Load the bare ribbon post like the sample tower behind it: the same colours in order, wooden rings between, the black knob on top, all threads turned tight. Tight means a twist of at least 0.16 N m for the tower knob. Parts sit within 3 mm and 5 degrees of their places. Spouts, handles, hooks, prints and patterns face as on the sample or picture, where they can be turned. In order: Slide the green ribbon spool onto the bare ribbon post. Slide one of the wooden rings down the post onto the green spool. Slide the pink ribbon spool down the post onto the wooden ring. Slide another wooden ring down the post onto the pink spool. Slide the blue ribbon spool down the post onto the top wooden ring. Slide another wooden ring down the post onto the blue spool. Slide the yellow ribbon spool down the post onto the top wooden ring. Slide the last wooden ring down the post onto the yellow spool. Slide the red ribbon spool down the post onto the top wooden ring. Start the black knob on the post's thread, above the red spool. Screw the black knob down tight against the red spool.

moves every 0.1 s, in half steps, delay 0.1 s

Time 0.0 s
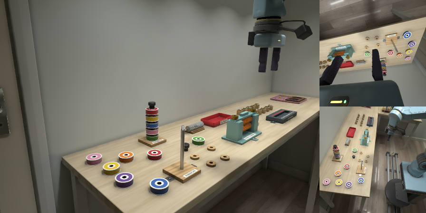C514 R568514403500600500427500432072e614443338

hold
R488510505497514497500
R468524513490538492500
R455534516485554489500
R457532515483558491500
R461528514483558494500
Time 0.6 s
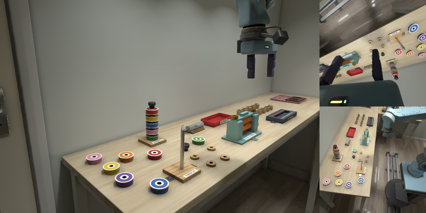C514 R561519405504600491410500456072e607445345

R463526512485558495500
R464526511483558496500
R464524511483558499500
R464522511483558502500
R464522511483558505500
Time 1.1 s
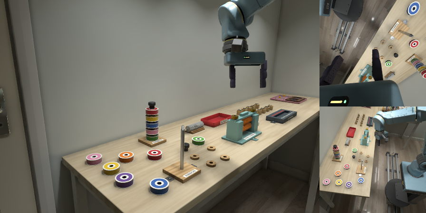C514 R551526409498597475401500510072e595450356

R464522511484558506500
R465522512484558506500
R464520511484558509500
R464522514485558511500
R462522515487558512500
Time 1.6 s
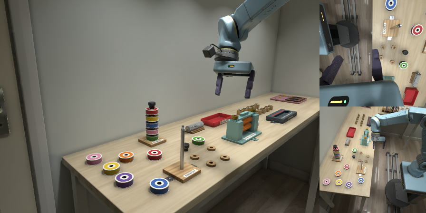C514 R541532412475591467421500561072e590454362

R462522515488558514500
R462522515492558515500
R459522518494560517500
R458524519494558517500
R458526522496558517500
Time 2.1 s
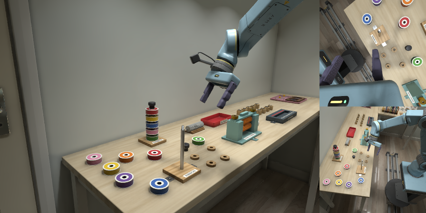C514 R530538417447583481466500594072e587455362

R454528523499556517500
R449530524501556518500
R461526519501542513500
hold
R499500501501504501500
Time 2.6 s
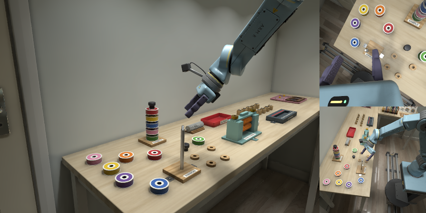C514 R519545422434575507511500599072e582457361

hold
hold
R506512516500502500500
R518532543500508500500
R526548568500516500500
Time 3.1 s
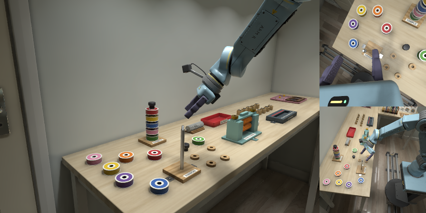C514 R520547425434574509513500599072e582457362

R533554578500522500500
R536556584500524500500
R537558585500526500500e476544551
R537558585500528500500
R534556582503530500500
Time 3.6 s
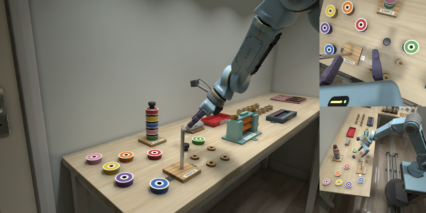C514 R530562447437575522535501594072e576467376

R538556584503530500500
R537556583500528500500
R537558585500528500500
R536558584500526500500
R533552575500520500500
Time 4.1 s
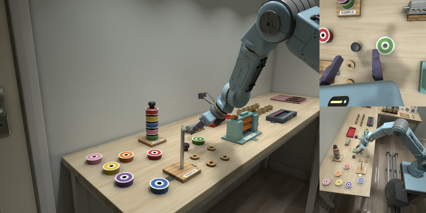C514 R540578470446574539558500581072e572482390

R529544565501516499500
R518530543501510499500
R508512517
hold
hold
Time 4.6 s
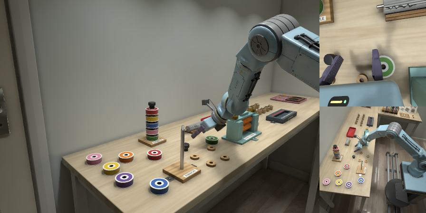C514 R545586482450575544566500575072e571493399

hold
hold
R514500498504512504500
R530500497508524509500
R536500498509528510500
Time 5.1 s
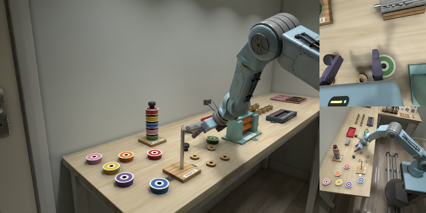C514 R547586482451573549571500571072e571492399

R531500499510528508500
R528500499511528506500
R528500499511528506500
R531500499511528506500
R531500499511528506500
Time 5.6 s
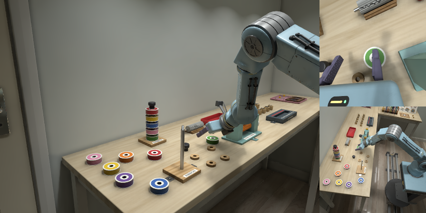C514 R556586481461564567587500550072e565493394

R533500497513528505500
R534500496513524505500
R523500498507514502500
R508500500503506500500
hold
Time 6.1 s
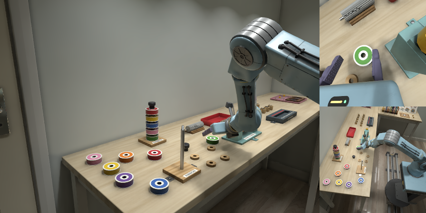C514 R563586481473556578595500532072e556497389

hold
R498514507
R497528511
R495534510
R497530503
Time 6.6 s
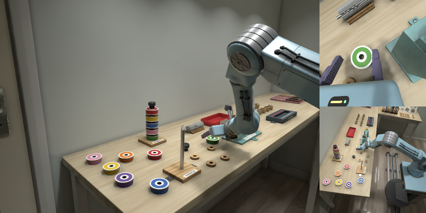C514 R563590482474556579595500532072e555500391

R499522501
R500516500
hold
hold
R500500500500500500478
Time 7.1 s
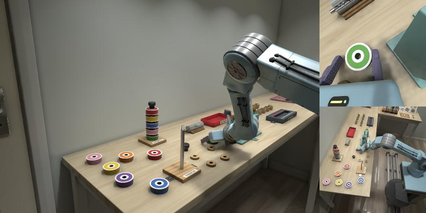C514 R562595482474556579595500532072e554505392

hold
hold
hold
R500500500500500500493
hold
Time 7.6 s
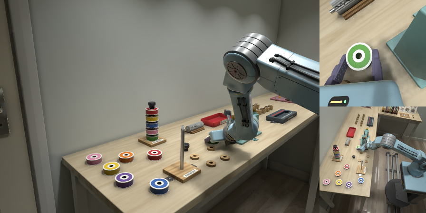C514 R562595482474556579595500532054e554505392

R499496499
R493472493500498500500
R487448482500492500500
R472432466500482500500
R457430453500472500500
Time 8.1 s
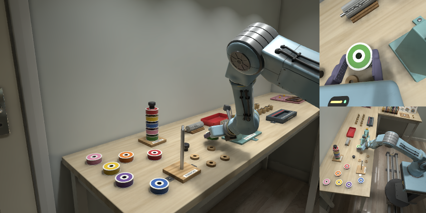C514 R560587479470556577593500536054e555500390

R452434444499466501500
R452442444499464501500
R452450444500464500500
R453454445500464500500
R454454447500464500500
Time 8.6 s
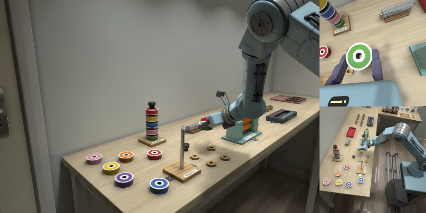C514 R547571464448556564577500563054e562481381

R456456448499464501500
R456458448499462501500
R457458447500462500500
R457458447500464500500
R455460444500464500500
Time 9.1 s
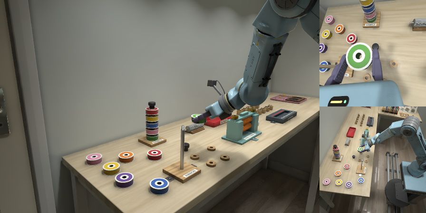C514 R535559450429556543551500586054e571470375

R455462441500464500500
R451464434499464501500
R446472425499464501500
R446484422500468500500
R452500433500476500500
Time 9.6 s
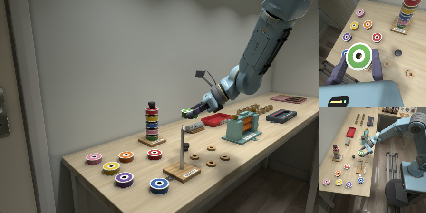C514 R522550432419556517521500598054e576463369

R467512449500486500500
R484512474
R495504491500498500500
hold
hold
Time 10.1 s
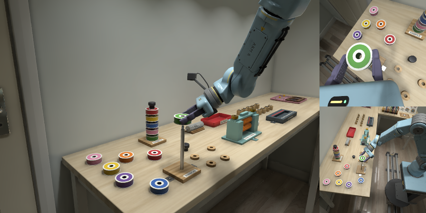C514 R516551423418556510511500599054e575462366

R501514501e487508504
R501528501
R500532500
R501530499
R500534500
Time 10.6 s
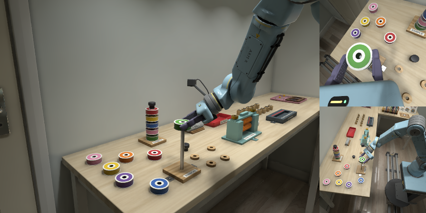C514 R516557423418556510511500599054e572465367

R500546500
R500564500
R500578500
R499584499
R500586500
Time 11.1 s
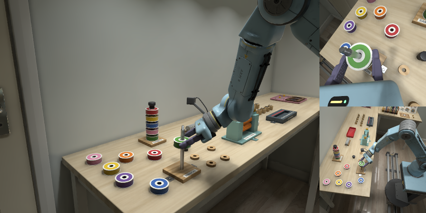C514 R516573423418556510511500599054e565474374

R500578500
R500566500
R501546499
R501528499499500499514
hold
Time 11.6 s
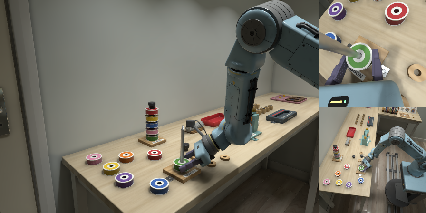C514 R516591423418556510511500599054e557488383

R500502500
hold
hold
hold
R510486505
R521472508
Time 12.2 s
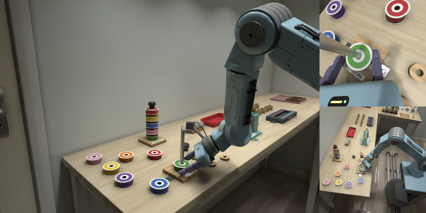C514 R516591423418556509511500599068e557489383

R532468506
R537474505500500497480
R548486511499500490500
R560496521498500483500
R571508530497500479500
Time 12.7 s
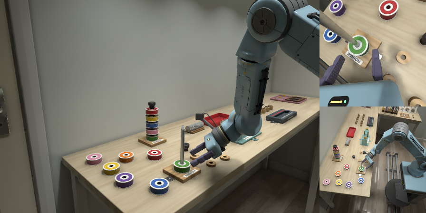C514 R527585425421560509511500599068e563482383

R572516535497500476500
R566516534498500477500
R551512527498500483500e504506510
R530508516
R510504505500500497500
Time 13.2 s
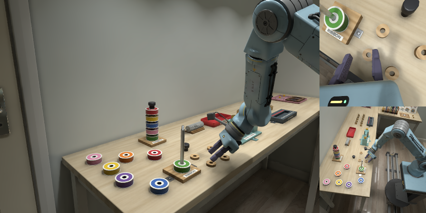C514 R544588433433574508511500599048e568481387

hold
R499500499
hold
hold
R493518501
R489534502
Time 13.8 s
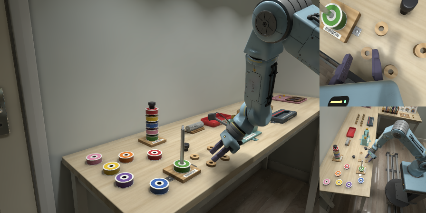C514 R544588433434574508511500599048e568482387

R490534501
R497522500
R500512500
hold
hold
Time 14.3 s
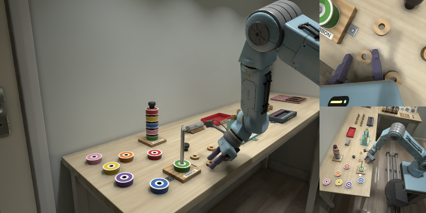C514 R542595434433574508511500599048e565487390

R500500500500500500480
hold
hold
hold
R501500499500500500494
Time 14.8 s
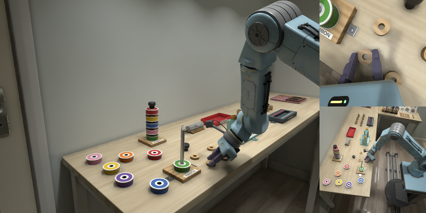C514 R542595434433574508511500599031e565487390

hold
R500496500
R497474500
R496448498
R493424495
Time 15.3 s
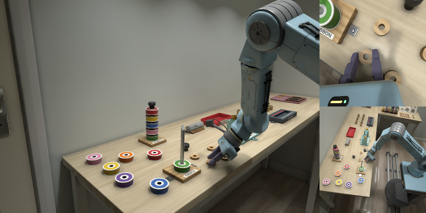C514 R542593434433574508511500599031e566485389

R486412494
R478408490
R471410486
R464412481
R459416478
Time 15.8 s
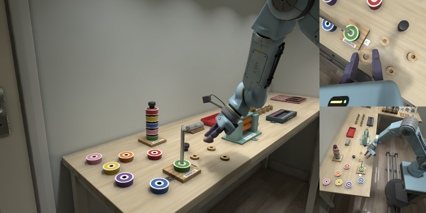C514 R538570431433574508511500599031e571469375

R453424478
R447436475
R443458470
R442476472
R447496475
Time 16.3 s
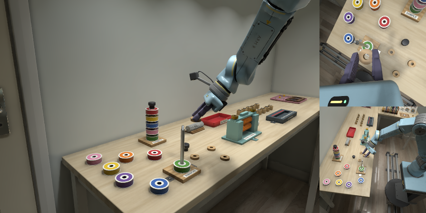C514 R525551425433574508511500599031e574460361

R459512478e472512484
R475512487e481510491
hold
hold
hold
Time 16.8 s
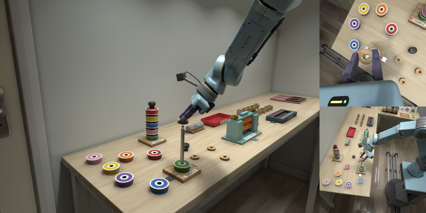C514 R515552420433574508511500599031e570462357

R499512499
R499524499
R499528499
R500526500
R501530499
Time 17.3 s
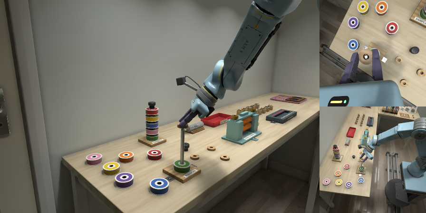C514 R515556420433574508511500599031e568463358

R500538500
R500554500
R500568500
R500576500
R500576500
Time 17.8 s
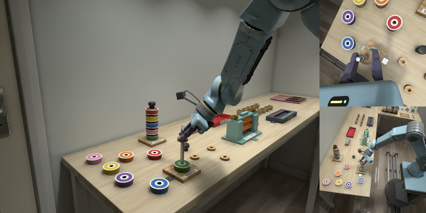C514 R515569420433574508511500599031e562470364

R500568500
R501556499
R501538499
R500520500500500500515
R500508500
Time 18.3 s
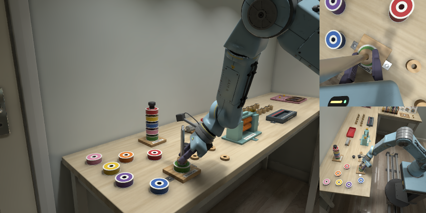C514 R515586420433574508511500599031e555480370

R500502500
hold
hold
hold
R501478504
R502452509
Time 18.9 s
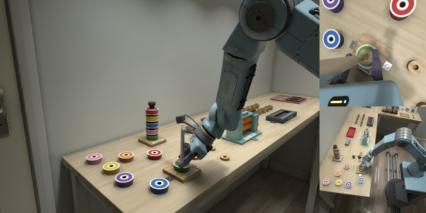C514 R515587420433574508511500599046e554481370

R501428507
R500414503e536448465
R496404501e537446461
R489408502500500500526e534454463
R468430510500504500500
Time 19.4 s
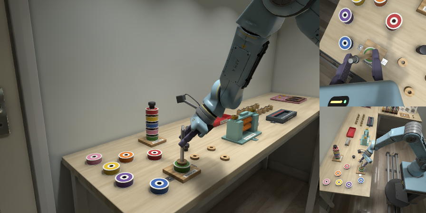C514 R515567421433574508511500599046e563469363

R448458514499508499500
R427488520500514500500
R415514523500518500500
R410532522500522500500
R411540524501524499500
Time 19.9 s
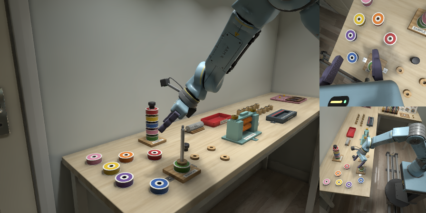C514 R500558425435574514521501598072e558471358

R414546524503524500500
R414548524501526501500
R414548524501528501500
R415548523500526500500
R414548524500526500500
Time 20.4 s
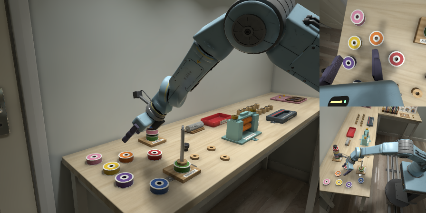C514 R476569432440574529543500590072e541489356

R415546526501524501500
R415546523501522501500
R420546524501520501500
R427542520501516501500
R438536515501512499500
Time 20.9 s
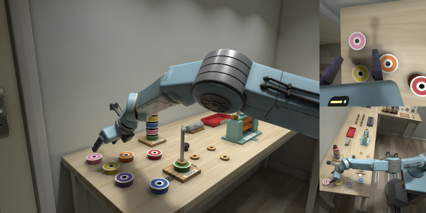C514 R453581438447574541562500579072e527518356

R464524508501508499500
hold
R500500503
hold
hold
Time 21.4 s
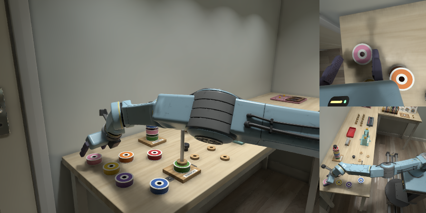C514 R444586440450574545567500575072e526533360

R496516504
R491530505
R493536504
R496530501
R499524501
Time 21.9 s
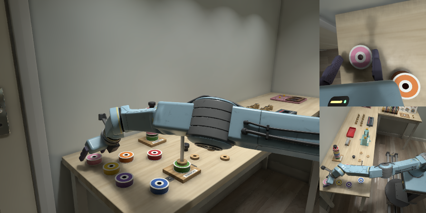C514 R443591441450574545566500575072e526538362

R500516500
hold
R500504500
hold
R500500500500500500478
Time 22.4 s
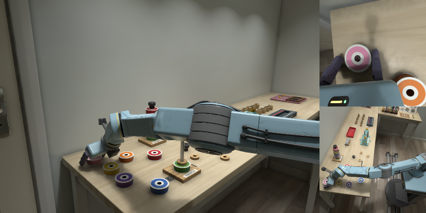C514 R443595441450574545566500575072e527541363

hold
hold
hold
R500500500500500500493
hold
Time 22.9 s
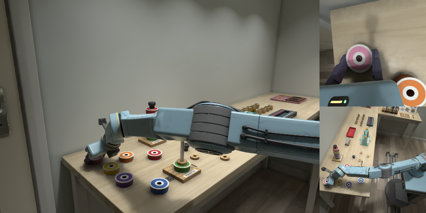C514 R443595441450574545566500575054e527541363

R504486499
R514462498500498500504
R529440493499494501500
R547434490499488501500e504398466
R560436483499484499500e516386470
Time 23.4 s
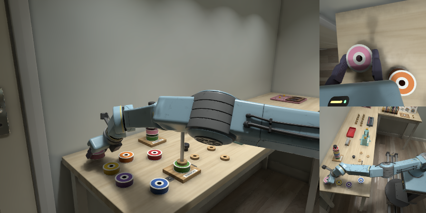C514 R446588441449574544565500576054e526531360

R570440482499482499500
R579440480499480499500
R583442479500478500500
R583442479500476500500
R585444480499474499500
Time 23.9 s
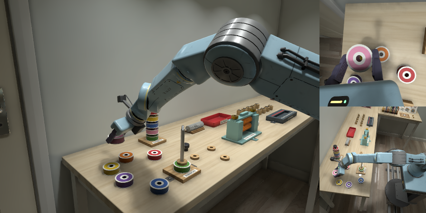C514 R465571435442574534550500586054e535498356

R586444482499474499500e563416507
R587444480499474499500e563422505
R587446480499476499500e566430505
R590452480500478500500
R593460481499478501500
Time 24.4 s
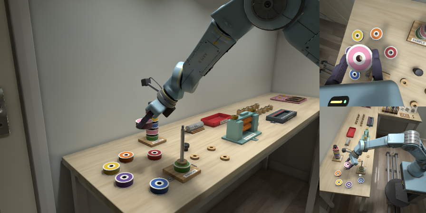C514 R489556429436574519528500596054e553475358

R594472479497480500500
R590488480499484499500
R574504484500490500500
R553514490500494500500
R527510497
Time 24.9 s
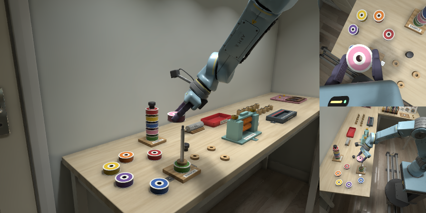C514 R512551423433574509513500599054e570462359

hold
hold
hold
hold
R500512500
R500524500
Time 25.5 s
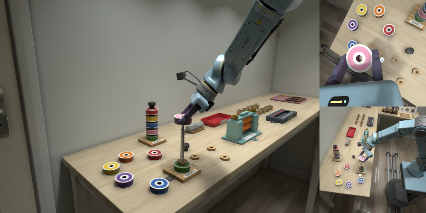C514 R515552423433574508511500599054e571462360

R500528500
R500526500
R501528499
R500534500
R500548500
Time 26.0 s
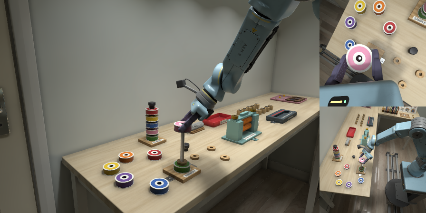C514 R515559423433574508511500599054e568465363

R500564500
R500572500
R500574500e462544526
R500566500
R500552500
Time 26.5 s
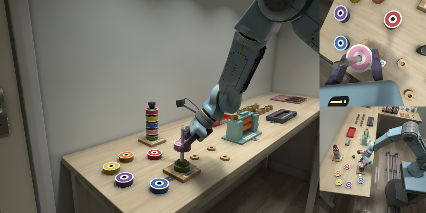C514 R515576423433574508511500599054e561474369

R501534499
R501520499500500500514
R500508500
hold
hold
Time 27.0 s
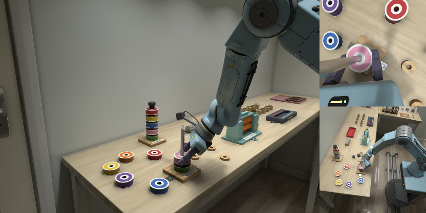C514 R515585423433574508511499599062e557480372

R500500500
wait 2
R511484503
R525470507
R539466513
R546476523499504499480
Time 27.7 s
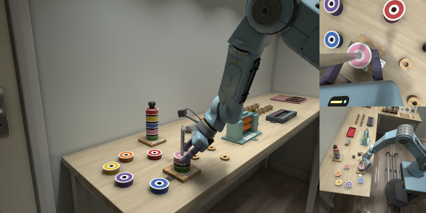C514 R518581423433574508512500599068e559477372

R553492544499508499500
R558506561500510500500
R559518574500514500500
R556522576500516500500
R554524578500516500500
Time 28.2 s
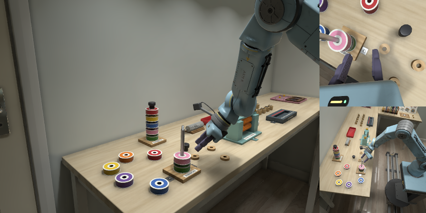C514 R533580436435575513519500598048e566477380

R554522578500516500500
R556522576500516500500
R554524575500514500500
R548522567501510501500
R537516553501508501500e511530533
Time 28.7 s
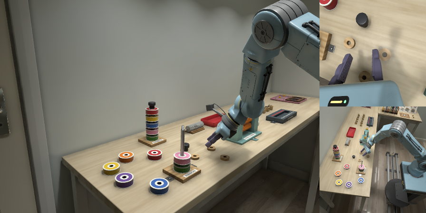C514 R548586458437575522533500594048e571486394

R521508529
hold
hold
hold
hold
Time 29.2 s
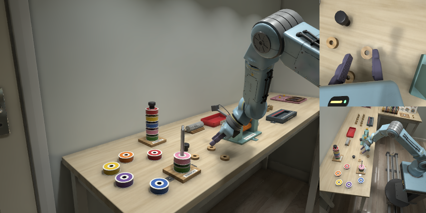C514 R553589465437574525537500593048e572490399

R500500500
R497510503
R490526504
R490532504
R494528503
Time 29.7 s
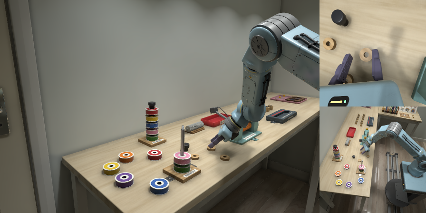C514 R551592465437574525537500593048e572492400

R499518501
hold
hold
R501498499500500500480
R500500500
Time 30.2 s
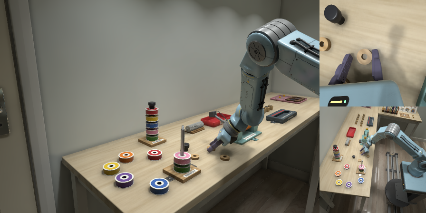C514 R551595466437574525537500593047e571496401

R500500500
hold
R499496499500500500492
R495474494
R491450487500498500500
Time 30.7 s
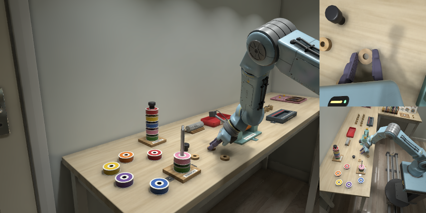C514 R551594465437574525537500593032e571495401

R480432472500494500500
R467424460499492499500
R460424450499492499504
R456428445500490500500
R455432444500488500500
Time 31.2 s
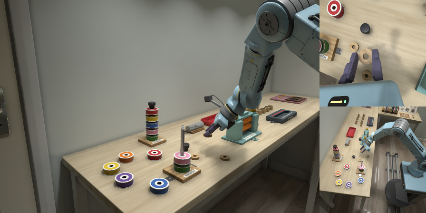C514 R543575455437574521531500595032e571481389

R453434442500488500500
R453434440500486500500
R452434438500486500500
R449440435500488500500
R448448434500488500500e502470439
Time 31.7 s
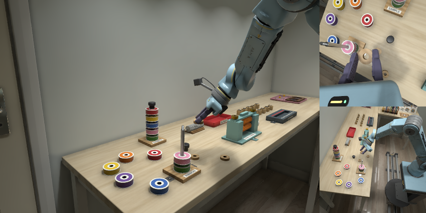C514 R530557439434574513519500598032e572467373

R447464432500490500500
R447480432500492500500
R456498443500494500500
R467510457
R481510476
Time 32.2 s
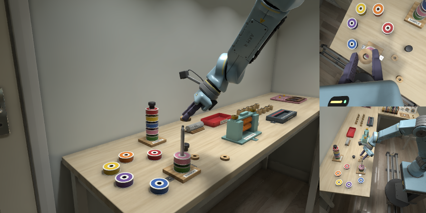C514 R517551422434574508512500599032e572461359

hold
hold
hold
R500512500
R500524500
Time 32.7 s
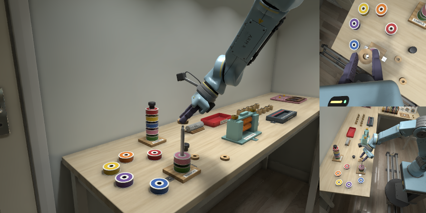C514 R515552420434574508512500599032e571461358

R500530500
R500530500
R500532500
R500540500
R500558500500500500504
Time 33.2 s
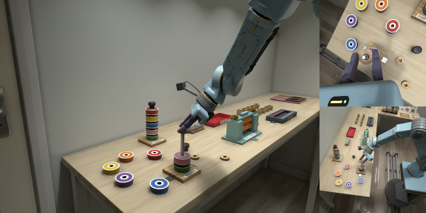C514 R515561420434574508512500599031e568465361

R500570500
R500568500
R500560500
R500540500
R500524500500500500515
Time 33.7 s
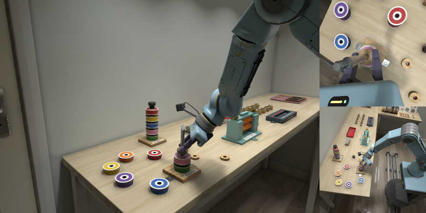C514 R515578420434574508512500599031e560474367

hold
hold
hold
hold
hold
R514484504
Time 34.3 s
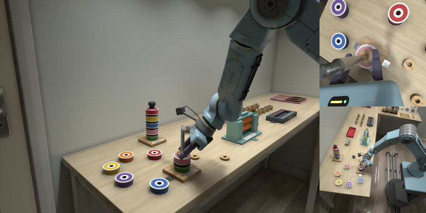C514 R515580420434574508512500599046e559476369

R525470504
R531464493
R527468476500500500526
R518478451500502500500
R506490435500504500500
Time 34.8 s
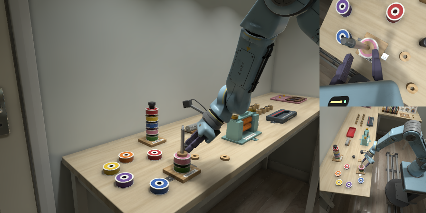C514 R521573418434574508512500599049e565469366

R490502436500504500500
R479512447500504500500e479498462
R465524461499504499500e465514470
R450534472500504500500
R437544481500504500500
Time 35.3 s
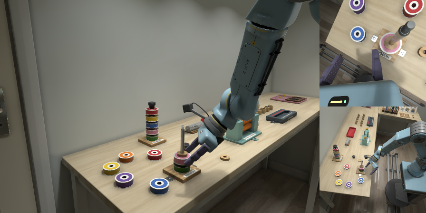C514 R518574403434574511516500599072e562467356

R430550488500506500500
R435546497
R448538499500504500500
R470520500
hold
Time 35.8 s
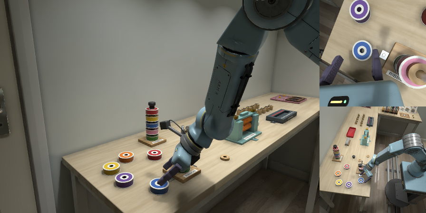C514 R501586401435574513520500598072e548479353

R501500501
hold
hold
hold
R494514500
R489528502
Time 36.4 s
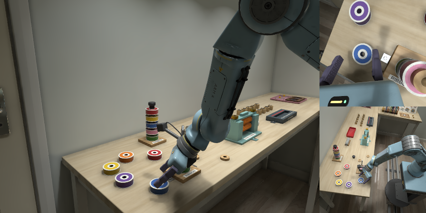C514 R500587401435574514520500598072e547479353

R489534502
R496530501
R500524500
R500516500
hold
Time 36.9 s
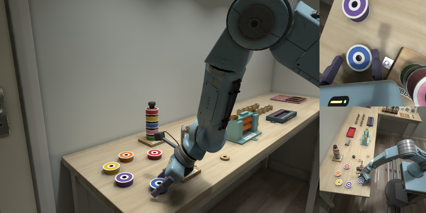C514 R498594401435574514520500598072e542486354

hold
R500500500500500500478
hold
hold
hold
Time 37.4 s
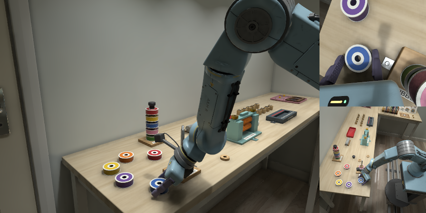C514 R498595401435574514520500598060e542487354

R500500500500500500493
hold
R500496500
R500474500
R500446500500498500500
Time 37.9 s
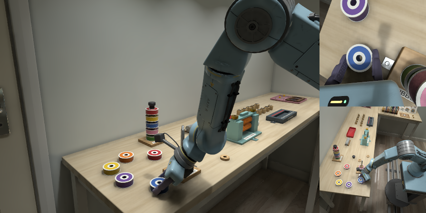C514 R498595401435574514520500598054e542487354

R501422501
R504410504500496500500
R508402509500496500500
R511402515500496500500
R516406521500496500500
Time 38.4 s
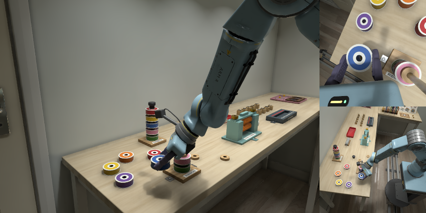C514 R499574402434574512518500598054e555471352

R521412529500494500500
R530424543
R539438551500496500500
R543462556500496500500
R545486556499496499500
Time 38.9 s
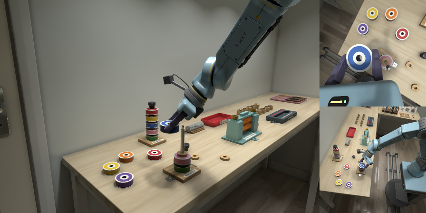C514 R506552411434574509514500599054e571460354

R540506550
R532516538
R516512521
R505504509
hold
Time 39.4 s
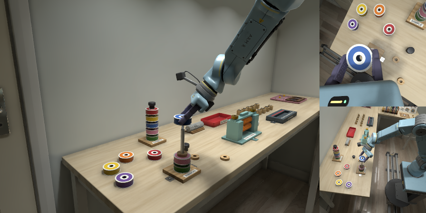C514 R515552423434575508512500599054e574461361

hold
R499512499
R500524497
R500528500
R500528500e484514509
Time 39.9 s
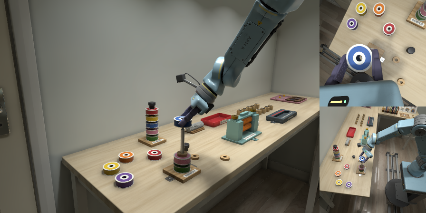C514 R515554423434575508512500599054e573462362

R500530500e482516510
R499536499e484518515
R500552500e479526522
R500564500e473532527
R500564500e473534527
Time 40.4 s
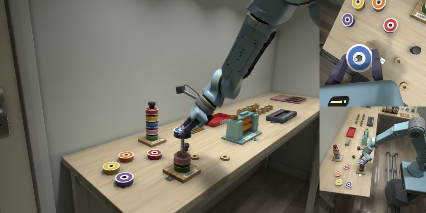C514 R515564423434575508512500599054e568467366

R501552499e476530521
R501538499e482524516
R500522500501498501514e490514509
hold
R500502500500500500500
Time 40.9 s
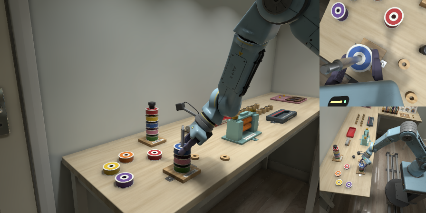C514 R515577423434574508511500599055e562474371

hold
hold
hold
R514482504
R531466507
R546468512
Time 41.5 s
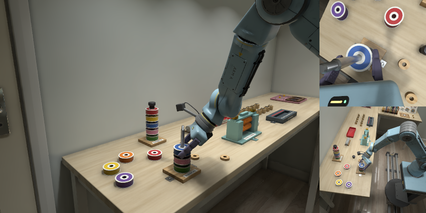C514 R516576423434574508511500599068e563473371

R557486518499500501480
R572510529
R583528541
R584540548
R583544549
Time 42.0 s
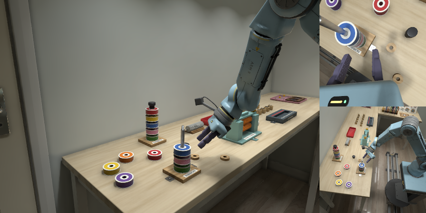C514 R534575429433574508511500599048e572471378

R578544548
R580544546
R570540542
R558532534
R532518520
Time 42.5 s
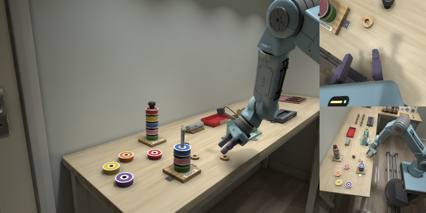C514 R555586442433574508511500599048e580480395

R510504508
hold
hold
R494518500
R487534501
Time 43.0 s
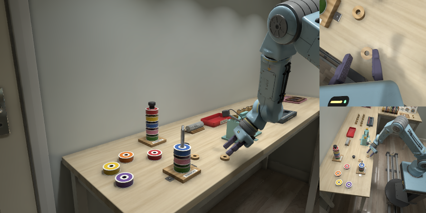C514 R560589445433574508511500599048e582482398

R490534501
R497522500
R500510500
hold
hold
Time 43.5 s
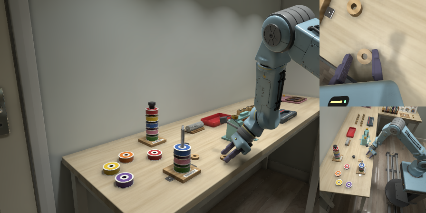C514 R558595445433574508511500599048e580487401

R500500500500500500480
hold
hold
hold
R500500500500500500494
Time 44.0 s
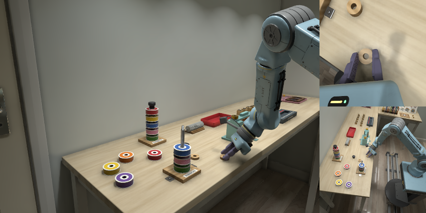C514 R558595445433574508511500599031e580487401

hold
R500496500
R499470499
R493440495
R481416488
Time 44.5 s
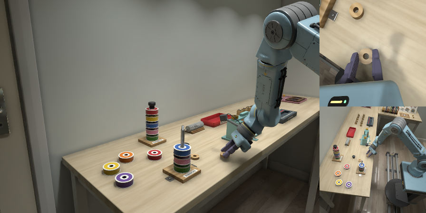C514 R557591445433574508511500599031e580485400

R467408481
R453408472
R444412467
R437420463
R433428461
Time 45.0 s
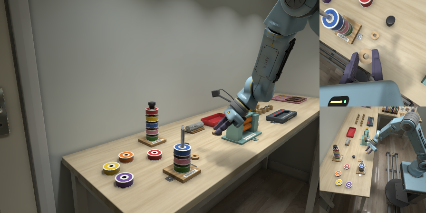C514 R546567438433574508511500599031e581469382

R427434458
R422440455
R417454451
R419472452e476492449
R430496458
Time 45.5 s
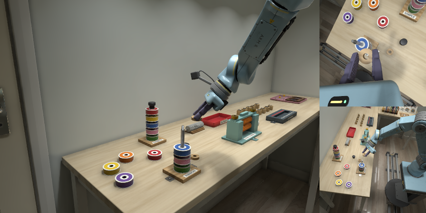C514 R525551426433574508511500599031e578460365

R445512469
R472510484
hold
hold
R500500500
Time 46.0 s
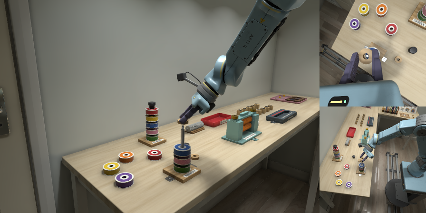C514 R515552420433574508511500599031e573461359

R500502500
R500512500
R499524499
R499530499
R501530499
R503536500
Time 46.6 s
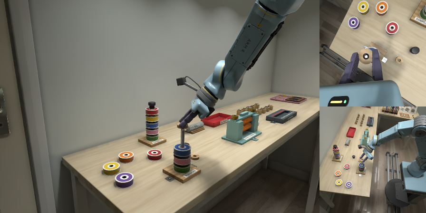C514 R515556420433574508511500599031e571462361

R500542500
R500552500
R500556500
R500544500
R500526500500500497515
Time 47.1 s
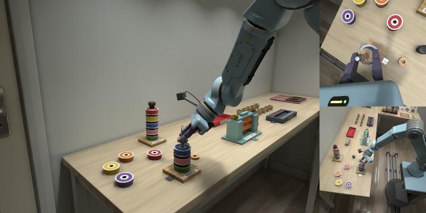C514 R515569420433574508511500599031e566468366

R501510499
R500504500500500500500
hold
hold
hold
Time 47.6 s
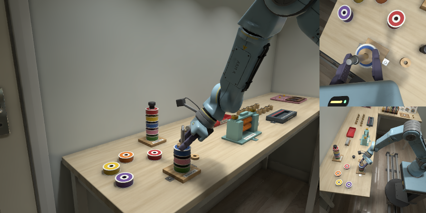C514 R515573420434574508511500599046e564470368

R501476504
R502452509
R503430506
R496420498500500500526
R478430488500504500500
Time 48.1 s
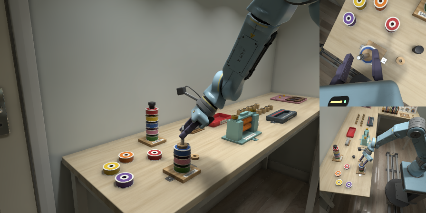C514 R516561421433574508511500599046e569466365

R459456478500508500500
R436490469500512500500
R421514464500516500500
R415534469500518500500
R413546482500520500500
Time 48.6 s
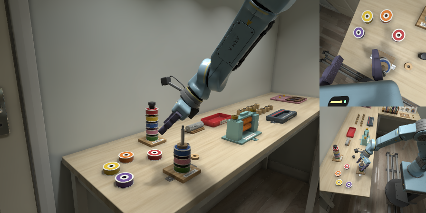C514 R500556414435574514522500598072e567463355

R417556497501522499500
R420560510501522499500
R424564520501520501500
R426566529501520501500e430578504
R430566539500520500500e437584511
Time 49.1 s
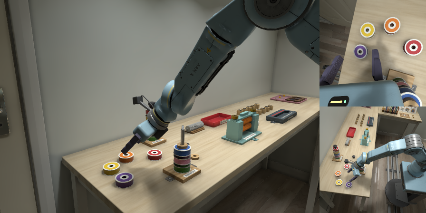C514 R478571415439574527540500592072e549478352

R434564541500518500500
R443560538501514501500
R453548532501510501500
R475528520
R492508510
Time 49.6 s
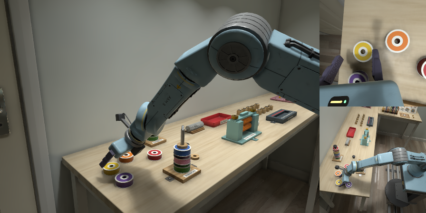C514 R463586424443574535552500585072e535499356

R500498503
hold
R500502500
R494512503
R488526505
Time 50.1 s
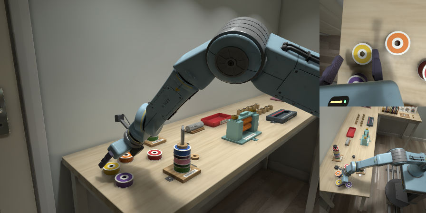C514 R462587424443574535552500585072e535500356

R491534505
R496530501
R497522500
R499516499
R500508500
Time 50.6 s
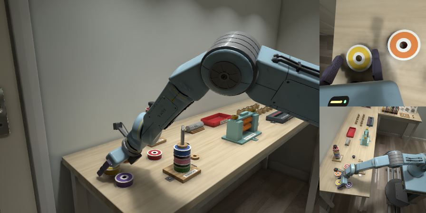C514 R460594425443574535552500585072e532506358

hold
hold
R500500500500500500478
hold
hold
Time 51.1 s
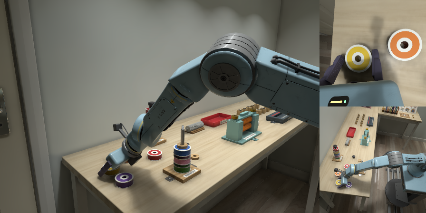C514 R461595425443574535552500585063e532507358

hold
R500500500500500500493
hold
R503496500
R508474500
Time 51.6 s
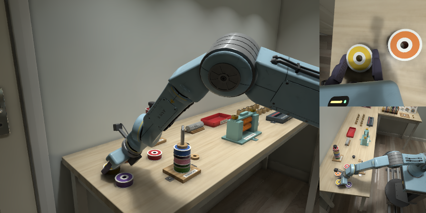C514 R461595425443574535552500585054e532507358

R516450499500498500500
R531432499500492500500
R550426498500486500500
R561424499500484500500
R565428498499482499500
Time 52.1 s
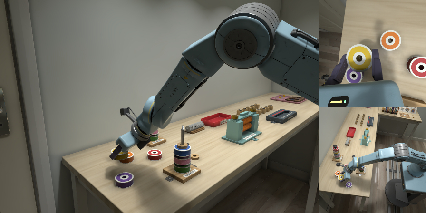C514 R469579425440574531546500589054e539494358

R568430498499480499500
R572430499500480500500
R572434496500480500500
R572436496499478499500
R578440497499478499500
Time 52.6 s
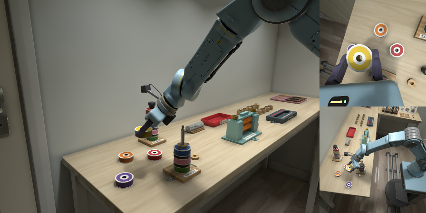C514 R488560424436574520529499596054e555474360

R582448498499480499500
R584464497499484501500
R584480497499486501500
R571498498500490500500
R552512498499494499500
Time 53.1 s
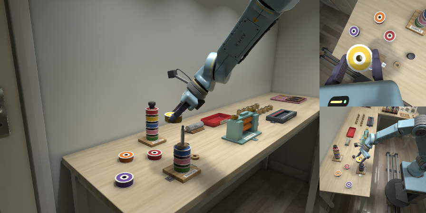C514 R510550423433574509513500599054e572462362

R526512498
R510504499
hold
hold
R499512501
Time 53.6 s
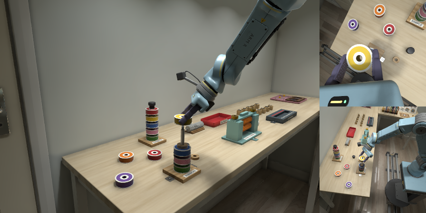C514 R515552423434574507512500599054e576461363

R499524501
R500530500
R500526500
R500532500
R500538500e480518513
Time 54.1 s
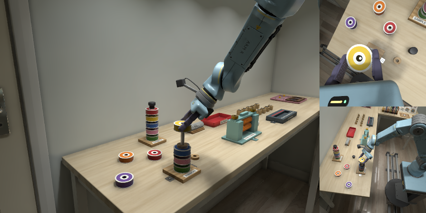C514 R515558423433574507512501599054e574463365

R500546500e477522516
R500548500e476524519
R501538501
R500522500500500500514
R500510500
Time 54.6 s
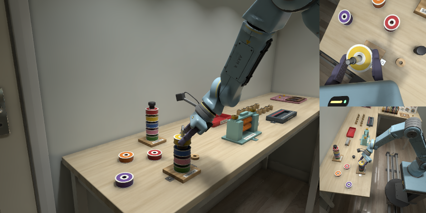C514 R515569423434574508512500599054e568468370

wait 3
R500500500
hold
hold
R517484504
R532470506
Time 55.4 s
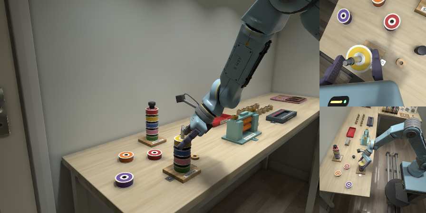C514 R515570423434574507511501599068e568469370

R544466504
R545474505500500500480
R542496516
R534520531
R525548548
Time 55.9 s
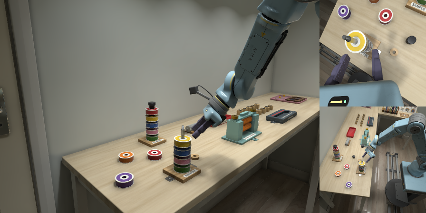C514 R527564426433574508512500599049e575464370

R520564558
R515576564
R511578563
R507570556
R506556546
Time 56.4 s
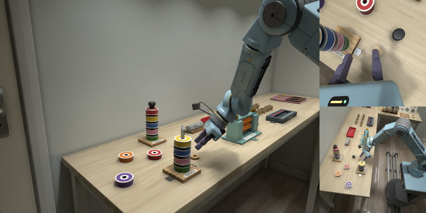C514 R531583442434574507512501599048e571478387

R504530526
hold
hold
hold
R493510501
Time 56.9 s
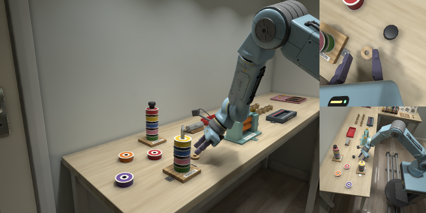C514 R532589446434574507512500599048e570486393

R487522501
R490526501
R496524501
R499520501
R499514499
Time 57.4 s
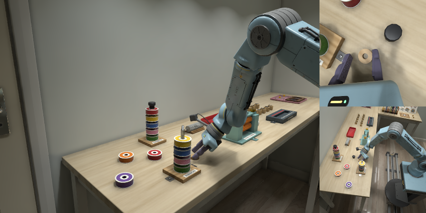C514 R530594447434574508512500599048e568489395

hold
R500502500
hold
R500500500500500500480
hold
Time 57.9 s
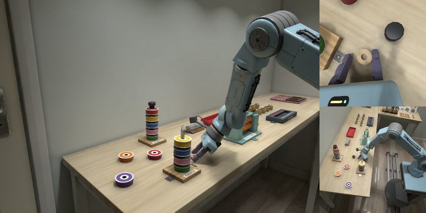C514 R530595447434574508512500599048e568491396

hold
hold
hold
hold
R500486500
R499462499500500500492
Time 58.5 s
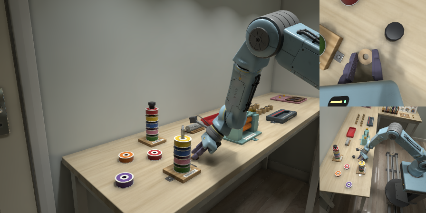C514 R530595447434574507512500599033e568491396

R497436494
R495418488
R490408482
R486406475
R483412469
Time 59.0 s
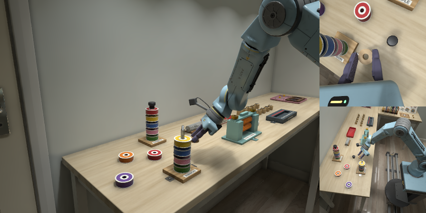C514 R528575444433574508512500599033e571478387

R481414464
R475420458
R471428450
R470446446
R469466445
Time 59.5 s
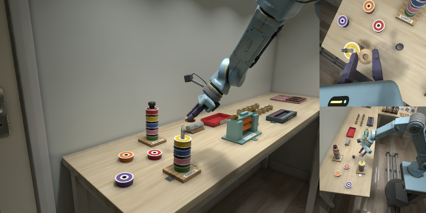C514 R522553432433574508512500599033e576464370

R470488446
R474508453
R482512468
R491508484
hold
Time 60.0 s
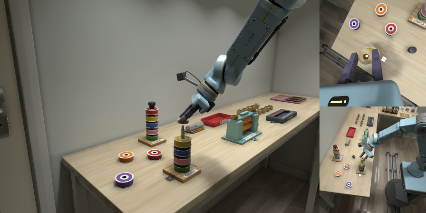C514 R515552420433574508512500599033e576460362

hold
hold
R500512500
R500524500
R499530501
R501528501
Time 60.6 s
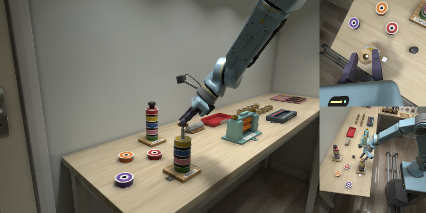C514 R515555420433574507512500599033e574461363

R500532500
R500538500
R500532500e481518509
R501522499500500500513
R500510500
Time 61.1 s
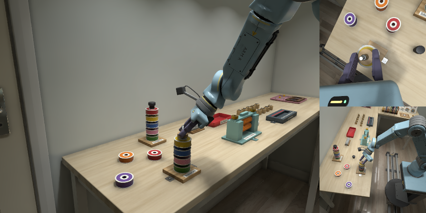C514 R515564420433574507512501599033e570465366

hold
R500500500
hold
hold
R501476504
R501452510
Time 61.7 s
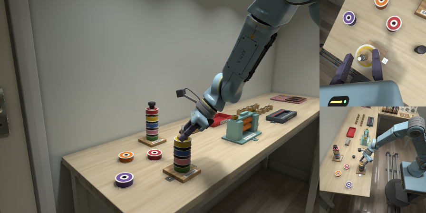C514 R515565420434574507512501599046e570466366

R499442514
R491452519500500500526
R473476538
R456506559
R445532574
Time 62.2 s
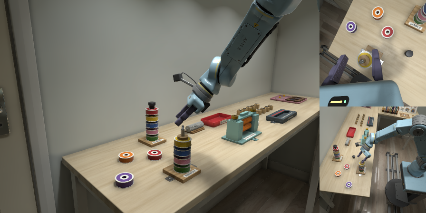C514 R511554427433574508512500599066e572463365

R444544575
R446558571
R452570563
R462582548
R471590537
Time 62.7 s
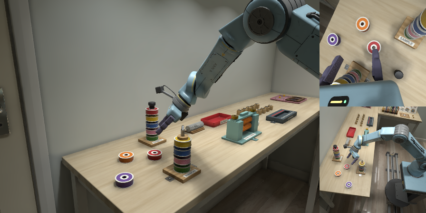C514 R497569446434574507511501599072e560482379

R483588523
R494576511
R498544504
hold
R501500499
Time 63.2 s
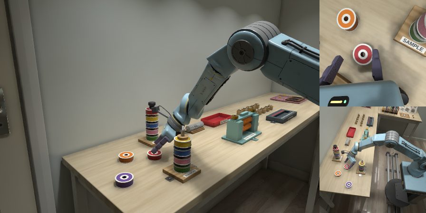C514 R494587450433574507511500599072e554498388

R501500499
R500504500
R493514501
R491528502
R493534501
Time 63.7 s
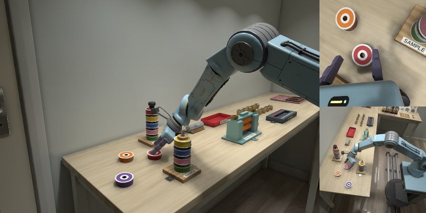C514 R493589450433574508512500599072e554499388

R496530501
R497522500
R500516500
hold
hold
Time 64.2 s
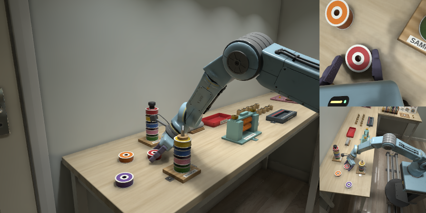C514 R493595451433574507511500599072e553504390

R500500500500500500478
hold
hold
hold
hold
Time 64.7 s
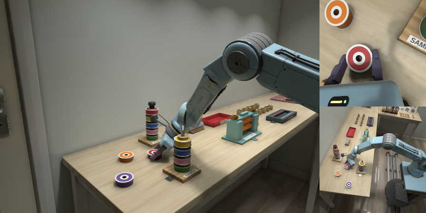C514 R493595451433574508511500599055e553504391

hold
R501496499
R501472499500500500490
R500444500
R503418497e506450471
R505404493
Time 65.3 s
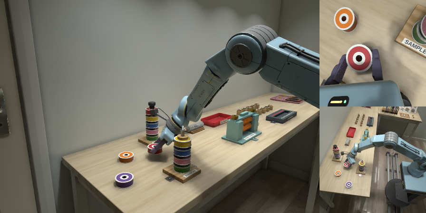C514 R493587450433574508512500599055e554500389

R511400485
R518402478
R524406467
R533414459
R544428447
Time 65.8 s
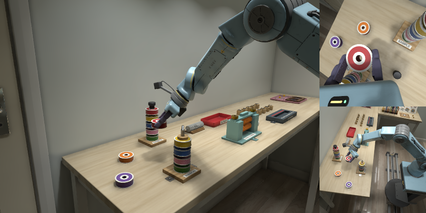C514 R498560444433574508512500599055e559481378

R551444437
R557464432
R556486433
R545506443
R535516458
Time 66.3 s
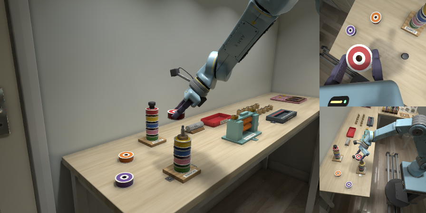C514 R512550427433574508512500599055e572463365

R518516475
R506506492
hold
hold
hold
R500512500
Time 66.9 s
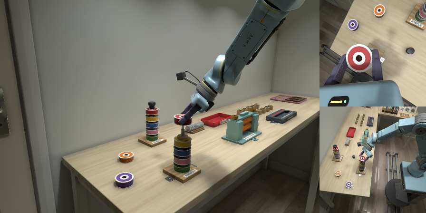C514 R515552423433574508512500599055e575461363

R500522500
R500526500
R500526500
R500528500
R500528500
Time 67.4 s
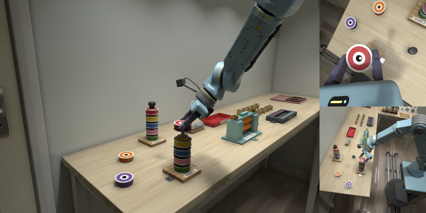C514 R515558423433574508512500599055e573463365

R500524500
R500518500500500500513
R500510500
hold
hold
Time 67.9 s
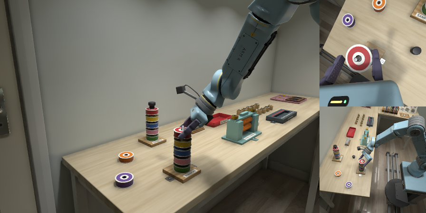C514 R515563423433574508512500599068e571465367

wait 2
R513478502500492497500
R525458504500480494480e522484491
R535454503501464489500e517490495
R532464503501448483500e511500512
R526490520504438480500
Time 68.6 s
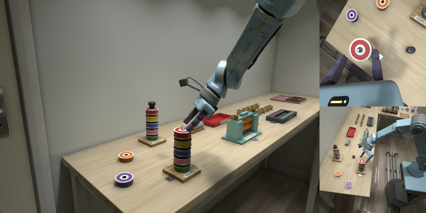C514 R520556423436577498496500600056e574463366

R518518535505432479500
R505538541510426478500
R501540540514420479500
R500542538515418481500
R498542540519420483500
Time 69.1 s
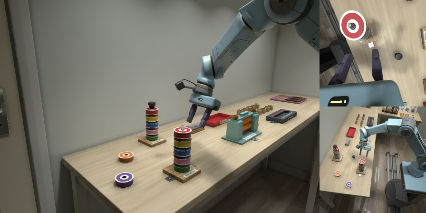C514 R524560431464589471435499576048e570475381

R497542541523418487500
R497542541524418491500
R495544542524420494500
R491544543526418498500
R489546548527418503500
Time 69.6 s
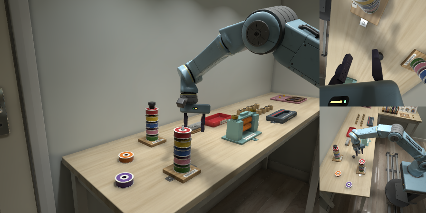C514 R523571443497597476400500509048e563490390

R488548549525422507500
R486550550522428510500
R488548549519436509500
R491528529511462506500
R495510510
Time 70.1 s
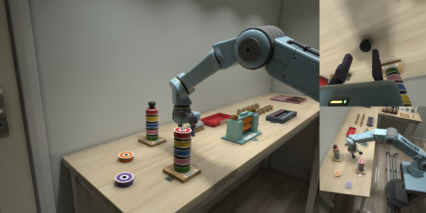C514 R520584456501600498418500442048e561499396

hold
hold
R505512493501500501500
R508526488
R508532490
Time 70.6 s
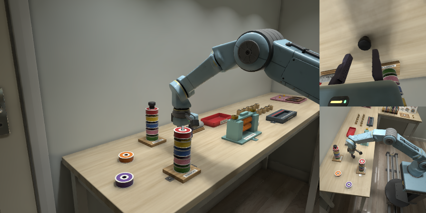C514 R520587457500600500422500438048e561500396

R503532494
R501524499
R500516500500500500478
R500508500
hold
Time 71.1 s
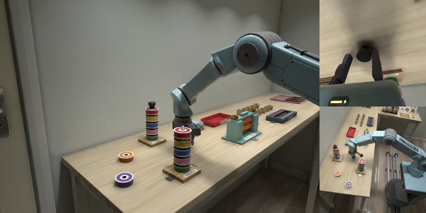C514 R521594455500600500422500438048e561502397

hold
hold
hold
hold
hold
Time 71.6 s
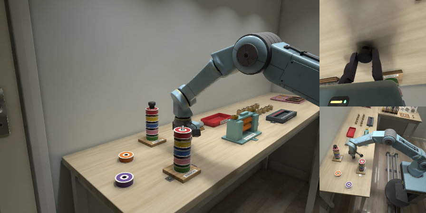C514 R521594455500600500422500438031e561502397

R500496500500500500492
R500474494500492500500
R501450489500478500500
R502438482500454500500
R501442477500432500500
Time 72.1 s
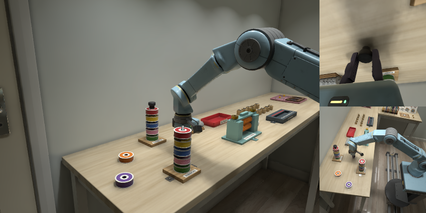C514 R521588454500600500427500432030e562498396

R500446473500422500500
R503452473499422499500
R501456475499422499500
R500460476499422501500
R501460475499422501500
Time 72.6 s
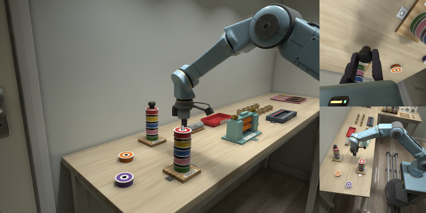C514 R521574447500600500488500401030e569486393

R501462475500420500500
R501462475500420500500
R501464475500422500500
R501464475499420501500
R500464470499420501500
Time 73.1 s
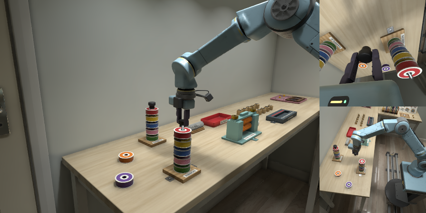C514 R521564440500600500559500419030e576479391

R500466470500420500500
R500466467500422500500
R500466467500422500500
R499466463500420500500
R497468455499422499500
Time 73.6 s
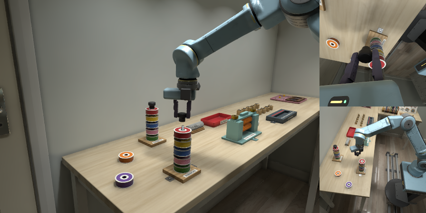C514 R521554432500600500598500482030e583472388

R496472447499424499500
R496482447500438500500
R495492453500460500500
R494500470499480499500
R498500489500494500500
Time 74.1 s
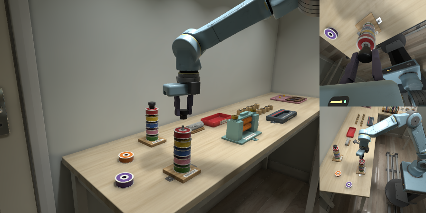C514 R520548419500600500591500542030e587467384

R500500500
R501498501499500501500
hold
R500502500500500500500
hold
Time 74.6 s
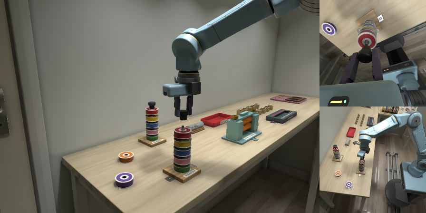C514 R520548417500600500589500545030e588466384

R500502500
R500512500
R499526499
R499526499
R500520500
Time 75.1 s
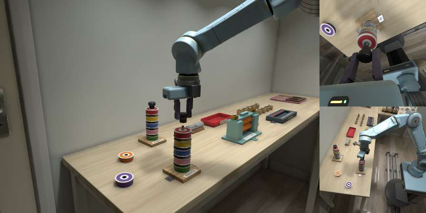C514 R520551417500600500589500545030e587467384

R500516500
R500516500
R500510500
hold
hold
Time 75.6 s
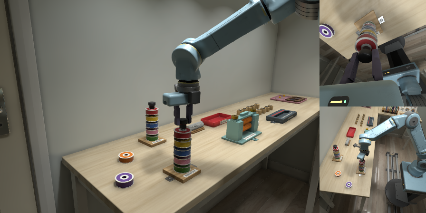C514 R520555417500600500590500545030e586468386

R502504496500530500500
R503504492500562500500
R502504487500584500500
R501504486500600500500
R497504484500608500500
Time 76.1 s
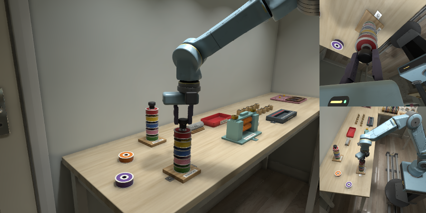C514 R520555415500600500600500497030e585467382

R495504486500608500500
R492504488500608500500
R489504488500608500500
R488504492500610500500
R486504494500612500500
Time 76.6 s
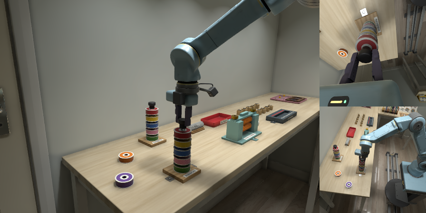C514 R518555412500600500551500414030e579464374

R485504498500614500500
R484504501500614500500
R484504503500614500500e465508473
R487504506500614500500
R488504508500614500500
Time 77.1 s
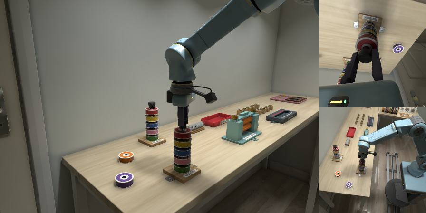C514 R515555412500600500450500413030e571465367

R489504512500618500500
R494504514500620500500
R496504514500620500500
R501504516500618500500
R503504516500620500500
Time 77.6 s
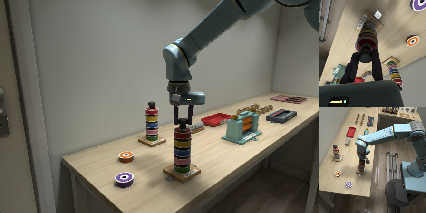C514 R513555416500600500400500504030e563468362

R508504515501620499500
R511504512501620499500
R512504511500620500500
R515504508500622500500
R517504504500622500500
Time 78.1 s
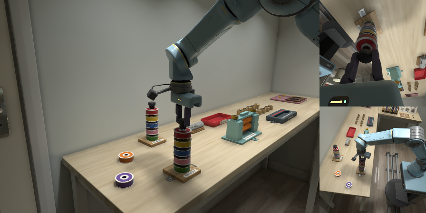C514 R515555419500600500460500592030e556472357

R517504501500620500500
R516504497501620499500
R516504494500618497500
R513504491500620500500
R511502488501618499500
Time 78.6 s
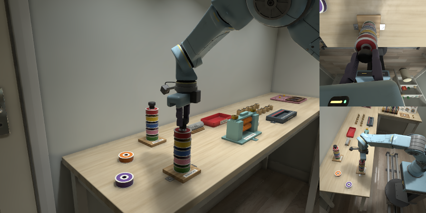C514 R519555418500600500565500576030e549476348

R509502486501614499500
R505504487500598500500e459542461
R502502490500574500500e458550465
R500502494500540497500e471536477
R500502497501514499500
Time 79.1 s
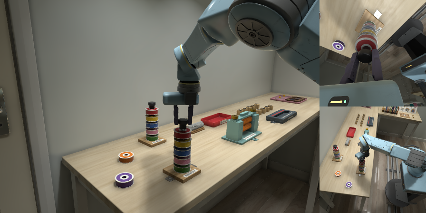C514 R520555416499600500600501500030e539485338

hold
hold
R501502499499500499511
hold
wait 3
R500502500
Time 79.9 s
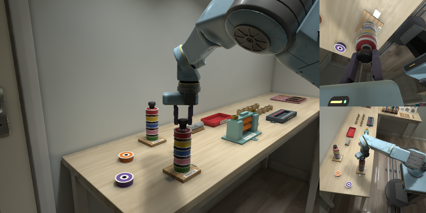C514 R520555415500600500600500497031e538487337

hold
hold
R501500501500496500500
R504498504500478500500e501500501
R507498507500456500500
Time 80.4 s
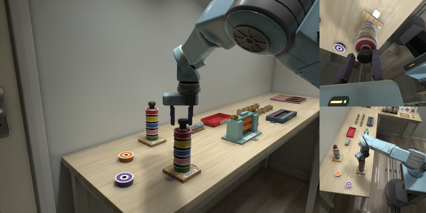C514 R520556415500600500600500498041e538487337

R502500511500424500500
R496500517499398501500
R489500518499386501500
R485500513500386500500
R484498509500386500500
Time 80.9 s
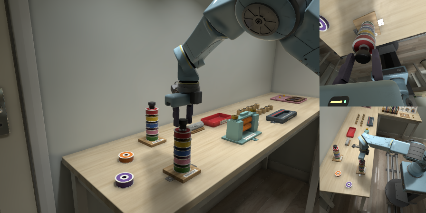C514 R520555419500600500574500568041e544480345

R481500506499386501500
R481500503499386501500
R480500499500386500500
R482500495500386500500
R483500491500386500500
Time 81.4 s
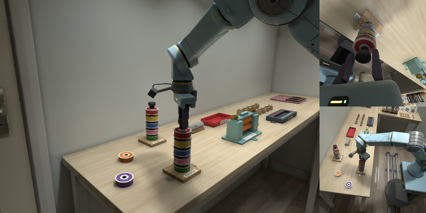C514 R515555420500600500475500597041e552475354

R485500487500386500500
R488498484499386499500
R492500483499386499500
R497500481499386501500
R501500480499386501500
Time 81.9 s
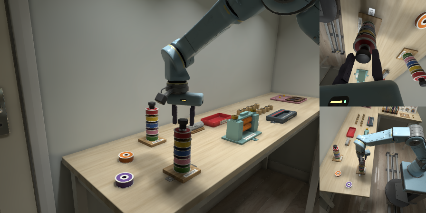C514 R512555417500600500403500523041e559471359

R505500482500386500500
R508500482500386500500
R511500485500386500500
R515500487500386500500e526486514
R516500491500388500500e526488514
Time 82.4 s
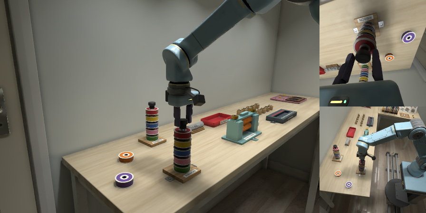C514 R513555412500600500434500425041e568466364

R519500494500388500500
R520500501500392500500
R518500502500390500500
R517500506499392499500
R515500511499392499500
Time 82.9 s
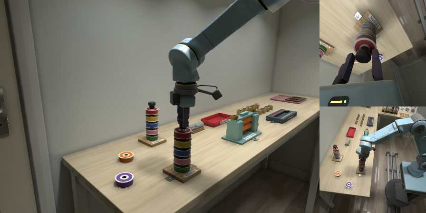C514 R518555411500600501533500405041e575464369

R512500513499392501500
R511500515499392501500
R508500517500394500500
R501500516500404500500
R495500513500420500484
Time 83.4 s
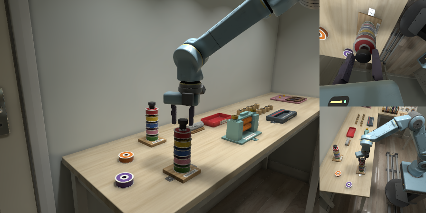C514 R521555414500600500598500478041e582465378

R494500508500448500500
R496500504500478500500
hold
hold
R500500497499518501500
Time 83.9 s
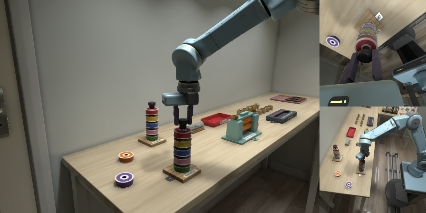C514 R520555416500600500598500519031e583467381

R499500493500546500492
R499500490500574500500
R496500487500594500500
R494500487500604500500
R492500488500606500500
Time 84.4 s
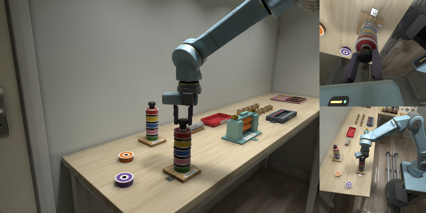C514 R520555414500600500595500469030e581465377

R491500490500606500500
R488500492501610499500
R486500494501610499500
R486500496500612500500
R484500501501612501500
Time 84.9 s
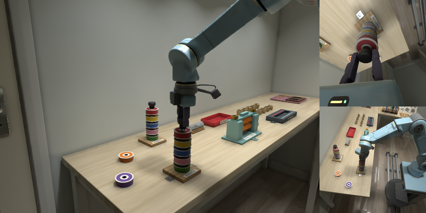C514 R517555412500600500523500403030e575464370

R486500502501612499500e466506471
R487500506500612500500e465510473
R488500508500610500500e469512477
R491500511501612499500
R492500512501612499500
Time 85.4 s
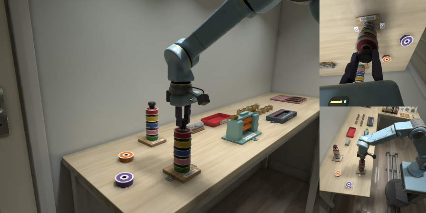C514 R514555413500600500427500432030e566467363

R496500514501612499500
R499500514501612499500
R502500514501612499500
R505500514500610500500
R508500512500610500500
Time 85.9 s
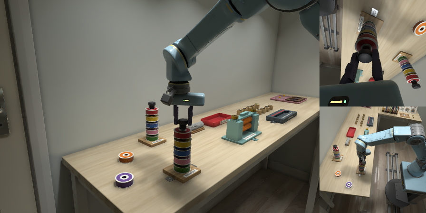C514 R513555417500600500405500532030e559470358

R509500510500610500500
R512502508500612500500
R515502505499614499500
R515502502500610497500
R516502499501612499500
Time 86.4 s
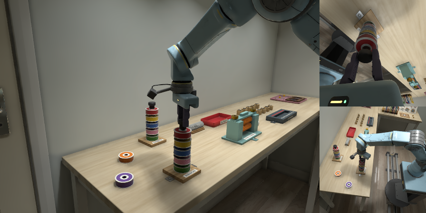C514 R516555419499600500480500598030e552474353

R514502495500612500500
R513502494500612500500
R510502491501610499500
R509502489501612499500e462536461
R508502488500602500500e464538463
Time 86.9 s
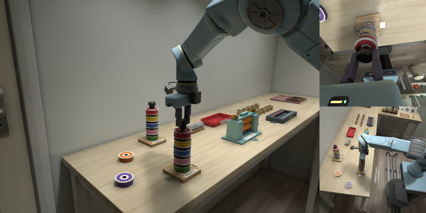C514 R519556418500600500576500565030e544480344

R503502489500584500500
R502500493501560499500
R502500496501528499500
R501500499500508500500
hold
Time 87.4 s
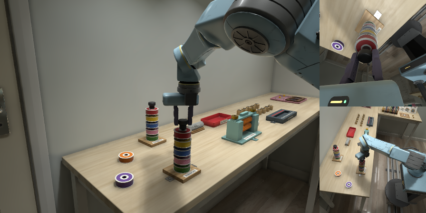C514 R520556416500600501600500505030e538488337

R500500500
R500500500499500499511
hold
hold
hold
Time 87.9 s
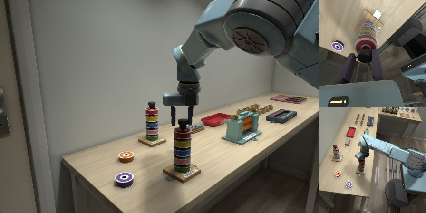C514 R520556416500600500600500504041e538488337

R501500501500490500500
R504500504500472500500
R507500510500446500500
R499500514500416500500
R492500515500396500500
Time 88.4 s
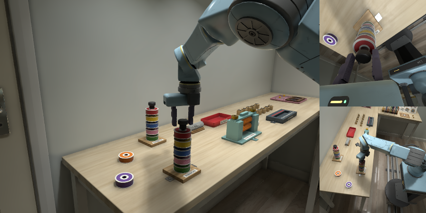C514 R521556417500600500594500534041e540485339

R488500514499388501500
R485500513499388501500
R482500510500388500500
R480500505500386500500
R482500501499386501500
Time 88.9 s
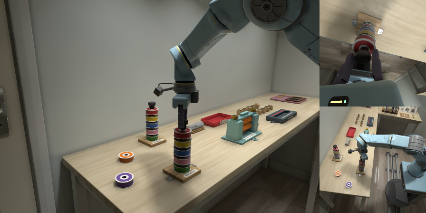C514 R517556420500600500517500599041e548477350

R483498496499388501500
R482500492500386500500
R484500488500388500500
R488500487500388500500
R491498484500388500500
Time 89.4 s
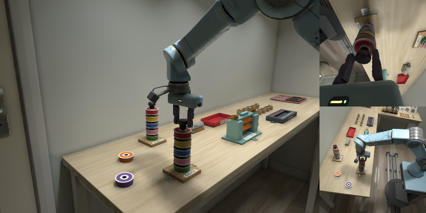C514 R512556419500600500421500562041e556473357

R494500481499388499500
R498500480499386499500
R504500480500386500500
R507500481499390501500
R509500483499388501500
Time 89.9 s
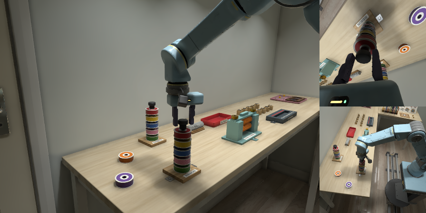C514 R512556413500600500408500461041e563468362

R513500488500386500500
R516498491500388500500
R517500492500388500500
R519500497500388500500
R518500499500388500500
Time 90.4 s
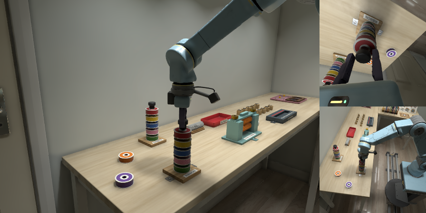C514 R516556411500600500491500400041e572465367

R518500505500390500500
R518500508500392500500e524498521
R514500512500394500500e521502524
R509500513499392501500e523504528
R509500516497392500500
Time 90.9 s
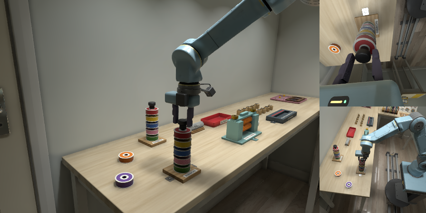C514 R520556412500600501581500441041e579464373

R505500517500396500500
R498500515500410500500
R494500511500430500484
R494502505500464500500
R499500501500490500500
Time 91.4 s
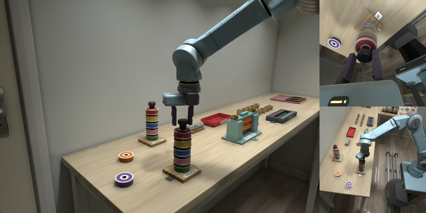C514 R520556416500600500598500518033e583466381

hold
R500500500500506500500
R499500496500530500492
R500500492500560500500
R498500489500586500500
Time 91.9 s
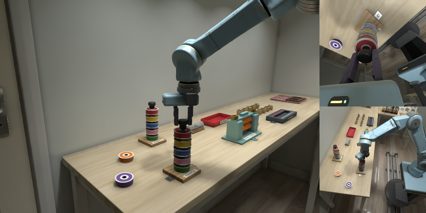C514 R520556416500600500600500503030e583466381

R496500487500600500500
R494500487500606500500
R492500488500606500500
R489500491500608500500
R488500492500610500500
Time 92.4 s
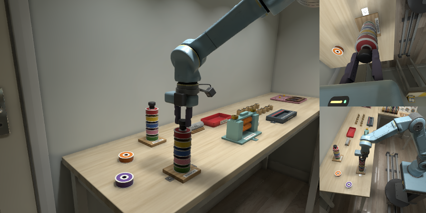C514 R519556413500600500561500421030e578464374

R486500496501612499500
R486500499501612499500
R486500502500612500500
R487500504500610500500
R488500508501612499500
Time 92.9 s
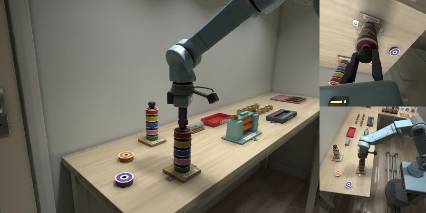C514 R515556412500600499461499408030e571465367

R490500509501612499500
R492500512501610499500
R495500513501610499500
R496500514501612499500
R502500514501612499500
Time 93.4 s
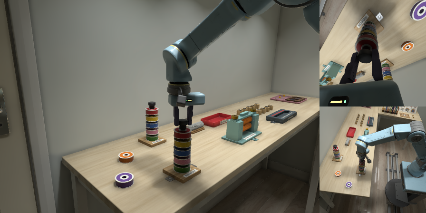C514 R513556415500600500401500489030e563468362

R505500514501612499500e469516474
R506500513501612499500
R509500510500612500500
R511500509500610500500
R514502506499610499500
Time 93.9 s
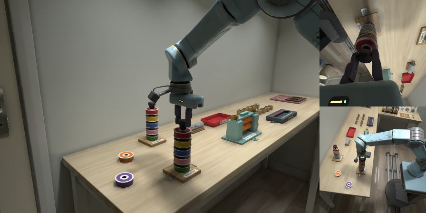C514 R514556419499600500442500582030e555472356

R514500504500612500500
R514500501501612499500
R514502498500610500500
R514502495500612500500
R512500492501612499500
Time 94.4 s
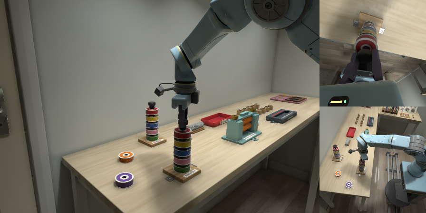C514 R518556419499600500542500591030e548477349

R512500489501612499500
R508502488500610500500
R506500489500594500500
R503500492501574499500
R500500494501544499500
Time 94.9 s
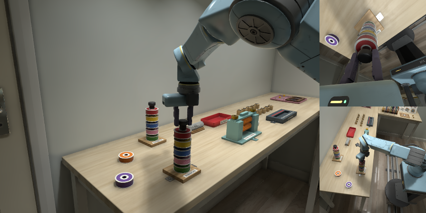C514 R520556416499600500599501517030e540485340

hold
hold
R500500500499500499511
hold
hold
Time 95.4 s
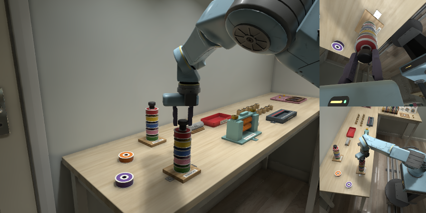C514 R520556416500600500600500504038e538487338

hold
R500500500500496500500
R503500503500482500500
R507500507500462500500
R504500513500432500500
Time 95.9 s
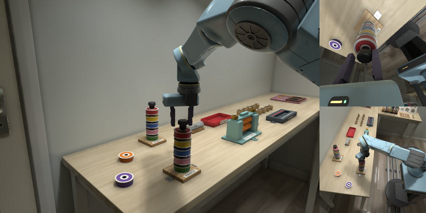C514 R521556416500600500599500514041e539486338

R496502514499406501500
R491500517499392501500
R488498514500388500500
R482498510500388500500
R481500506499390501500
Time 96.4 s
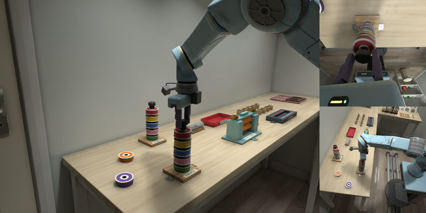C514 R519556420500600500548500588041e547478347

R481500503499390501500
R483500499500388500500
R482500495500390500500
R483500491500390500500e517490519
R486500488500390500500
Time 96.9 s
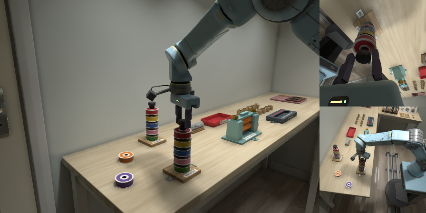C514 R514556420500600500448500585041e554474355

R488500484499388501500
R492500485499388501500
R495500483499390499500
R498500480500388500500
R504500480500390500500
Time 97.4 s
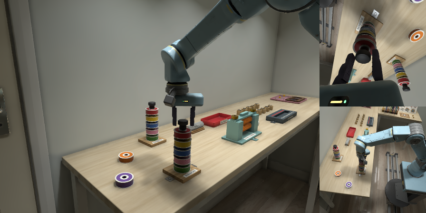C514 R511556415500600500400500496041e560470360

R509498483500390500500
R511500485500388500500
R513500488500388500500
R516500491500390500500
R517500492500390500500
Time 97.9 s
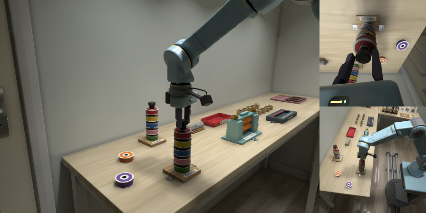C514 R514556411500600500454500411041e568466365

R519500497500390500500
R520500501500390500500
R518500505500390500500
R517500509500390500500
R514500512499392499500
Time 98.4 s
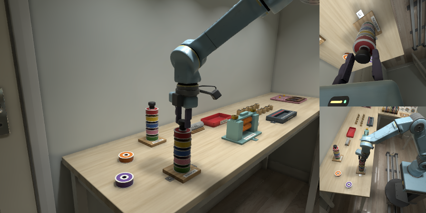C514 R519556411500600501554501416041e577464371

R511500515499394499500
R508500517499394501500
R505500517499394501500
R501500518500394500500
R495500515500404500500
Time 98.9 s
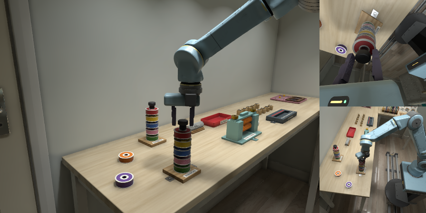C514 R521556415500600500600500500041e583466380

R492500510500420500484
R491500505500448500500
R496500501
R500500500500496500500
hold
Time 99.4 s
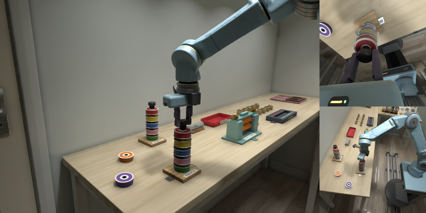C514 R520556417500600500587500549031e585468385

R501500499500518500492
R503502494500548500500
R502502490500574500500e484488474
R502502487500592500500
R499502487500604500500
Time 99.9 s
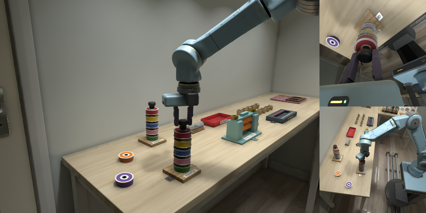C514 R520556416500600500599500510030e584467382

R496502487500606500500
R495502488500606500500
R492502488500608500500
R489502491500610500500
R488502492500610500500
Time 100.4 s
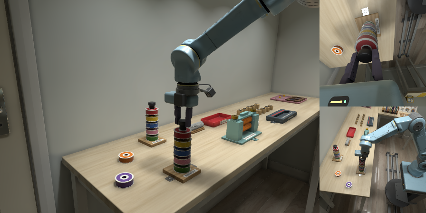C514 R519556412500600500562500421030e578465374

R487502495500610500500
R487502498500612500500
R487502501501612499500
R487502504501612499500
R488502508500614500500
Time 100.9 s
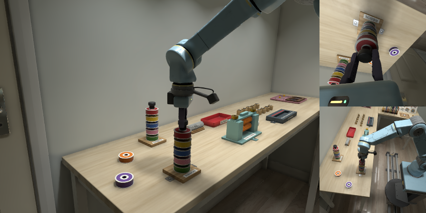C514 R515556412500600500463500407030e571465367

R490502509500616500500
R492502512500616497500
R496502514499616499500
R499502514500618500500
R502502514501616499500
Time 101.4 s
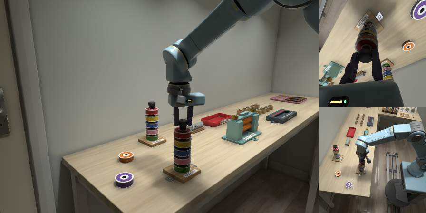C514 R513556415500600500400500491030e563468362

R505502514501616499500e467516476
R508502512500616500500e469516474
R511502509500614500500
R512502508500616500500
R515502505500618500500
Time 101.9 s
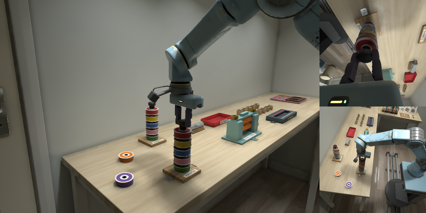C514 R514556419500600500445500584030e555472356

R515502502500616500500
R516502499499614499500
R514502498499606499500
R512502495501594499500
R509502495501580499500
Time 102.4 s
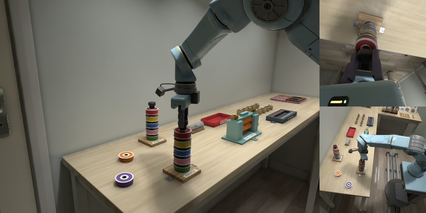C514 R518556419500600499544501590031e548477349

R507502493500566500500
R506502495500554500500
R503502494501544499500
R501502499501528499500
hold
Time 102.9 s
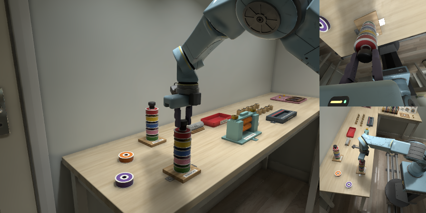C514 R520556418500600500583500556031e543481343

hold
R503502497500524500500
R503502494500544500500
R502500496500534500500
R500500500
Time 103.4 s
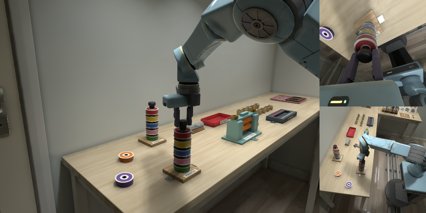C514 R520556417500600500593500538031e542483341

hold
hold
R501500501500502500526
hold
hold
hold
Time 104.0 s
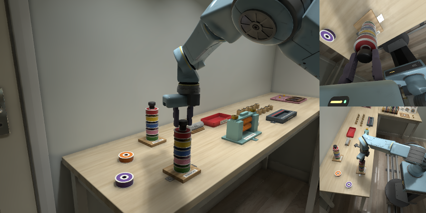C514 R520556417500600500594500535038e541483341

hold
hold
R501492501
R506476503
R508450503
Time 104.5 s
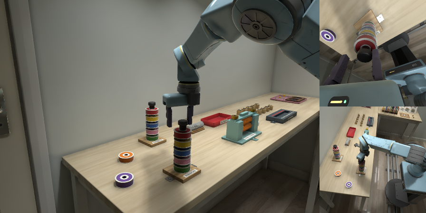C514 R520555417500600500594500535056e541483341

R504426502
R500418500
R500420500
R500442500
R500474500
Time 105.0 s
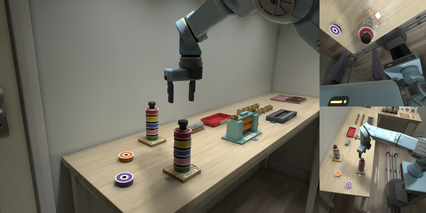C514 R521535417500600500594500535056e548475341

hold
hold
hold
hold
hold
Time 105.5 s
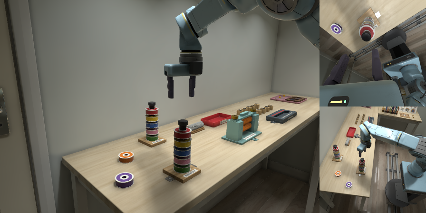C514 R521534417500600500594500535056e549474341

hold
hold
hold
hold
hold
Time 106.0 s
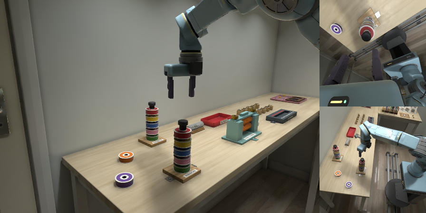C514 R521534417500600500594500535056e549474341

done
